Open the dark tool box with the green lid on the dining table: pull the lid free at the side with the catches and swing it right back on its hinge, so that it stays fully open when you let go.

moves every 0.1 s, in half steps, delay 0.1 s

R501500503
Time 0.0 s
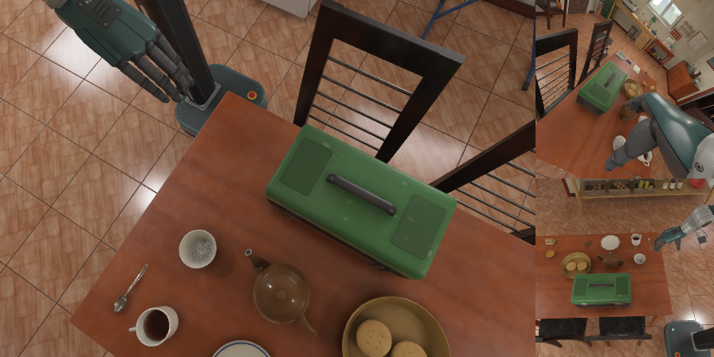C574 R449602328500600500586500449096t515488623i521606624m504606625r487607622l472604602e348550361

hold
hold
hold
hold
hold
hold
R501498503
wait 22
R501504503
R501512503e499512502
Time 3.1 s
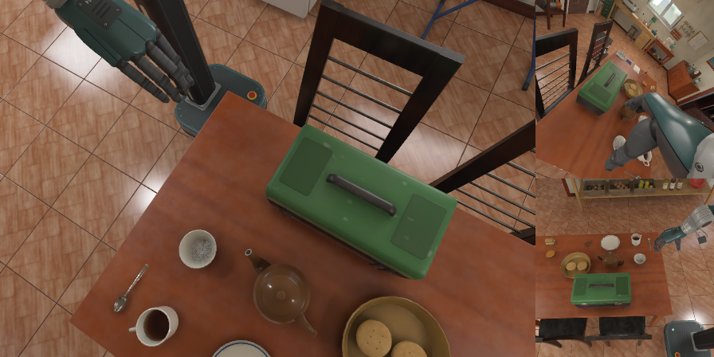C574 R449602328500600500586500449096t515488623i521606624m504606625r487607622l472604602e348550361

R501522503e499524502
R501530503e499536502
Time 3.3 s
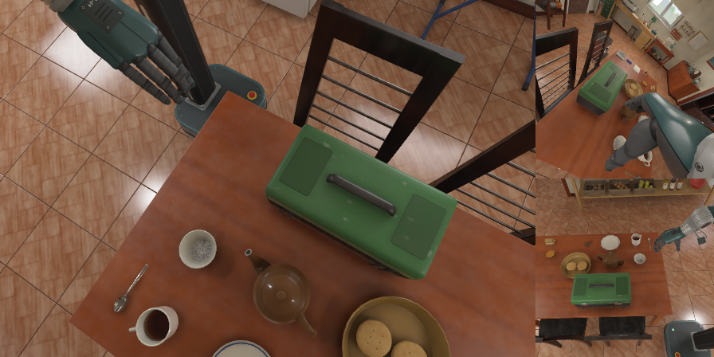C574 R449604328500600500586500449096t515488623i521606624m504606625r487607622l472604602e348551361

R501538503e499542502
R501548503e499546502
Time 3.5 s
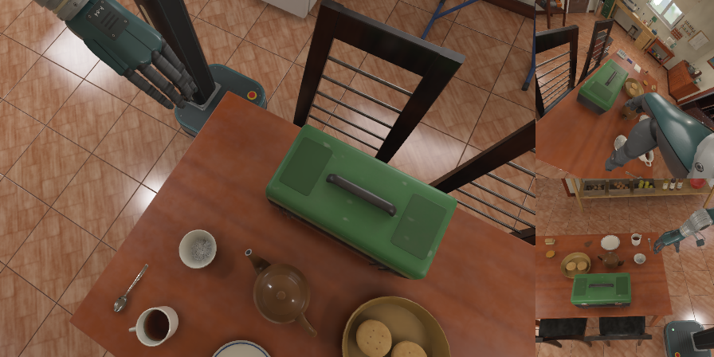C574 R449608328500600500586500449096t515488623i521606624m504606625r487607622l472604602e348555361

R501556503e500546500
R503554504e500544500
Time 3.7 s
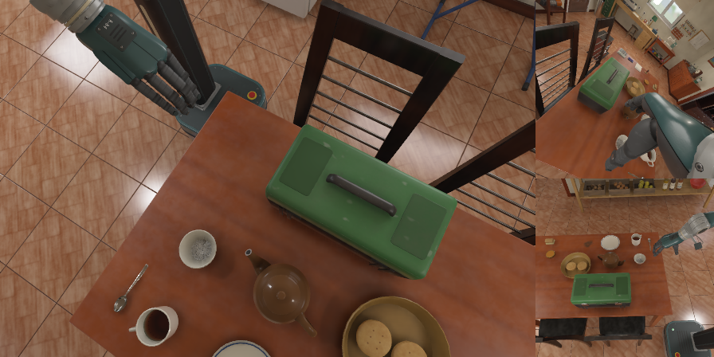C574 R449613328500600500586500449096t515488623i521606624m504606625r487607622l472604602e348560361

R503546504e499544502
R501544503e499546502
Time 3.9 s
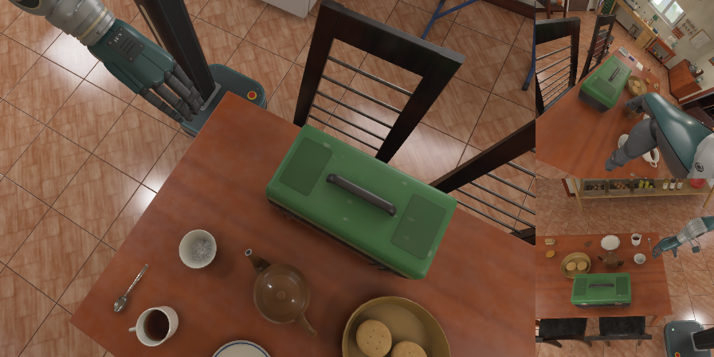C574 R449619328500600500586500449096t515488623i521606624m504606625r487607622l472604602e348564361

R501544503e497546501
R501540503e497542501
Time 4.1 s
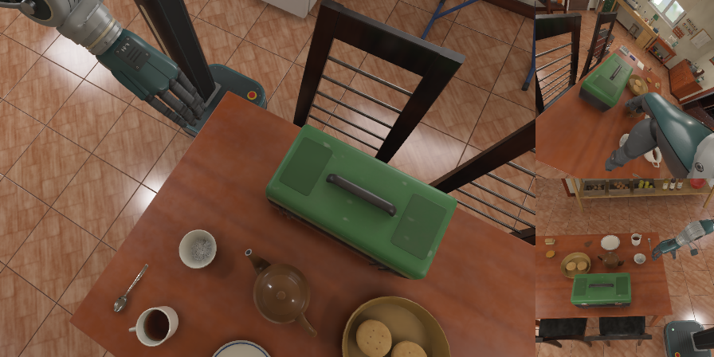C574 R449624328500600500586500449096t515488623i521606624m504606625r487607622l472604602e348569361

R501538503e499540502
R501540503e498542504
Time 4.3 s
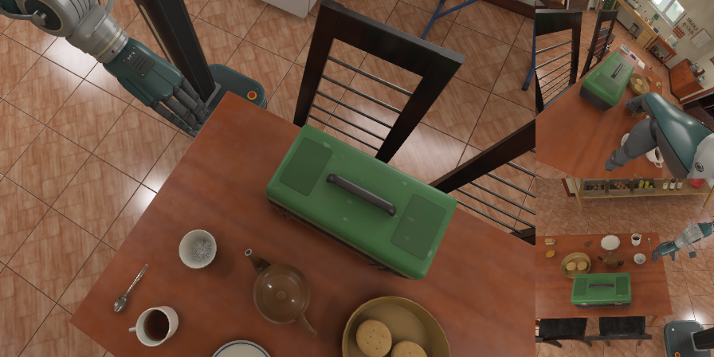C574 R449628328500600500586500449096t515488623i521606624m504606625r487607622l472604602e348574361

R501546503e499546502
R501546503e499546502
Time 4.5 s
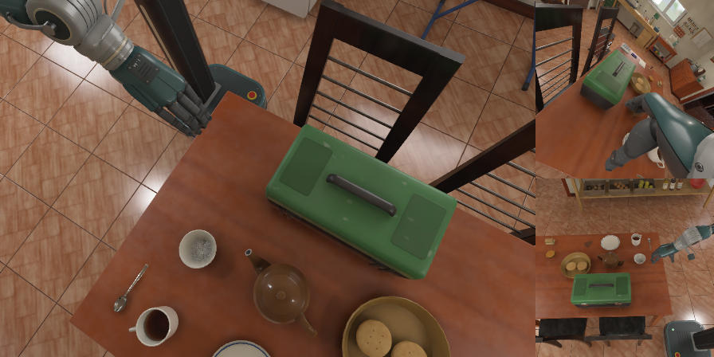C574 R449633328500600500586500449096t515488623i521606624m504606625r487607622l472604602e348578361

R501544503e499546502
R501544503e499546502
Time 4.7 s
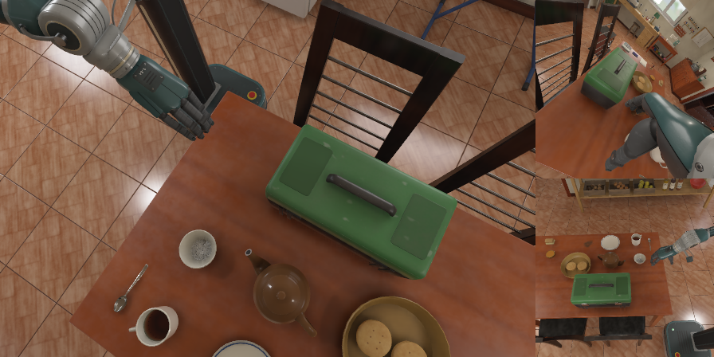C574 R449638328500600500586500449096t515488623i521606624m504606625r487607622l472604602e348583361

R501546503e497548501
R501542503e497546501
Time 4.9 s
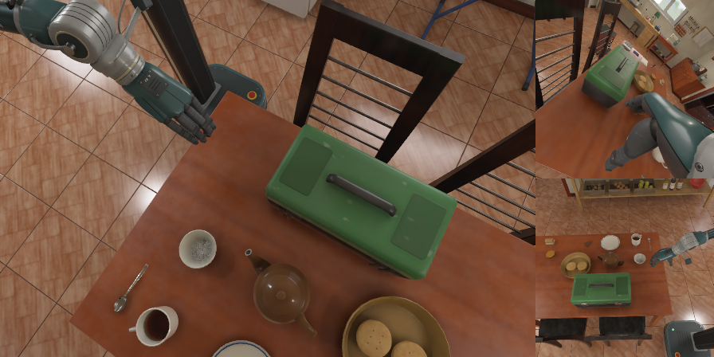C574 R449643328500600500586500449096t515488623i521606624m504606625r487607622l472604602e348588361

R501540503e499542502
R501544503e499542502
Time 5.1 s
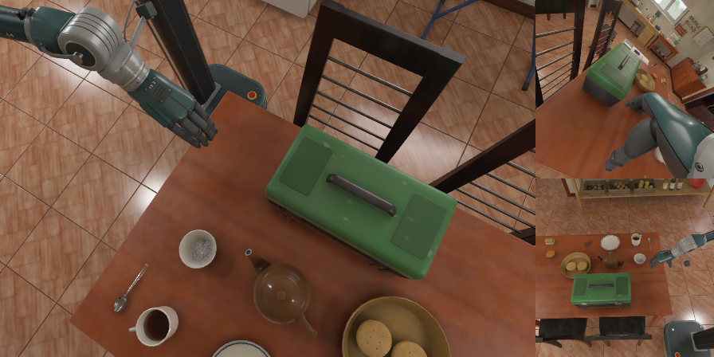C574 R449648328500600500586500449096t515488623i521606624m504606625r487607622l472604602e348593361

R501544503e499544502
R501540503e499546502
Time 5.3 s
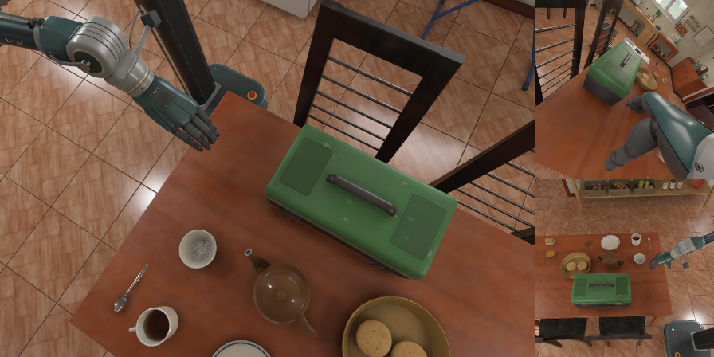C574 R449653329500600500586500449096t515488623i521606624m504606625r487607622l472604602e348598361

R501534503e497548501
R501526503e497538501
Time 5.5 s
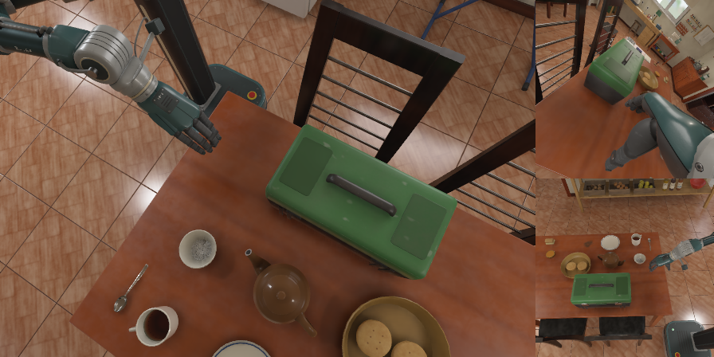C574 R449657329500600500586500449096t515488623i521606624m504606625r487607622l472604602e348603361

R501514503e499520502
hold
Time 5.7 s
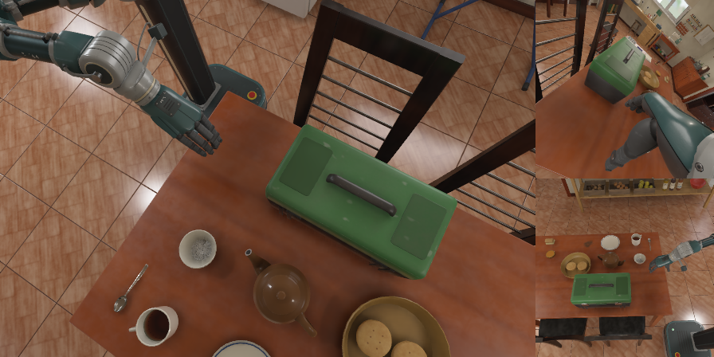C574 R449659329500600500586500449096t515488623i521606624m504606625r487607622l472604602e348607361

hold
hold
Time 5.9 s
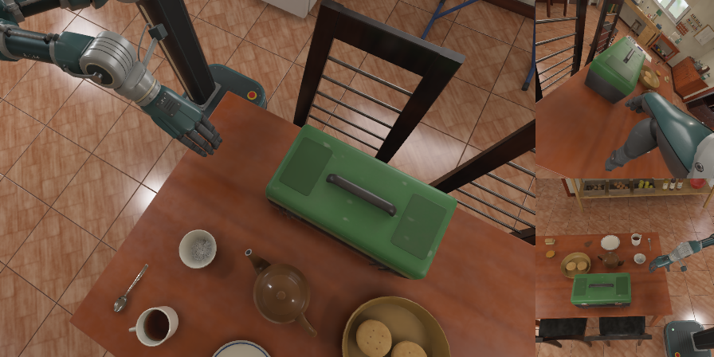C574 R449659329500600500586500449096t515488623i521606624m504606625r487607622l472604602e348608361

hold
hold
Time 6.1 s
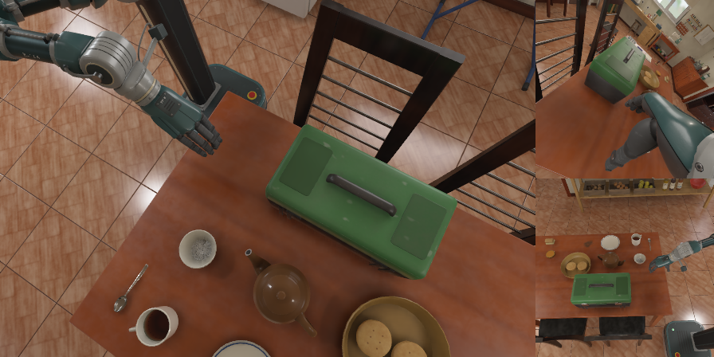C574 R449659329500600500586500449096t515488623i521606624m504606625r487607622l472604602e348608361

hold
R530500506494494499500t500502501i500498501m500497500r500497500l500498501
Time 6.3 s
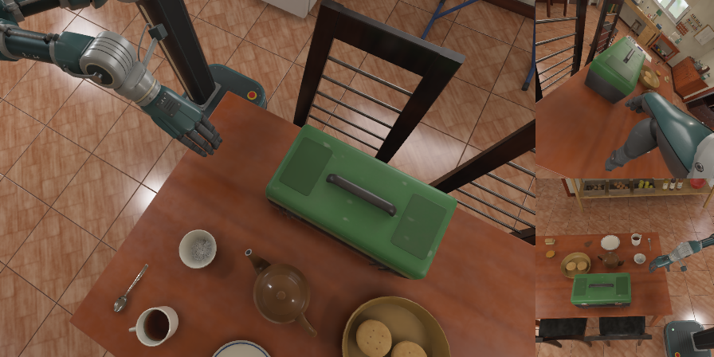C574 R449659329500600500586500449096t515488623i521606624m504606625r487607622l472604602e348608361

R562498511487490500500t500508501i500492501m500492500r500492500l500494503
R586496516483486498500t500511501i500489501m500488500r500488500l500492504
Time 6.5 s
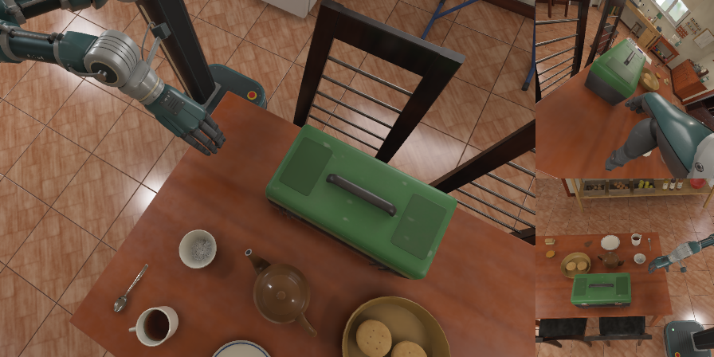C574 R453659329501600497587498451096t515489623i521604625m504605625r487605622l472603603e349608360

R597494517481484497500t500512500i500487500m500488500r500488500
R601492517479482496500t500512500i500489500m500488500r500488500l501496502
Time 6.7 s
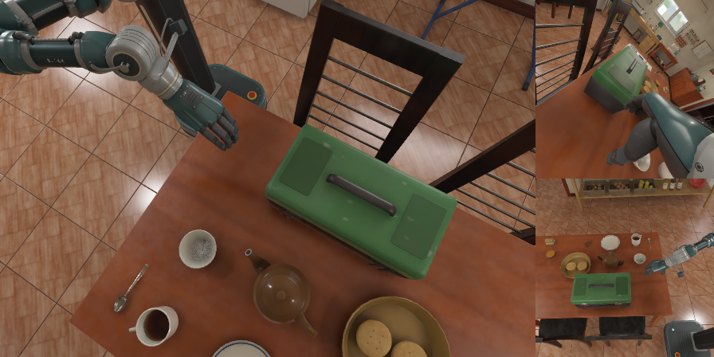C574 R462659330501600491590495456084t515497624i521596626m504597625r487597622l472598606e355613352

R601492517479482496500t500505501i500498500m500499500r500494500l501494503
R601492517479484496500t500516500i500492500m500495500r500495500l501493503
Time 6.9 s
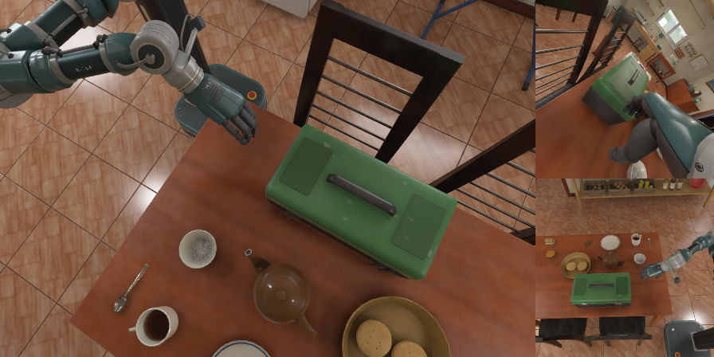C574 R473658332503599483592491463070t515504624i521589625m504590625r488590622l472596607e365622342

R603494518479484498500t500503500i500498500r500498500l500497501e624602449
R603496518477484497500t500509500i500495500l500497501
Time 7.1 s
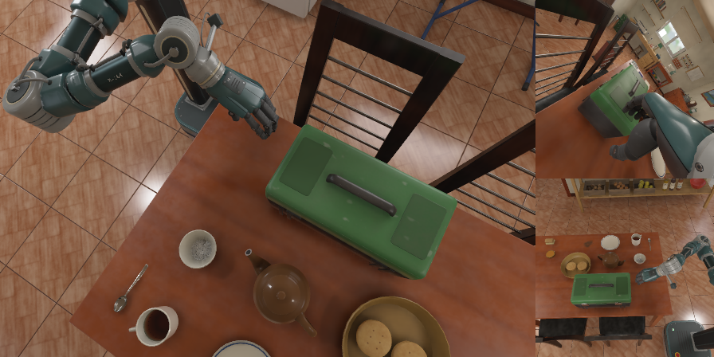C574 R484657333505597477594487469063t515510625i521587626m504590625r488588622l473590609e378634335

R602498520475484496500t500495500i500501500l499500500
R599504516477484497500l499502499
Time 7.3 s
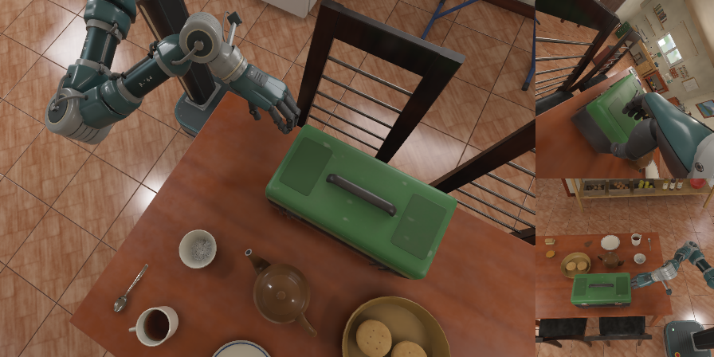C574 R496657334508595469596484476059t515512625i521585626m504587625r488587622l473588609e392643331

R599506512474484498500l499502499
R600512510474486498500l499503499
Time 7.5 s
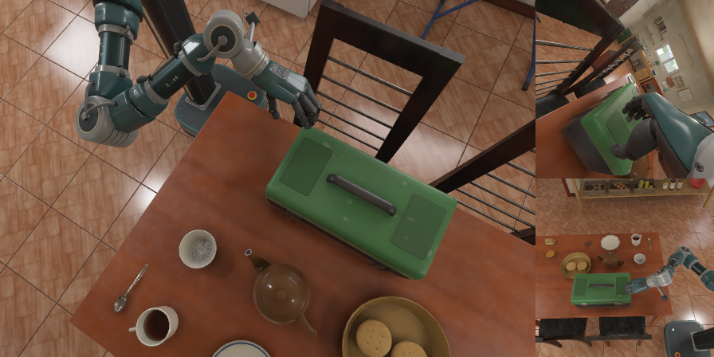C574 R506657335510592462597482483063t515509625i521586626m504587625r488587622l473588610e405649330

R600516510472486497500
R597522507470488496500
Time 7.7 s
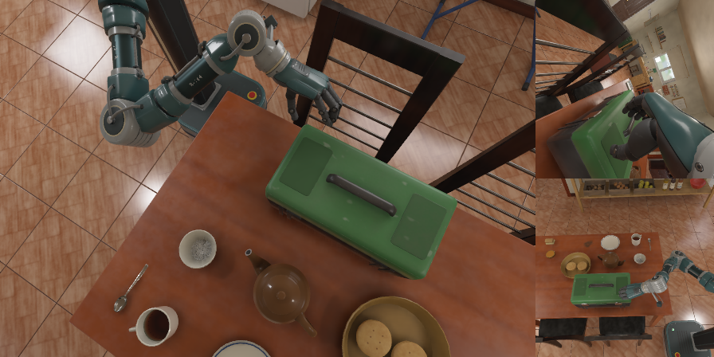C574 R517659336512588454598481490064t515508625i521586626m504587625r488587622l473587610e416652331

R595526503470488496500
R594534500469488495500l500502499
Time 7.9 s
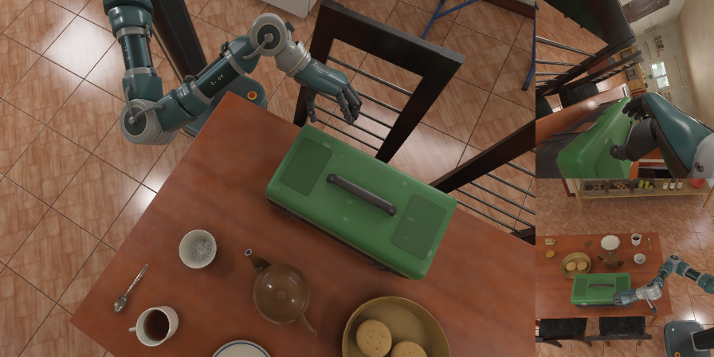C574 R528661336515582445598479496064t515508625i521586626m504587625r488587622l472588609e425655332

R592540495467490495500
R586550490466492496500
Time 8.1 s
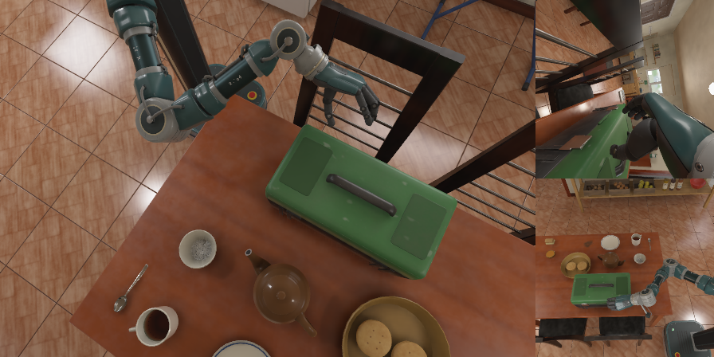C574 R538665335519575437598478502064t515507625i521586625m504587625r488587622l473588610e432658335

R581558485464494495500l499504499e543526526
R577568481461498494500e539532529
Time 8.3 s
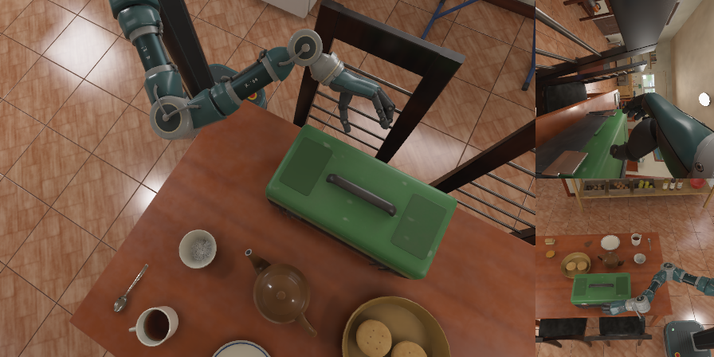C574 R548670333521566428597478508064t515507625i521586625m504587625r488587622l473587610e438661338

R570574477457500492500l499503499e540540536
R565580472455502491500l500499500e541546543
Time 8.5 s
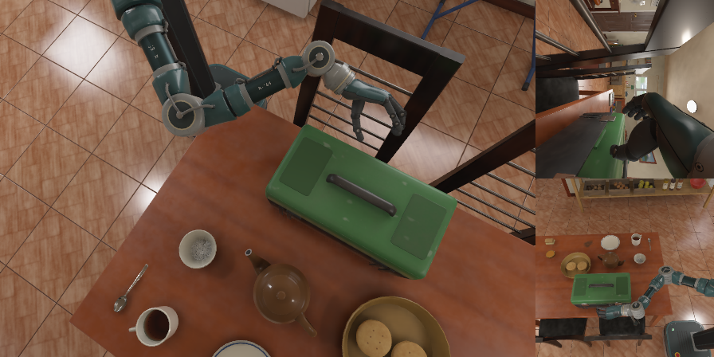C574 R556676330522555419597477511064t515507625i521586625m504587625r488587622l472590609e443664341

R559580472456504489500e543546548
R547572477462504490500
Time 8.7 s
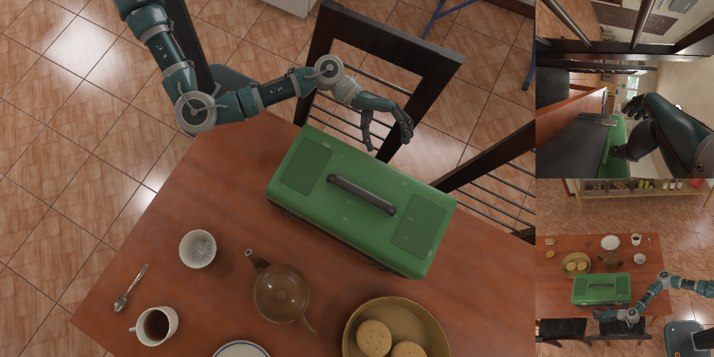C574 R563684327522540411596476513064t515507625i521586625m504587625r488587622l472589609e447668345

R534558481471502495500
R517532488484500496500
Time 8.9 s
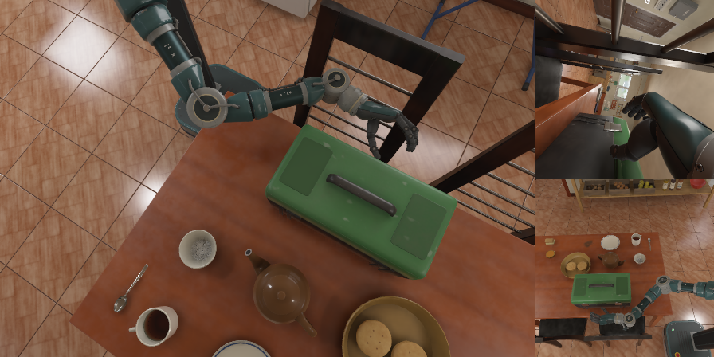C574 R568690325522527406596475515064t515507625i521586625m504587625r488587622l472589609e452673351

hold
R497502501
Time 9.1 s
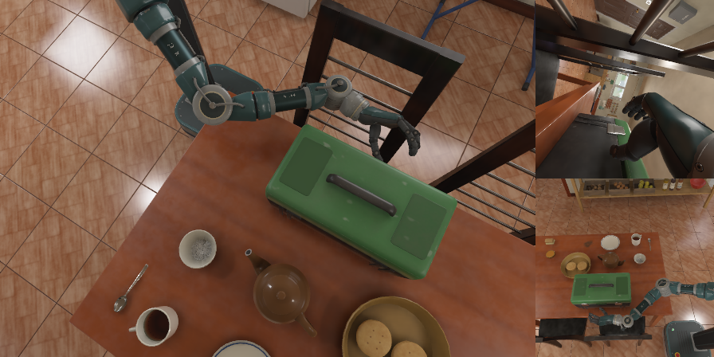C574 R570693323522523405595475516064t515507625i521586625m504587625r488587622l472589609e454674353

R497500501500500500500
R499500502
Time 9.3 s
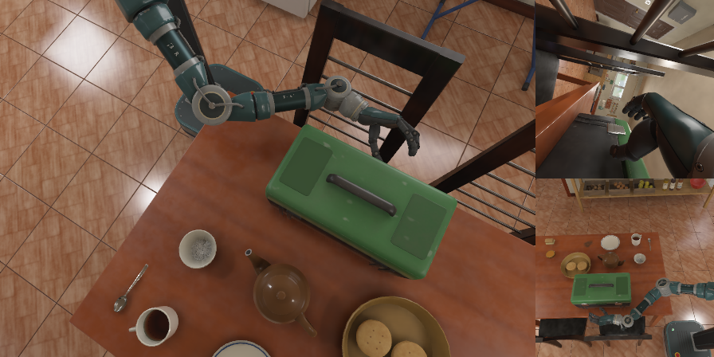C574 R570693323522523405595475516064t515507625i521586625m504587625r488587622l472589609e454675354

hold
hold
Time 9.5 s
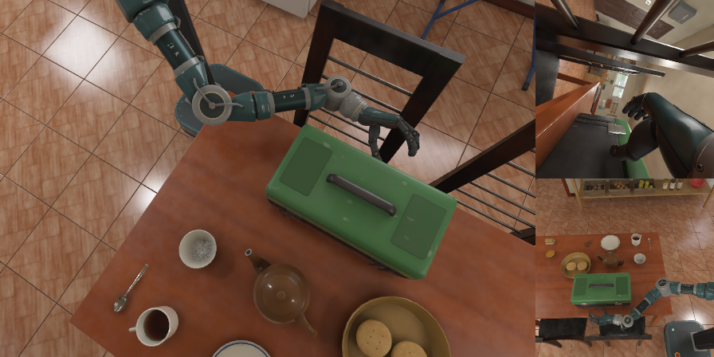C574 R570693323522523405595475516064t515507625i521586625m504587625r488587622l472589609e454675354

hold
hold
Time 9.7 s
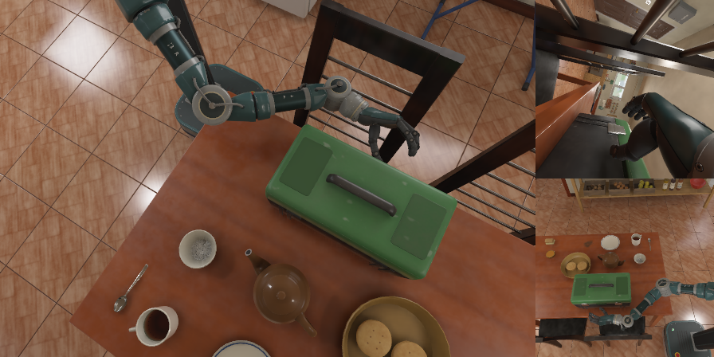C574 R570693323522523405595475516064t515507625i521586625m504587625r488587622l472589609e454675354

hold
hold
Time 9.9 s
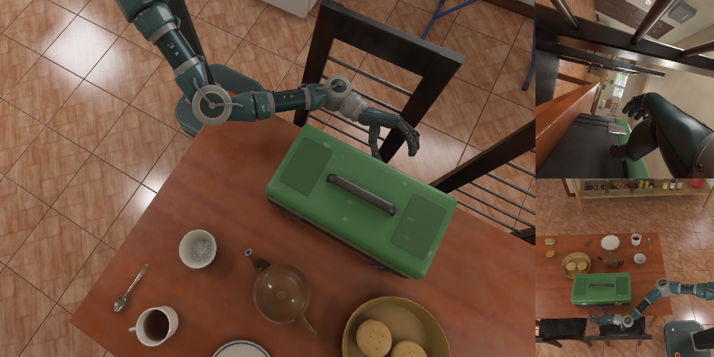C574 R570693323522523405595475516064t515507625i521586625m504587625r488587622l472589609e454675354

hold
hold
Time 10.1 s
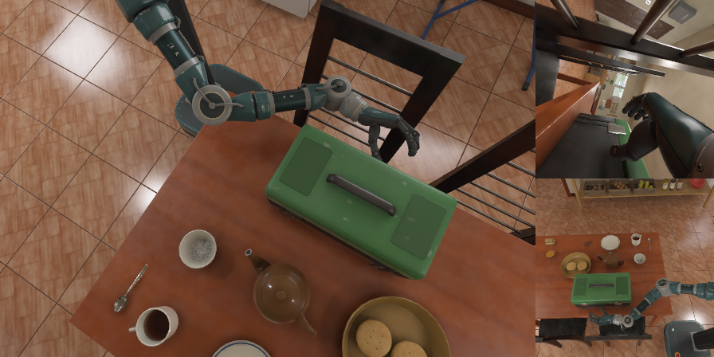C574 R570693323522523405595475516064t515507625i521586625m504587625r488587622l472589609e454675354

hold
hold
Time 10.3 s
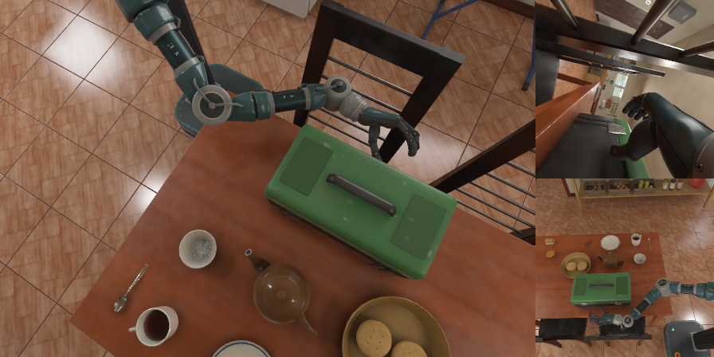C574 R570693323522523405595475516064t515507625i521586625m504587625r488587622l472589609e454675354

hold
hold
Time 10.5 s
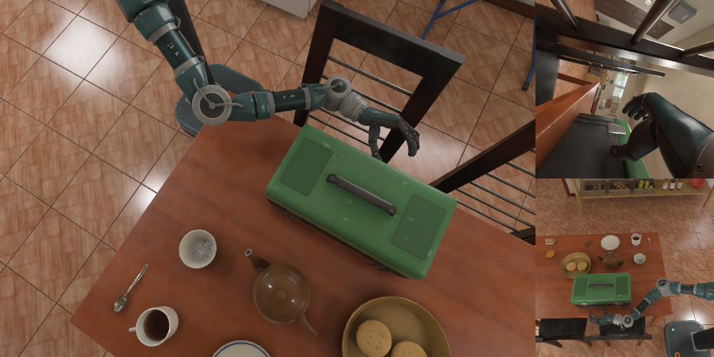C574 R570693323522523405595475516064t515507625i521586625m504587625r488587622l472589609e454675354

hold
hold
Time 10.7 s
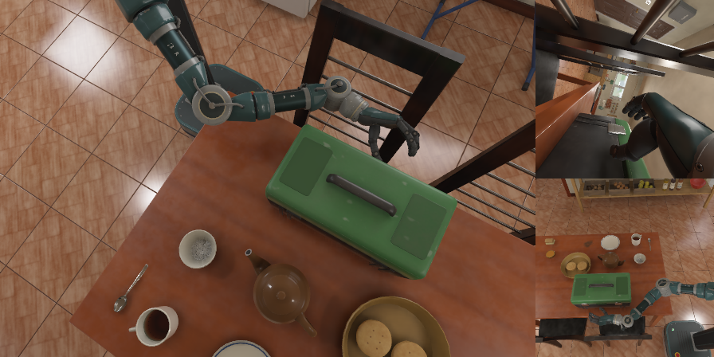C574 R570693323522523405595475516064t515507625i521586625m504587625r488587622l472589609e454675354

hold
hold
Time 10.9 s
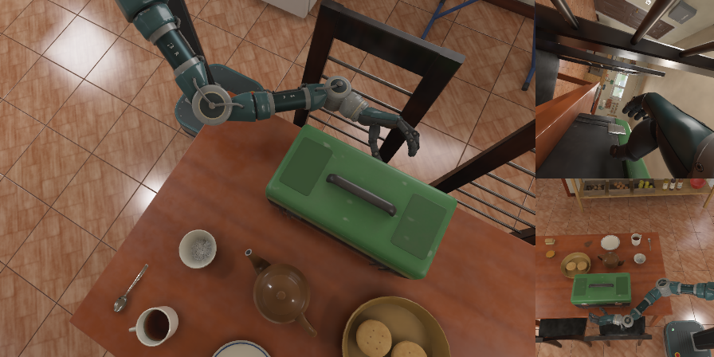C574 R570693323522523405595475516064t515507625i521586625m504587625r488587622l472589609e454675354

hold
hold
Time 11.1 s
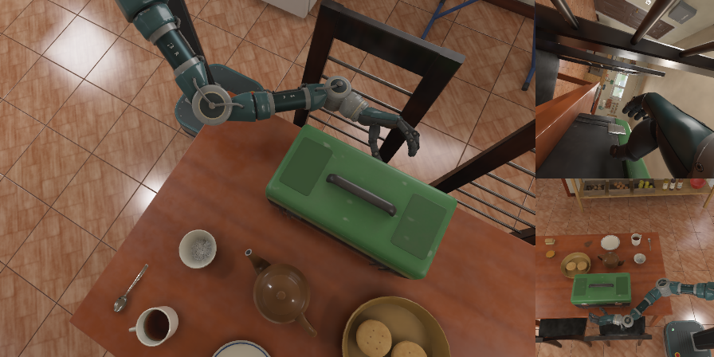C574 R570693323522523405595475516064t515507625i521586625m504587625r488587622l472589609e454675354

hold
hold
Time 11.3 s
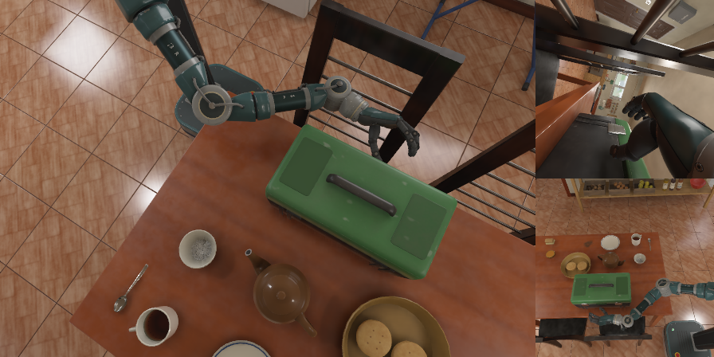C574 R570693323522523405595475516064t515507625i521586625m504587625r488587622l472589609e454675354

hold
hold
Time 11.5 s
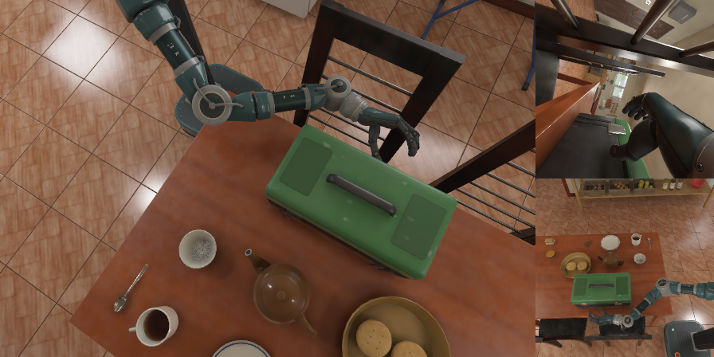C574 R570693323522523405595475516064t515507625i521586625m504587625r488587622l472589609e454675354

hold
hold
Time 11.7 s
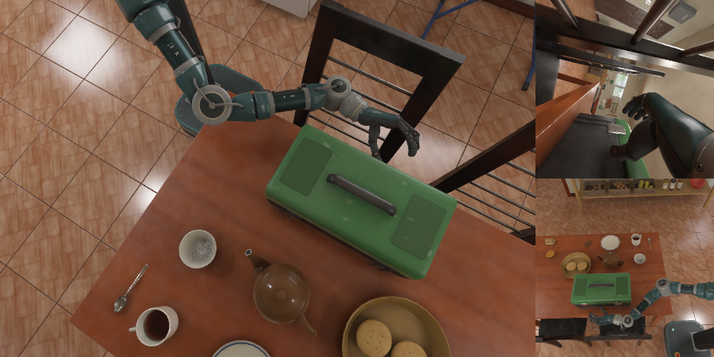C574 R570693323522523405595475516064t515507625i521586625m504587625r488587622l472589609e454675354

hold
hold
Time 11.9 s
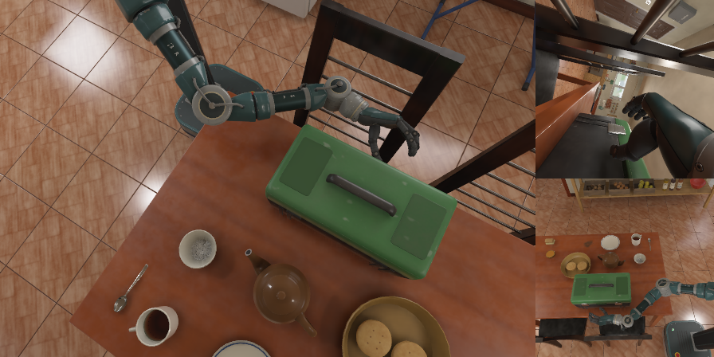C574 R570693323522523405595475516064t515507625i521586625m504587625r488587622l472589609e454675354

hold
hold
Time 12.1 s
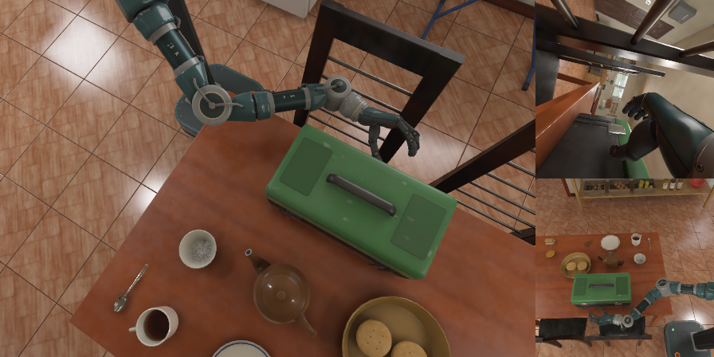C574 R570693323522523405595475516064t515507625i521586625m504587625r488587622l472589609e454675354

hold
hold
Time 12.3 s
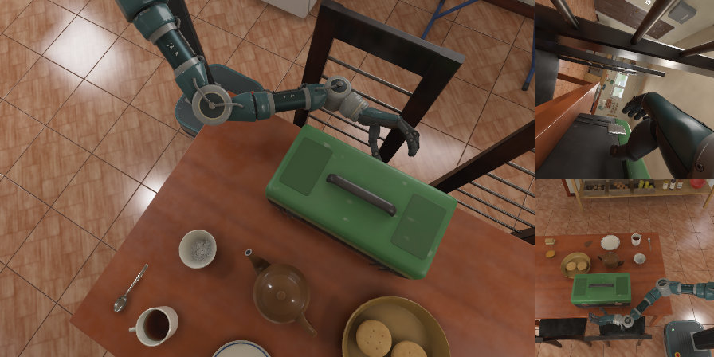C574 R570693323522523405595475516064t515507625i521586625m504587625r488587622l472589609e454675354

hold
hold
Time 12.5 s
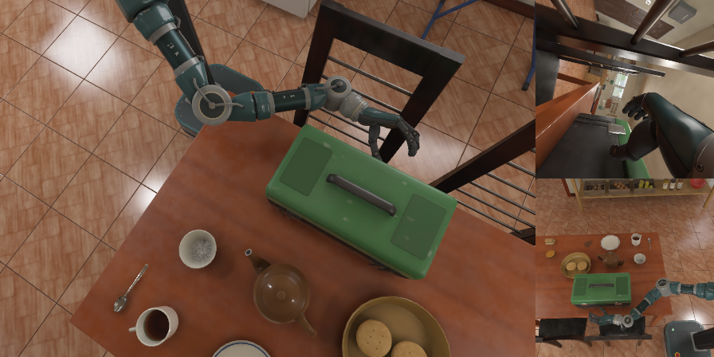C574 R570693323522523405595475516064t515507625i521586625m504587625r488587622l472589609e454675354

hold
hold
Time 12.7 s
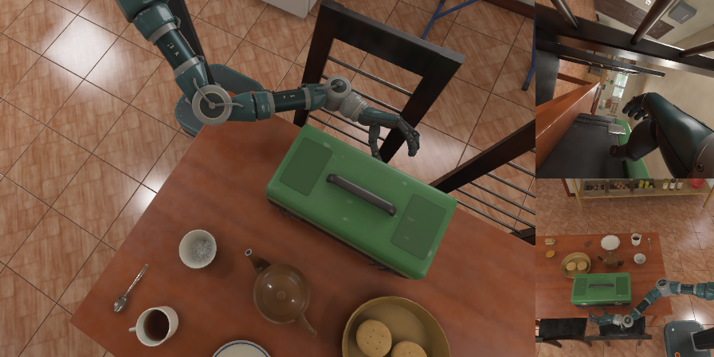C574 R570693323522523405595475516064t515507625i521586625m504587625r488587622l472589609e454675354

hold
hold
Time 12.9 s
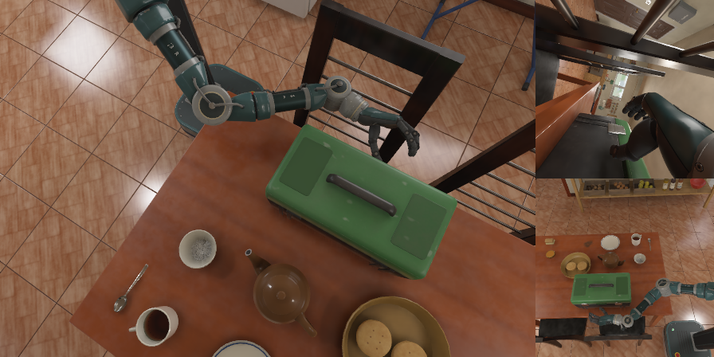C574 R570693323522523405595475516064t515507625i521586625m504587625r488587622l472589609e454675354

hold
hold
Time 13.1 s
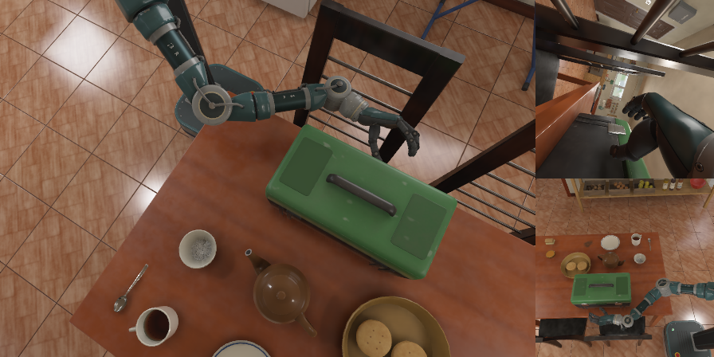C574 R570693323522523405595475516064t515507625i521586625m504587625r488587622l472589609e454675354

hold
hold
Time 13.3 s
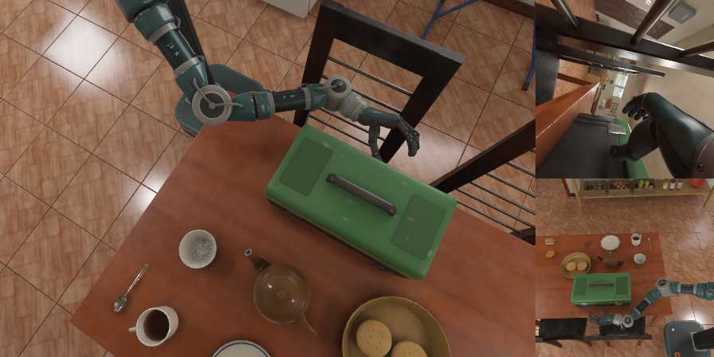C574 R570693323522523405595475516064t515507625i521586625m504587625r488587622l472589609e454675354

hold
hold
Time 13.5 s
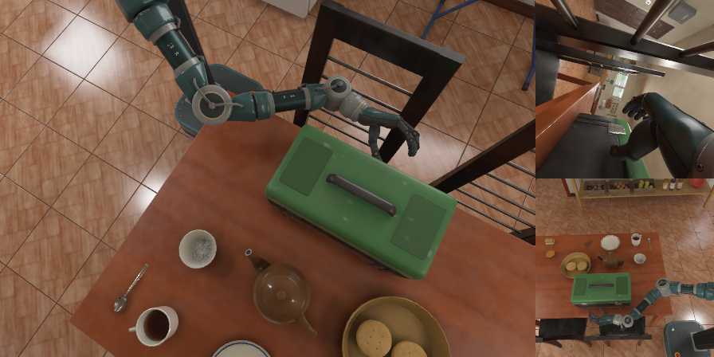C574 R570693323522523405595475516064t515507625i521586625m504587625r488587622l472589609e454675354

hold
hold
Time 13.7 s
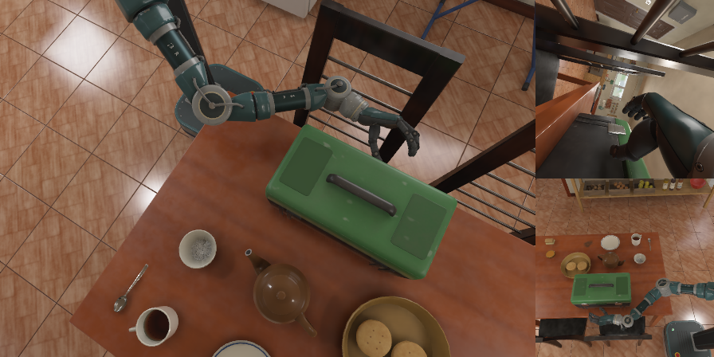C574 R570693323522523405595475516064t515507625i521586625m504587625r488587622l472589609e454675354

hold
hold
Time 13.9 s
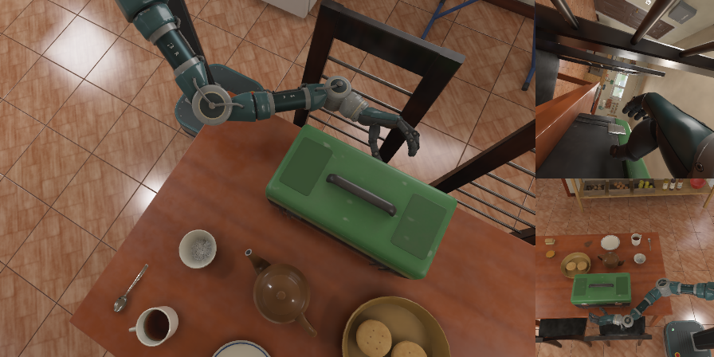C574 R570693323522523405595475516064t515507625i521586625m504587625r488587622l472589609e454675354

hold
hold
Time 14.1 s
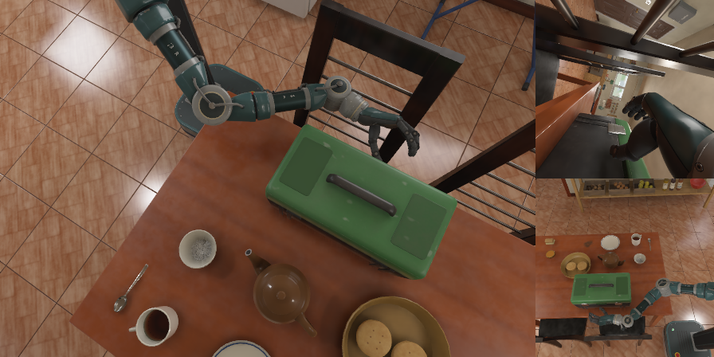C574 R570693323522523405595475516064t515507625i521586625m504587625r488587622l472589609e454675354

hold
hold
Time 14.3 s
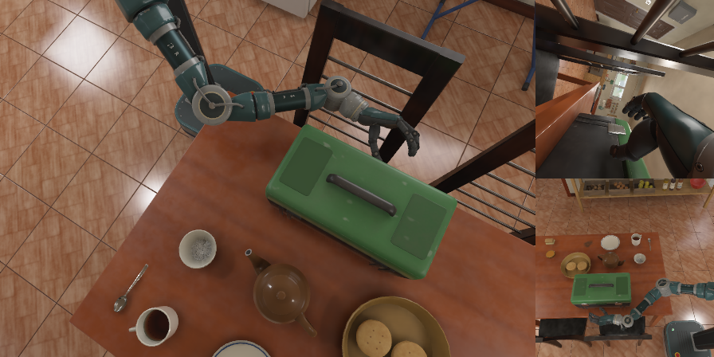C574 R570693323522523405595475516064t515507625i521586625m504587625r488587622l472589609e454675354

hold
hold
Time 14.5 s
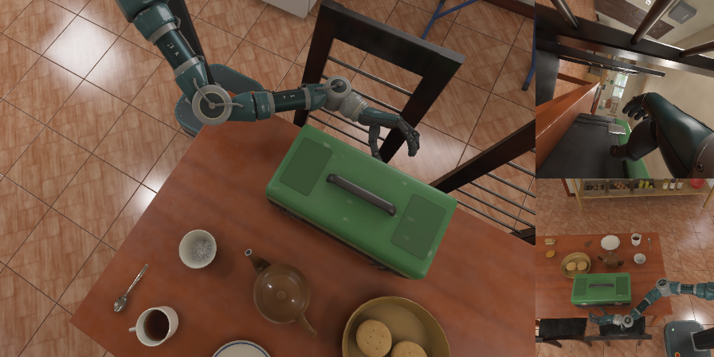C574 R570693323522523405595475516064t515507625i521586625m504587625r488587622l472589609e454675354

hold
hold
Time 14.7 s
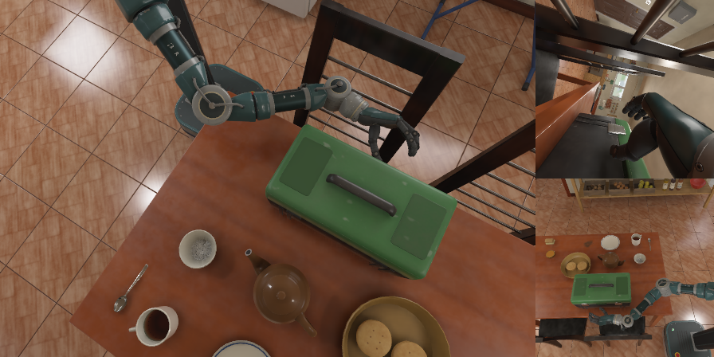C574 R570693323522523405595475516064t515507625i521586625m504587625r488587622l472589609e454675354

hold
hold
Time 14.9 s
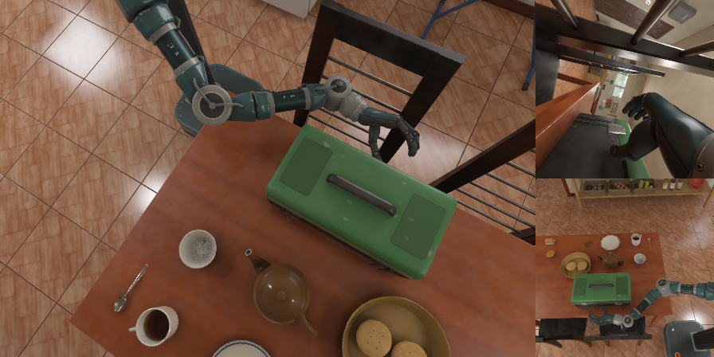C574 R570693323522523405595475516064t515507625i521586625m504587625r488587622l472589609e454675354

hold
hold
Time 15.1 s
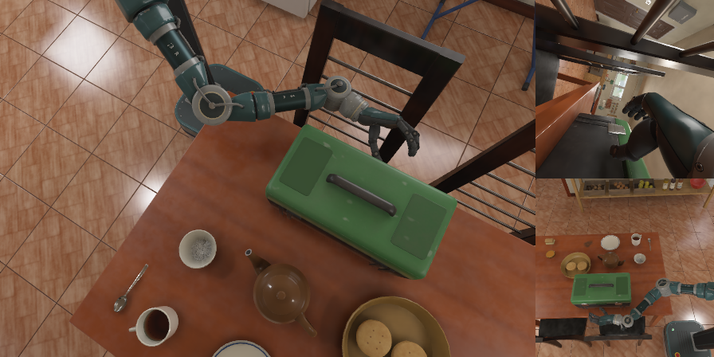C574 R570693323522523405595475516064t515507625i521586625m504587625r488587622l472589609e454675354

hold
hold
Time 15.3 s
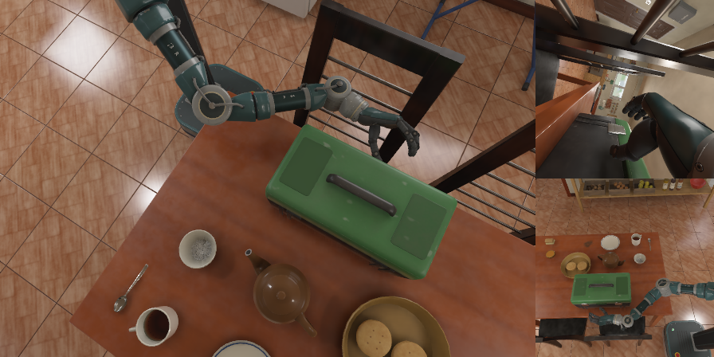C574 R570693323522523405595475516064t515507625i521586625m504587625r488587622l472589609e454675354

hold
hold
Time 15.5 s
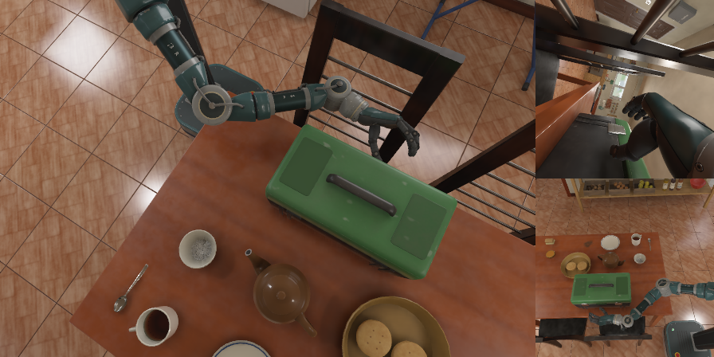C574 R570693323522523405595475516064t515507625i521586625m504587625r488587622l472589609e454675354

hold
hold
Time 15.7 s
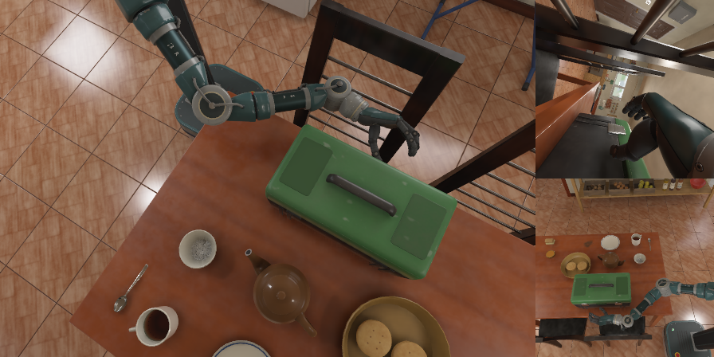C574 R570693323522523405595475516064t515507625i521586625m504587625r488587622l472589609e454675354

hold
hold
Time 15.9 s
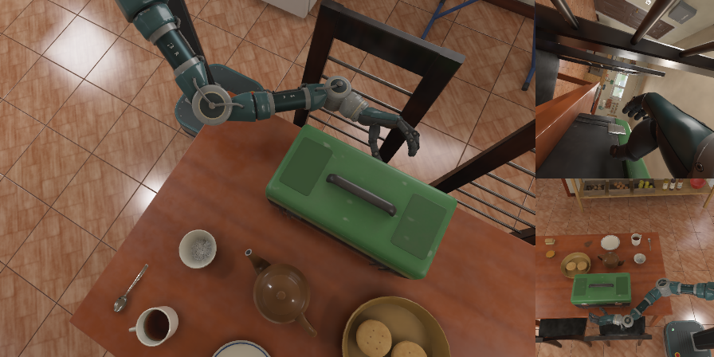C574 R570693323522523405595475516064t515507625i521586625m504587625r488587622l472589609e454675354

hold
hold
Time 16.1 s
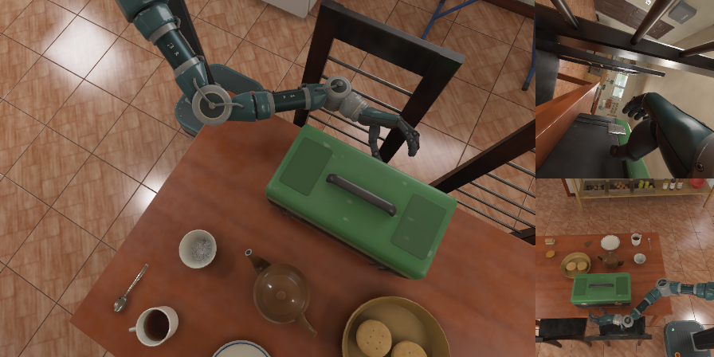C574 R570693323522523405595475516064t515507625i521586625m504587625r488587622l472589609e454675354

hold
hold
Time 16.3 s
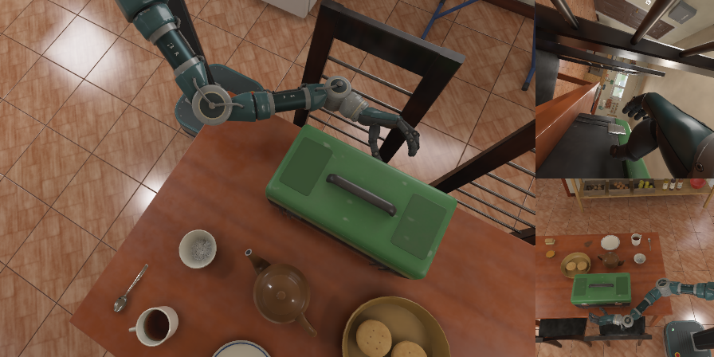C574 R570693323522523405595475516064t515507625i521586625m504587625r488587622l472589609e454675354

hold
hold
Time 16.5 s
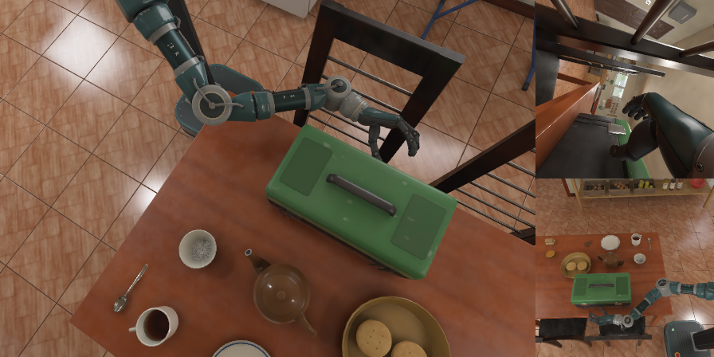C574 R570693323522523405595475516064t515507625i521586625m504587625r488587622l472589609e454675354

hold
hold
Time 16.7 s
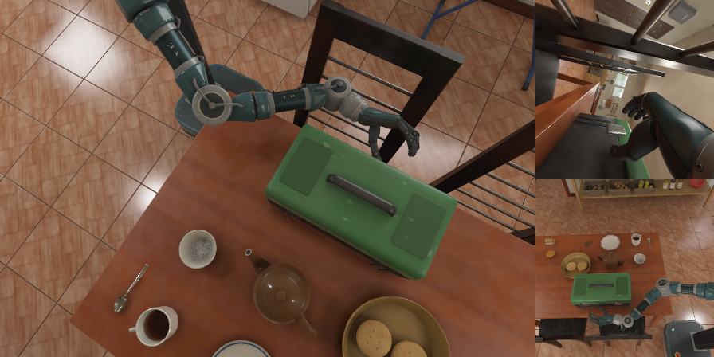C574 R570693323522523405595475516064t515507625i521586625m504587625r488587622l472589609e454675354

hold
hold
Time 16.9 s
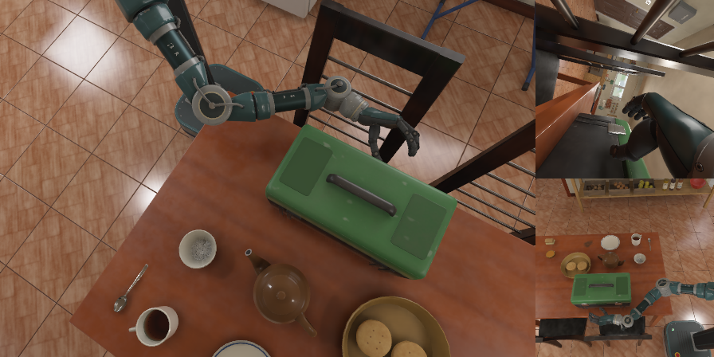C574 R570693323522523405595475516064t515507625i521586625m504587625r488587622l472589609e454675354

hold
hold
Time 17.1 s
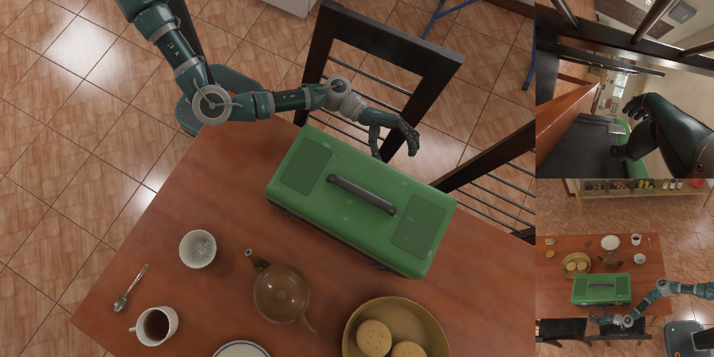C574 R570693323522523405595475516064t515507625i521586625m504587625r488587622l472589609e454675354

hold
hold
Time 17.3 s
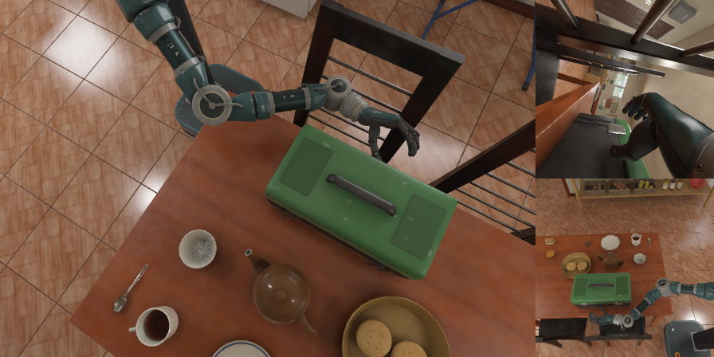C574 R570693323522523405595475516064t515507625i521586625m504587625r488587622l472589609e454675354

hold
hold
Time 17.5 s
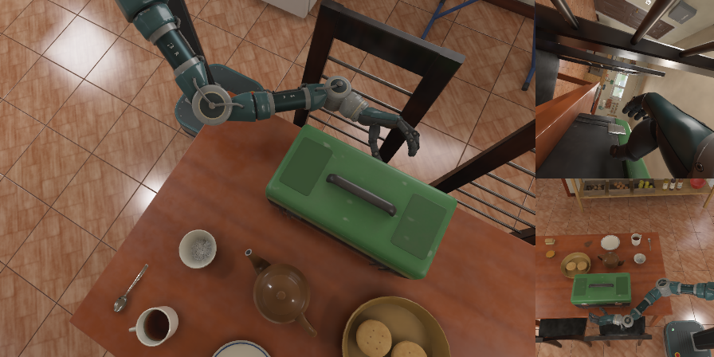C574 R570693323522523405595475516064t515507625i521586625m504587625r488587622l472589609e454675354

hold
hold
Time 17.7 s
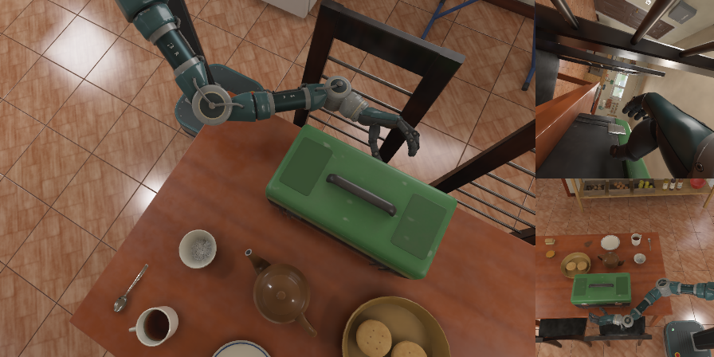C574 R570693323522523405595475516064t515507625i521586625m504587625r488587622l472589609e454675354

hold
hold
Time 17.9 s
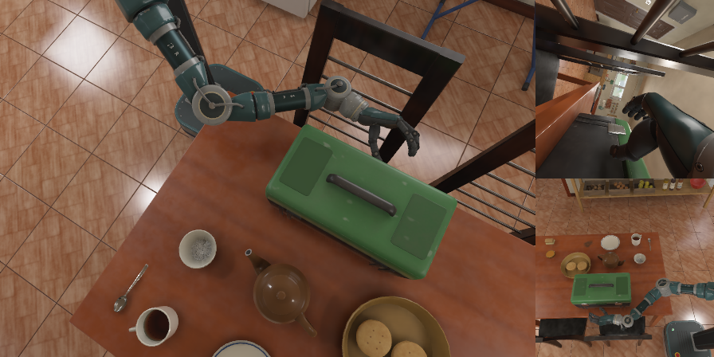C574 R570693323522523405595475516064t515507625i521586625m504587625r488587622l472589609e454675354

hold
R490490488
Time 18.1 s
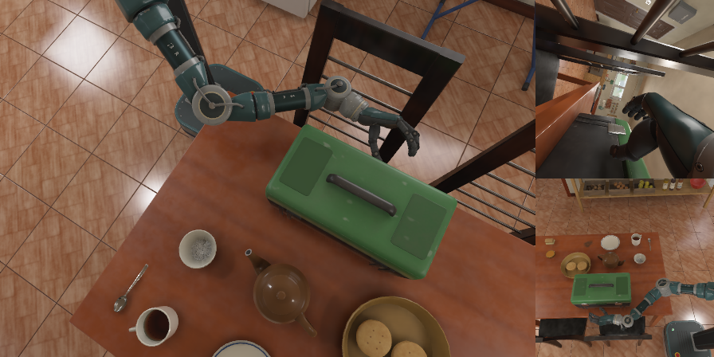C574 R570693323522523405595475516064t515507625i521586625m504587625r488587622l472589609e454675354

R483482476500502500500
R483480476
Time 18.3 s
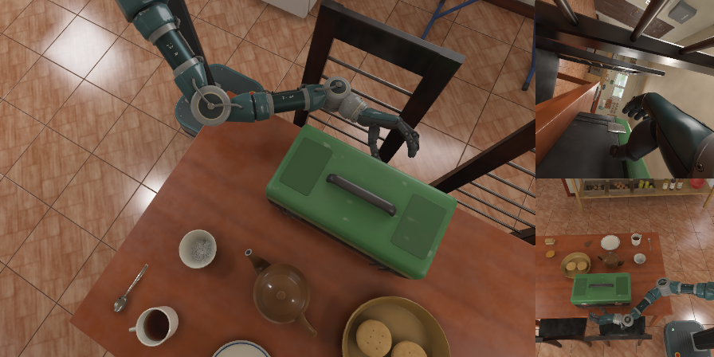C574 R569692321522523405595475516064t515507625i521586625m504587625r488587622l472589609e454674353

R490482488
R495476493502502496500
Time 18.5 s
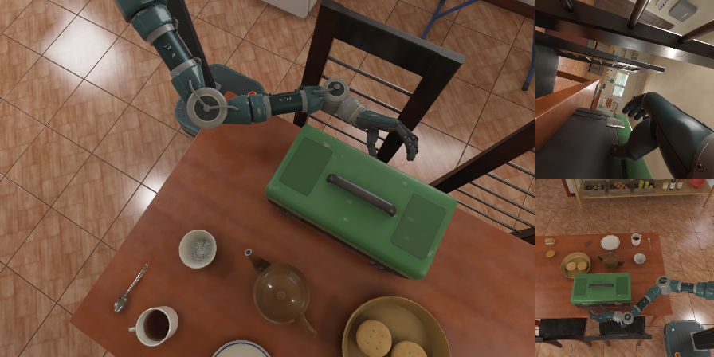C574 R567691319522523405595475516063t517509625i521586625m504587625r488587622l472589609e452674351

R496466494509504491500
R495456493516508486500t496497499
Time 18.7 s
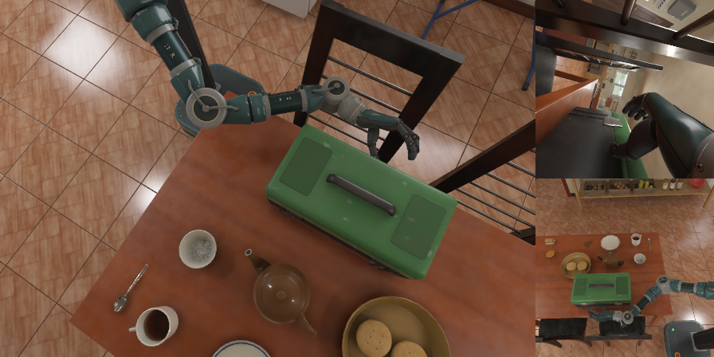C574 R567688319521525405595473515062t518510625i521586625m504587625r488587622l472589609e452673351

R494446490522510479500t495496499
R494432486529512474500t493496499e505482494
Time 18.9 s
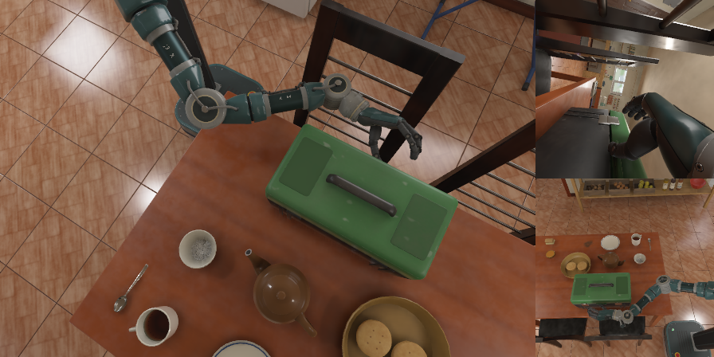C574 R567684318520530407594466509062t520510625i521586625m504587625r488587622l472589609e452673350

R489426481532514471500t492495499e506480492
R486422475533516470500e505484494
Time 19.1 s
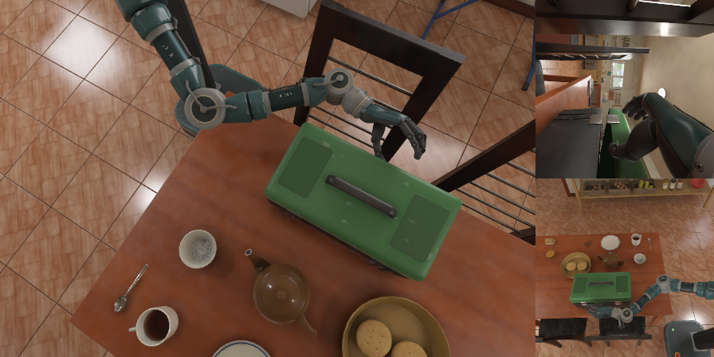C574 R566677317520539410590456501063t519509624i521586625m504587625r488587622l472589609e452671350

R482428473534518468500t492496500e506488496
R480430472532518467500e508488497
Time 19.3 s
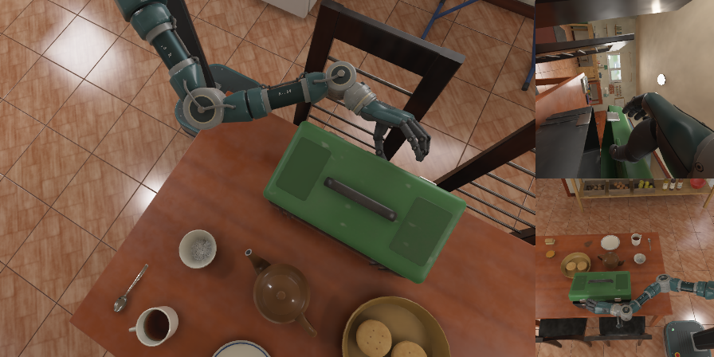C574 R565670314519548414584447489065t516507624i521586625m504587625r488587622l472589609e452670349

R480434470532518467500t494498500e508488497
R478436469532518467500t495500500e506486496
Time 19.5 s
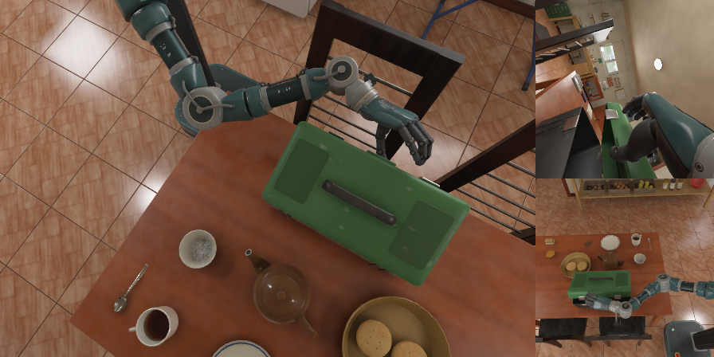C574 R563663311520556419576439477067t514504624i521586625m504587625r488587622l472589609e453668349

R474440467531518466500
R471446463530518468500t497502500
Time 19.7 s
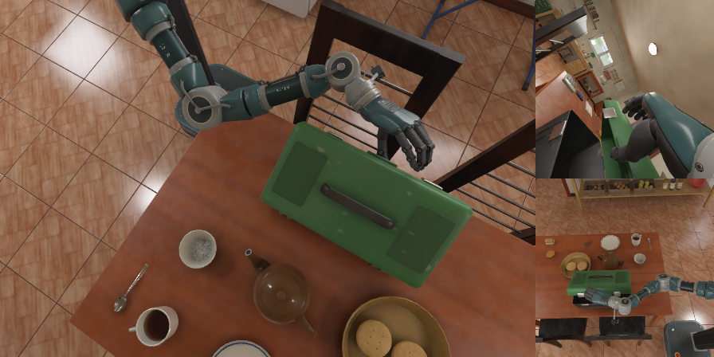C574 R561657307522563425565434464067t513504624i521586625m504587625r488587622l472589609e453667348

R470450462531518469500
R468452461532520467500t498502499
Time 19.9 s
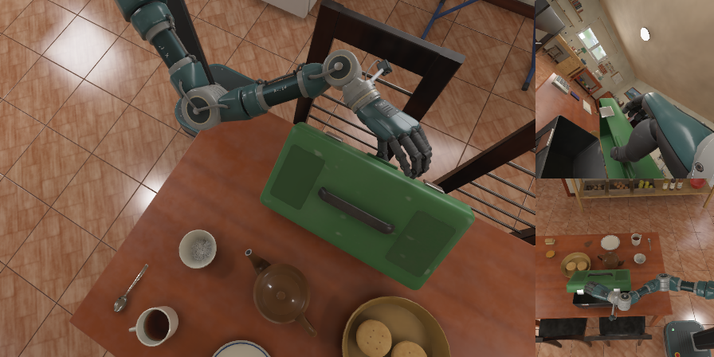C574 R558652303525568431554431452067t513505625i521586625m504587625r488587622l472589609e453666348

R467454459531520466500t499503499
R465458458530520468500
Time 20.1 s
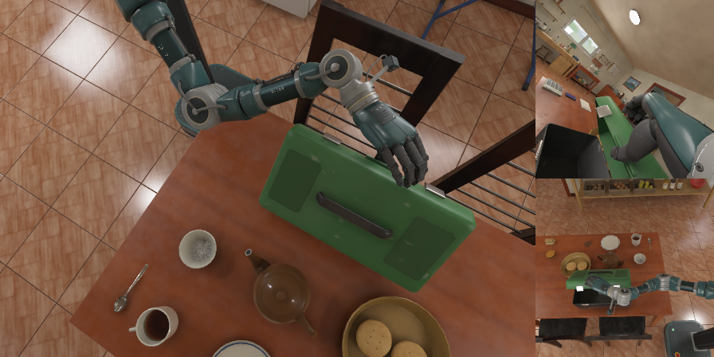C574 R555647299530573438542432440066t513506624i521586625m504587625r488587622l472589609e454665348

R463462457531518469500t500502500
R463468457533518470500t500502500
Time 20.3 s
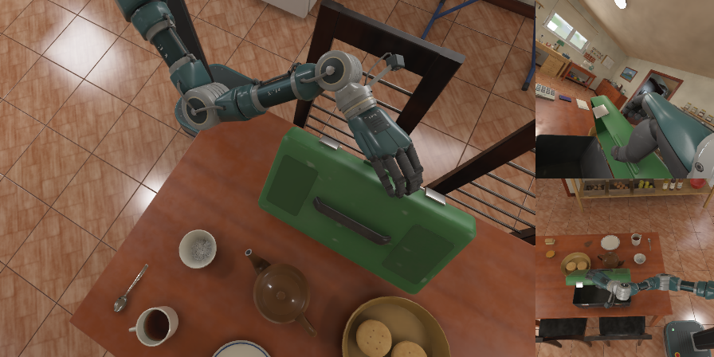C574 R551643294534576444529435430065t513507624i521586625m504587625r488587622l472589609e454664347

R463470454533518470500e502482492
R463476452533518470500t500501500
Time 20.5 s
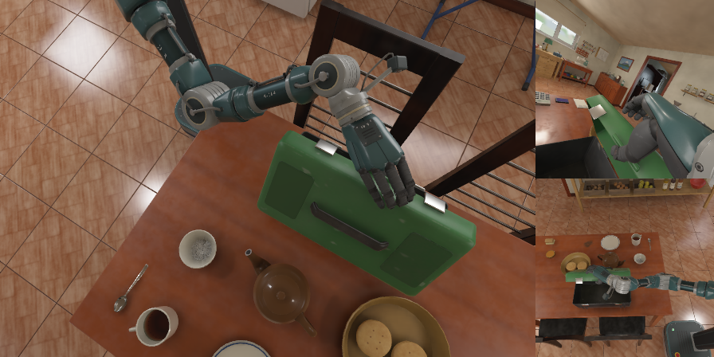C574 R548640290540578452517442420064t513507624i521586625m504587625r488587622l472589609e455663347

R462478452535516471500
R461484453537516471500t501501501
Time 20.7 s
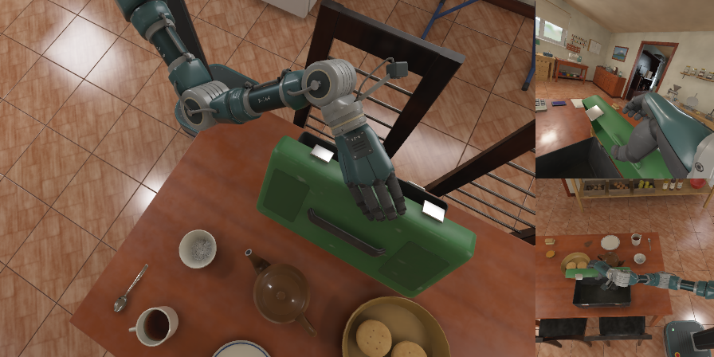C574 R544638284546579459505452413064t513508624i521586625m504587625r488587622l472589609e455661346

R460486451535516471500
R460490446535516471500t501500501
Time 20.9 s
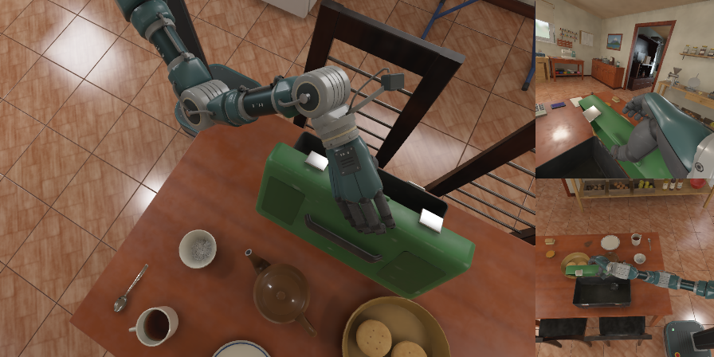C574 R540637279552579467495464407064t514508624i521586625m504587625r488587622l472589609e455660346

R457494438535518471500
R457496429534522472500t501499500
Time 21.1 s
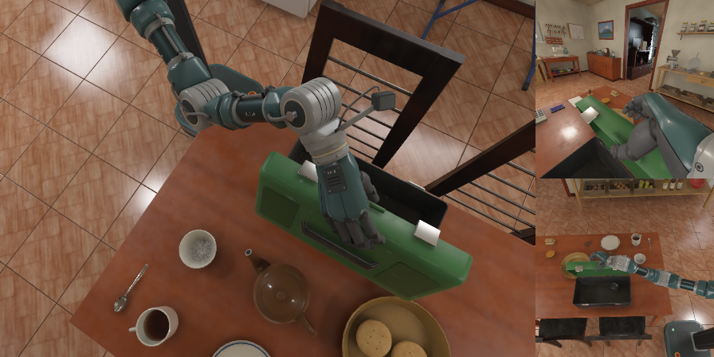C574 R536636273559576475487478403063t514508625i521586625m504587625r488587622l472589609e455658345

R456502422532524476500t501496500i500504500m500504500r500504500l501502500
R460510428529522479500t500490500i500510500m500510500r500509500l500506498
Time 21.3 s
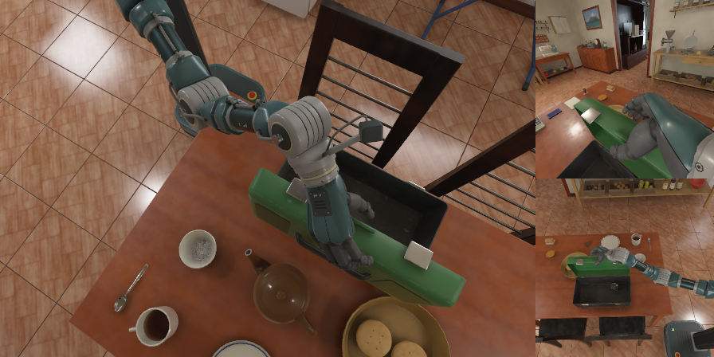C574 R532636265565573479477493403064t515507625i521586626m504587625r488587622l472589609e455655344

R464516439522518482500t500485499i500514500m500517499r500514500l500511496
R470514453515512488500t500484498i500513499m500517499r500515499l499514494
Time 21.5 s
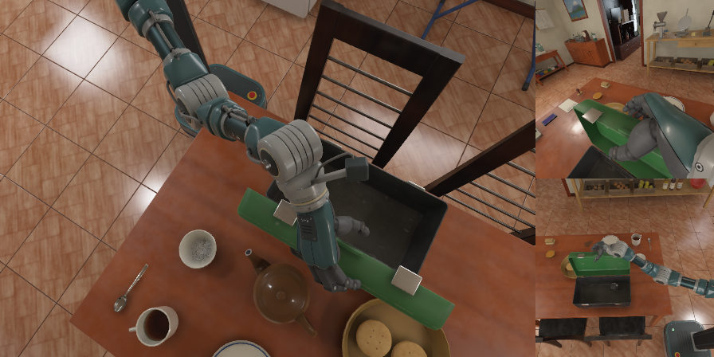C574 R528638257569570482469505405077t515501625i521593626m504594626r487595622l473592608e455650342

R479512467512508490500m500510500r501511499
R488506485505506494500i500505499r500507500
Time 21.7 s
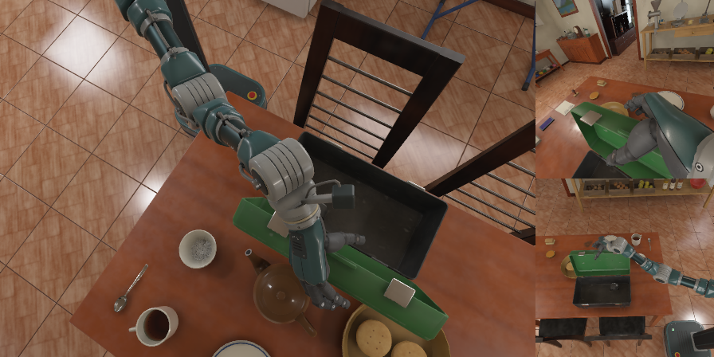C574 R525639252571568483466512407096t515491624i521602625m504605625r487604621l472602604e454648341

R495502497r500501500
Rm500499500l500502499
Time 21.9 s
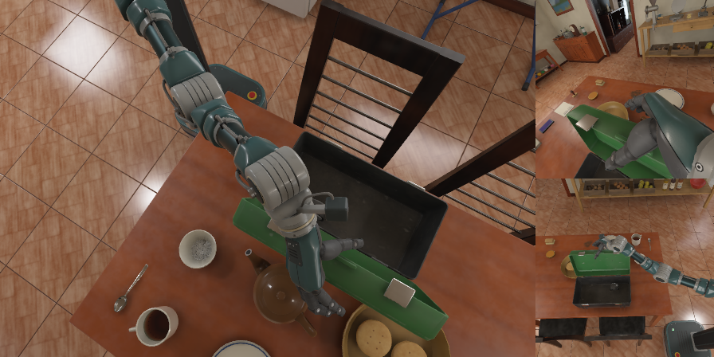C574 R524640251572567483465514407096t515488623i521605624m504607625r488608621l472603603e454646341

hold
hold
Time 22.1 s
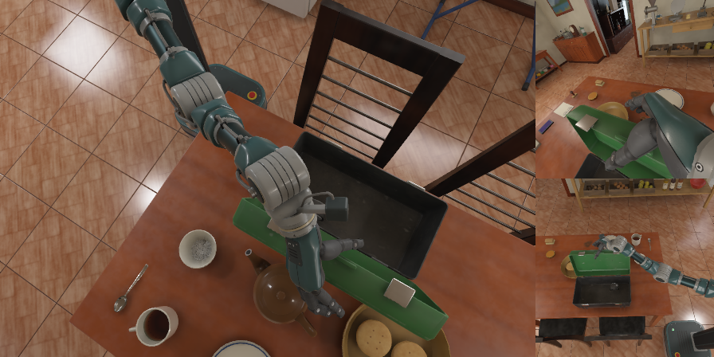C574 R524640251572567483465514407096t515488623i521606624m504607625r487607621l472603603e454646341

hold
R497498505
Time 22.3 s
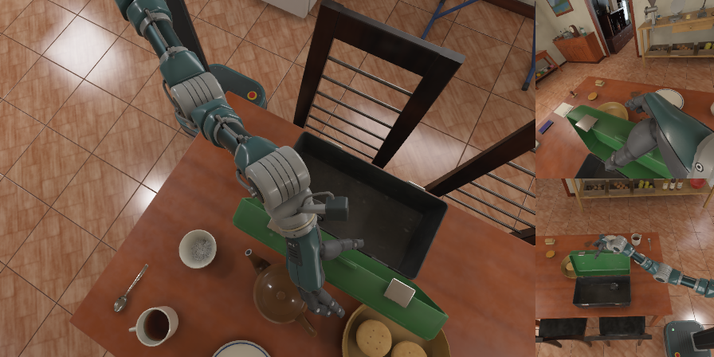C574 R524640251572567482465514407096t515488623i521605624m504606625r487607621l472604602e454646341

R496496507
hold
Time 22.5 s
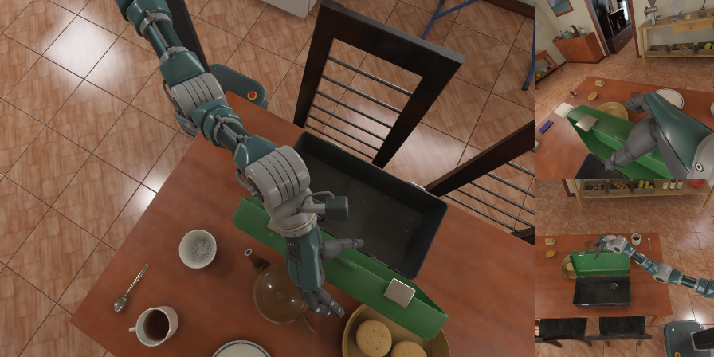C574 R524640251572567482465514407096t515488623i521605624m504606625r487607621l472604602e454647341

hold
hold
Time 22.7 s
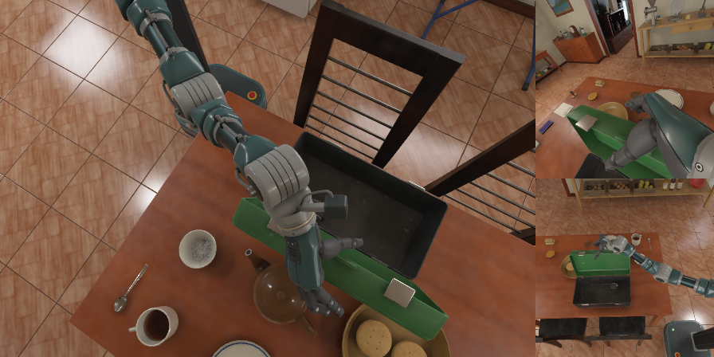C574 R524639251572567482465514407096t515488623i521605624m504606625r487607621l472604602e454647341

hold
R496482498
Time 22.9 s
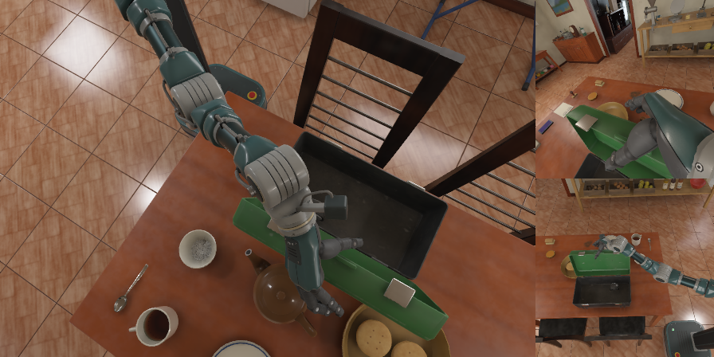C574 R524640251572567482465514407096t515488623i521605624m504606625r487607621l472604602e454647341

R494460495500498500500
R485432490
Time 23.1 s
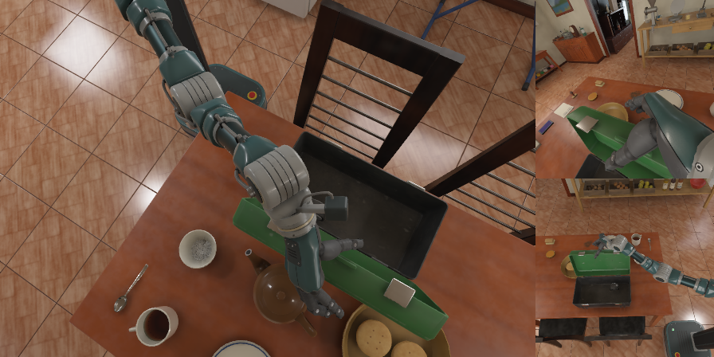C574 R524637250572567483465514407096t515488623i521605624m504606625r487607621l472604602e454646341

R474418489
R465424494501502498500
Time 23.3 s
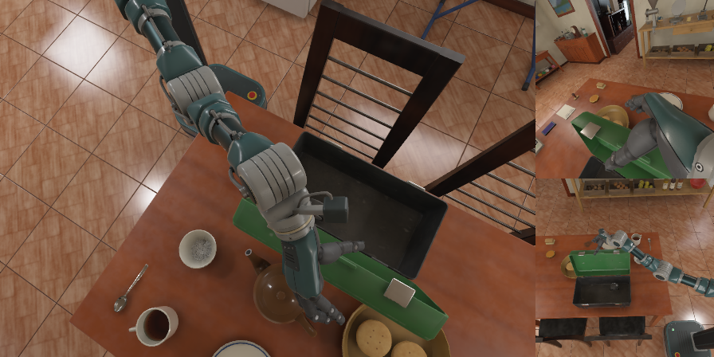C574 R522630249572567483466514407096t515488623i521605624m504606625r487607621l472604602e455640340

R464444500
R479470503501500498500
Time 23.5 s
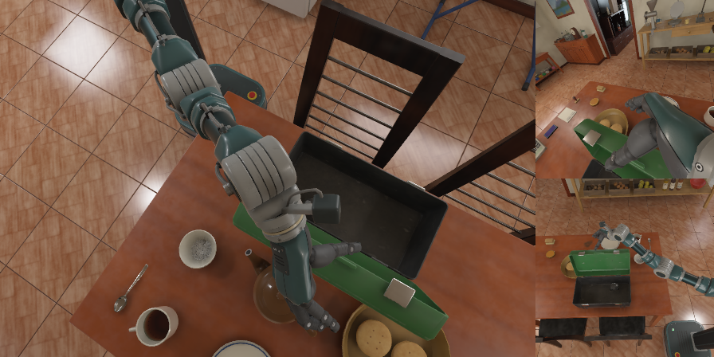C574 R518622248573567483465515407096t515488623i521605624m504606625r487607621l472604602e454633339

hold
R500498504
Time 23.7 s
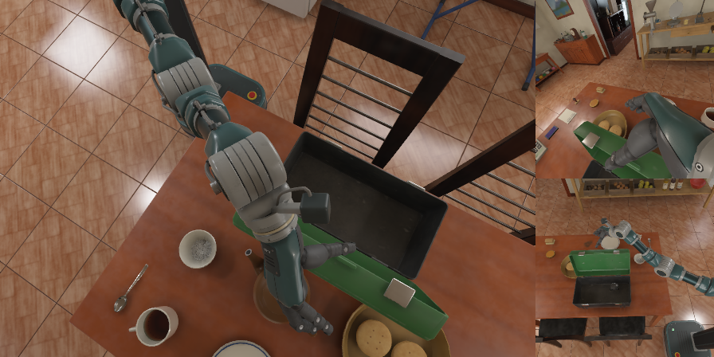C574 R516620248573566484465515407096t515488623i521605624m504606625r487607621l472604602e453632339

hold
hold
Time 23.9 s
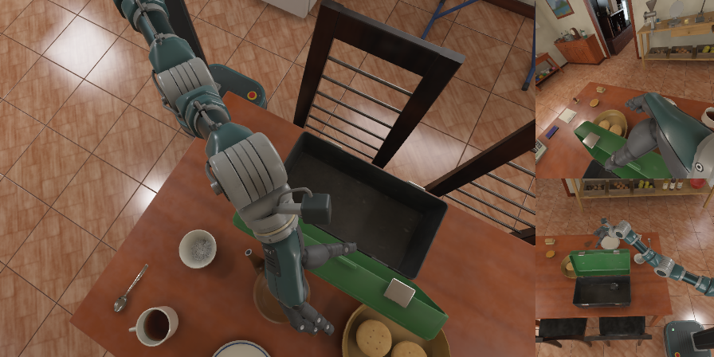C574 R517620248573566484465515407096t515488623i521605624m504606625r487607621l472604602e453631339

hold
hold
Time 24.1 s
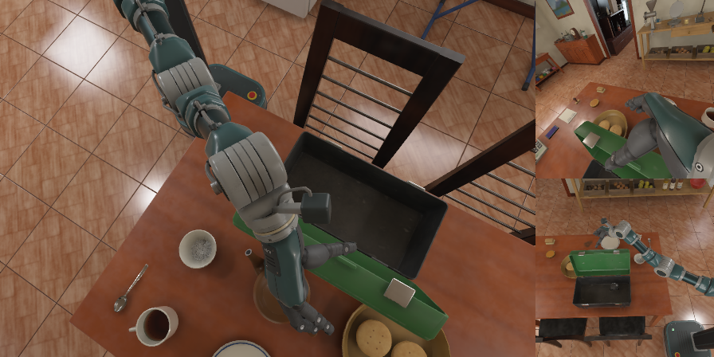C574 R517620248573566484465515407096t515488623i521605624m504606625r487607621l472604602e453631339

hold
hold
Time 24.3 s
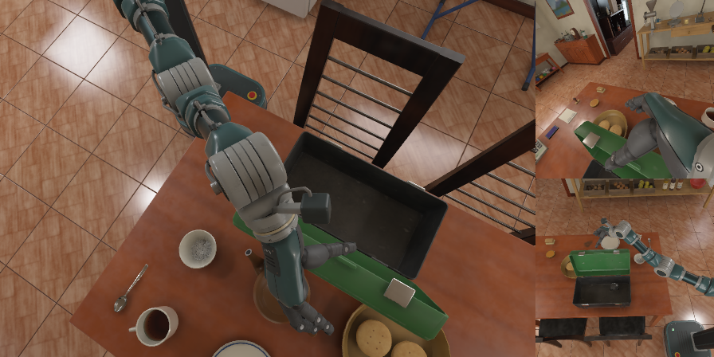C574 R517620248573566484465515407096t515488623i521605624m504606625r487607621l472604602e453632339

hold
hold
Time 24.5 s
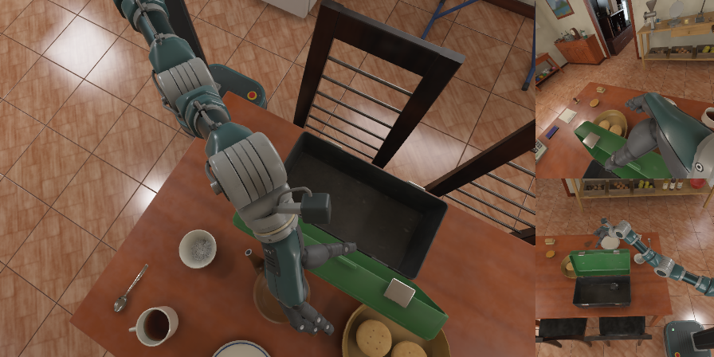C574 R517620248573566484465515407096t515488623i521605624m504606625r487607621l472604602e453632339

hold
hold
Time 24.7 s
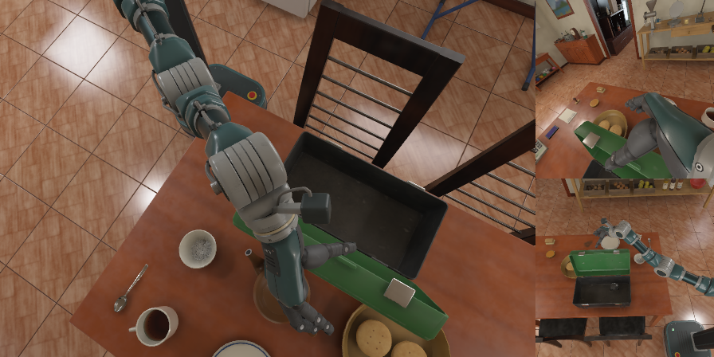C574 R517620248573566484465515407096t515488623i521605624m504606625r487607621l472604602e453632339

hold
hold
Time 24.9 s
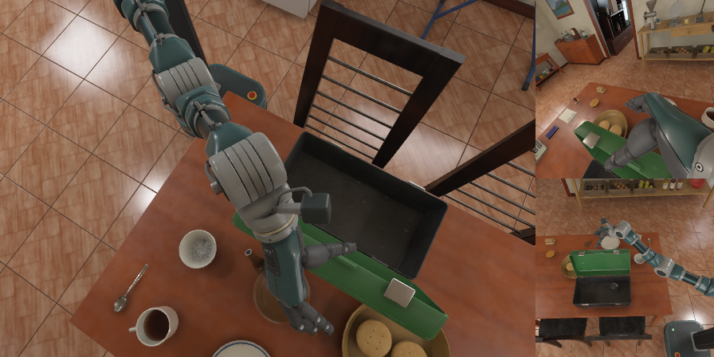C574 R517620248573566484465515407096t515488623i521605624m504606625r487607621l472604602e453632339

hold
hold
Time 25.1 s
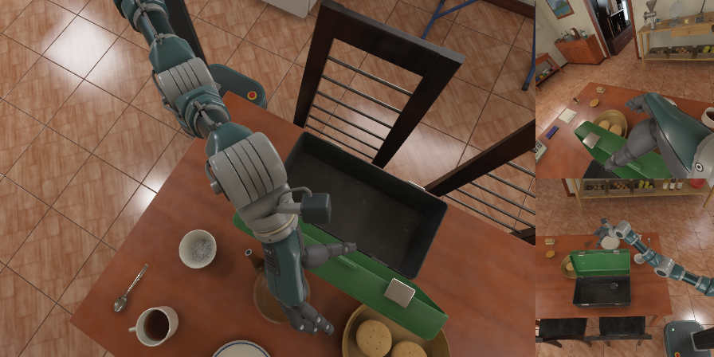C574 R517620248573566484465515407096t515488623i521605624m504606625r487607621l472604602e453632339

hold
hold
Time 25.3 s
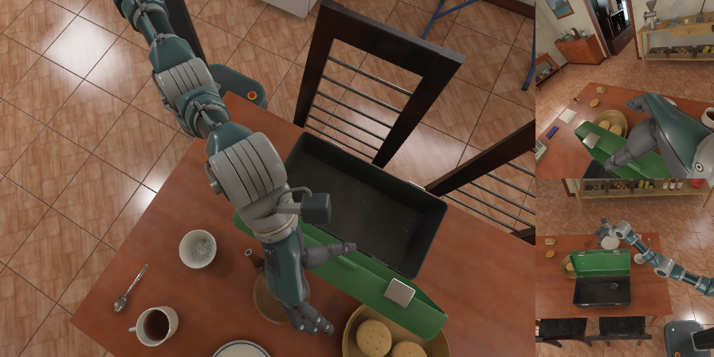C574 R517620248573566484465515407096t515488623i521605624m504606625r487607621l472604602e453632339

hold
hold
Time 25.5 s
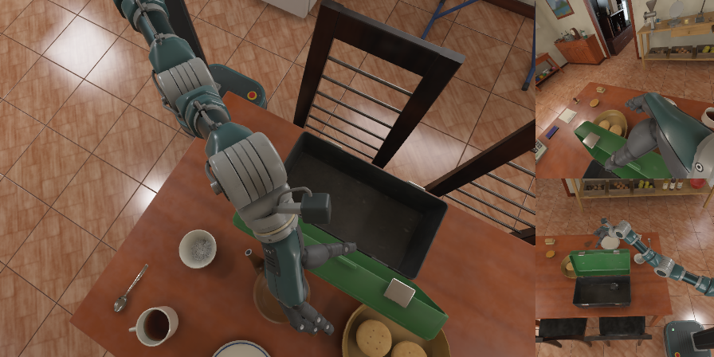C574 R517620248573566484465515407096t515488623i521605624m504606625r487607621l472604602e453632339

hold
hold
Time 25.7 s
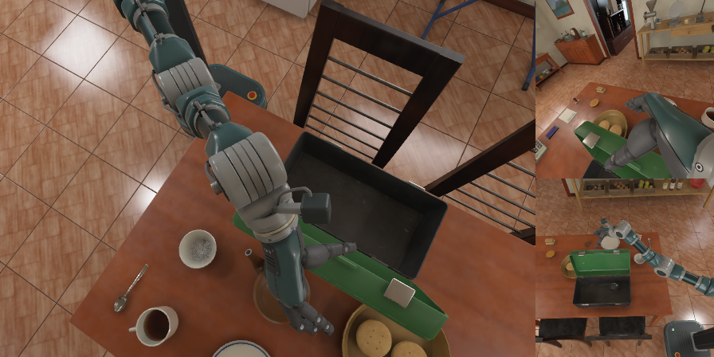C574 R517620248573566484465515407096t515488623i521605624m504606625r487607621l472604602e453632339

hold
hold
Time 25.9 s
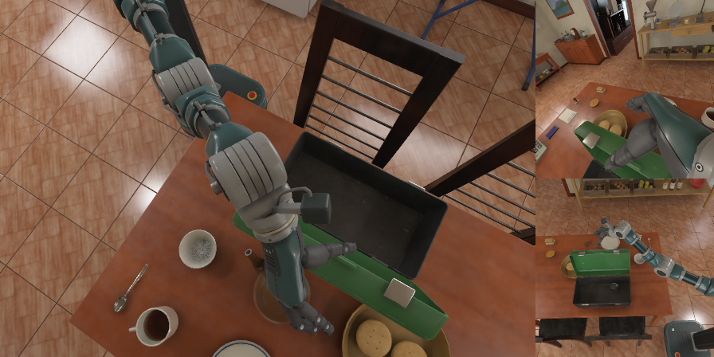C574 R517620248573566484465515407096t515488623i521605624m504606625r487607621l472604602e453632339

hold
hold
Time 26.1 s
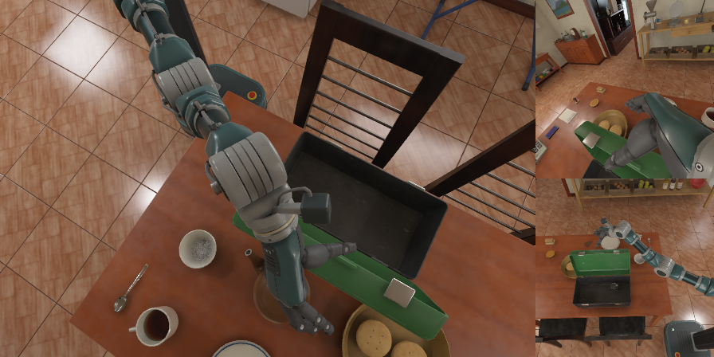C574 R517620248573566484465515407096t515488623i521605624m504606625r487607621l472604602e453632339

hold
hold
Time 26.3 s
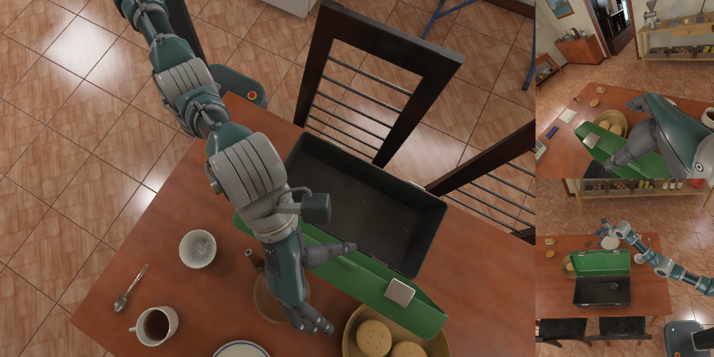C574 R517620248573566484465515407096t515488623i521605624m504606625r487607621l472604602e453632339

hold
hold
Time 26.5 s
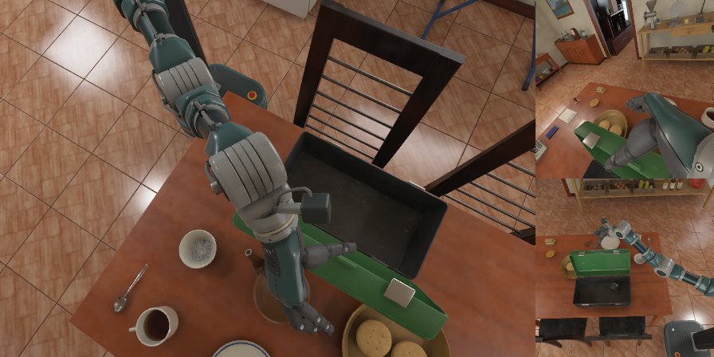C574 R517620248573566484465515407096t515488623i521605624m504606625r487607621l472604602e453632339

hold
hold
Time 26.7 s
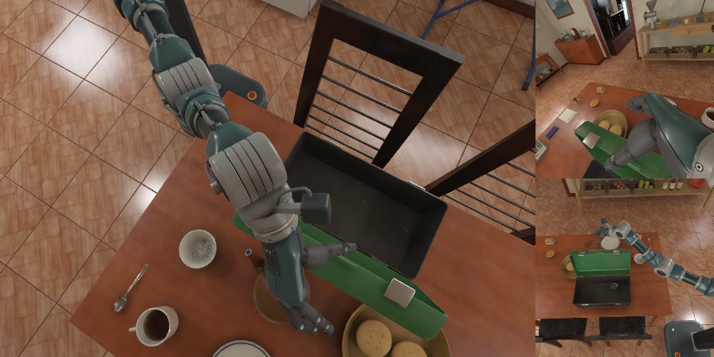C574 R517620248573566484465515407096t515488623i521605624m504606625r487607621l472604602e453632339

done
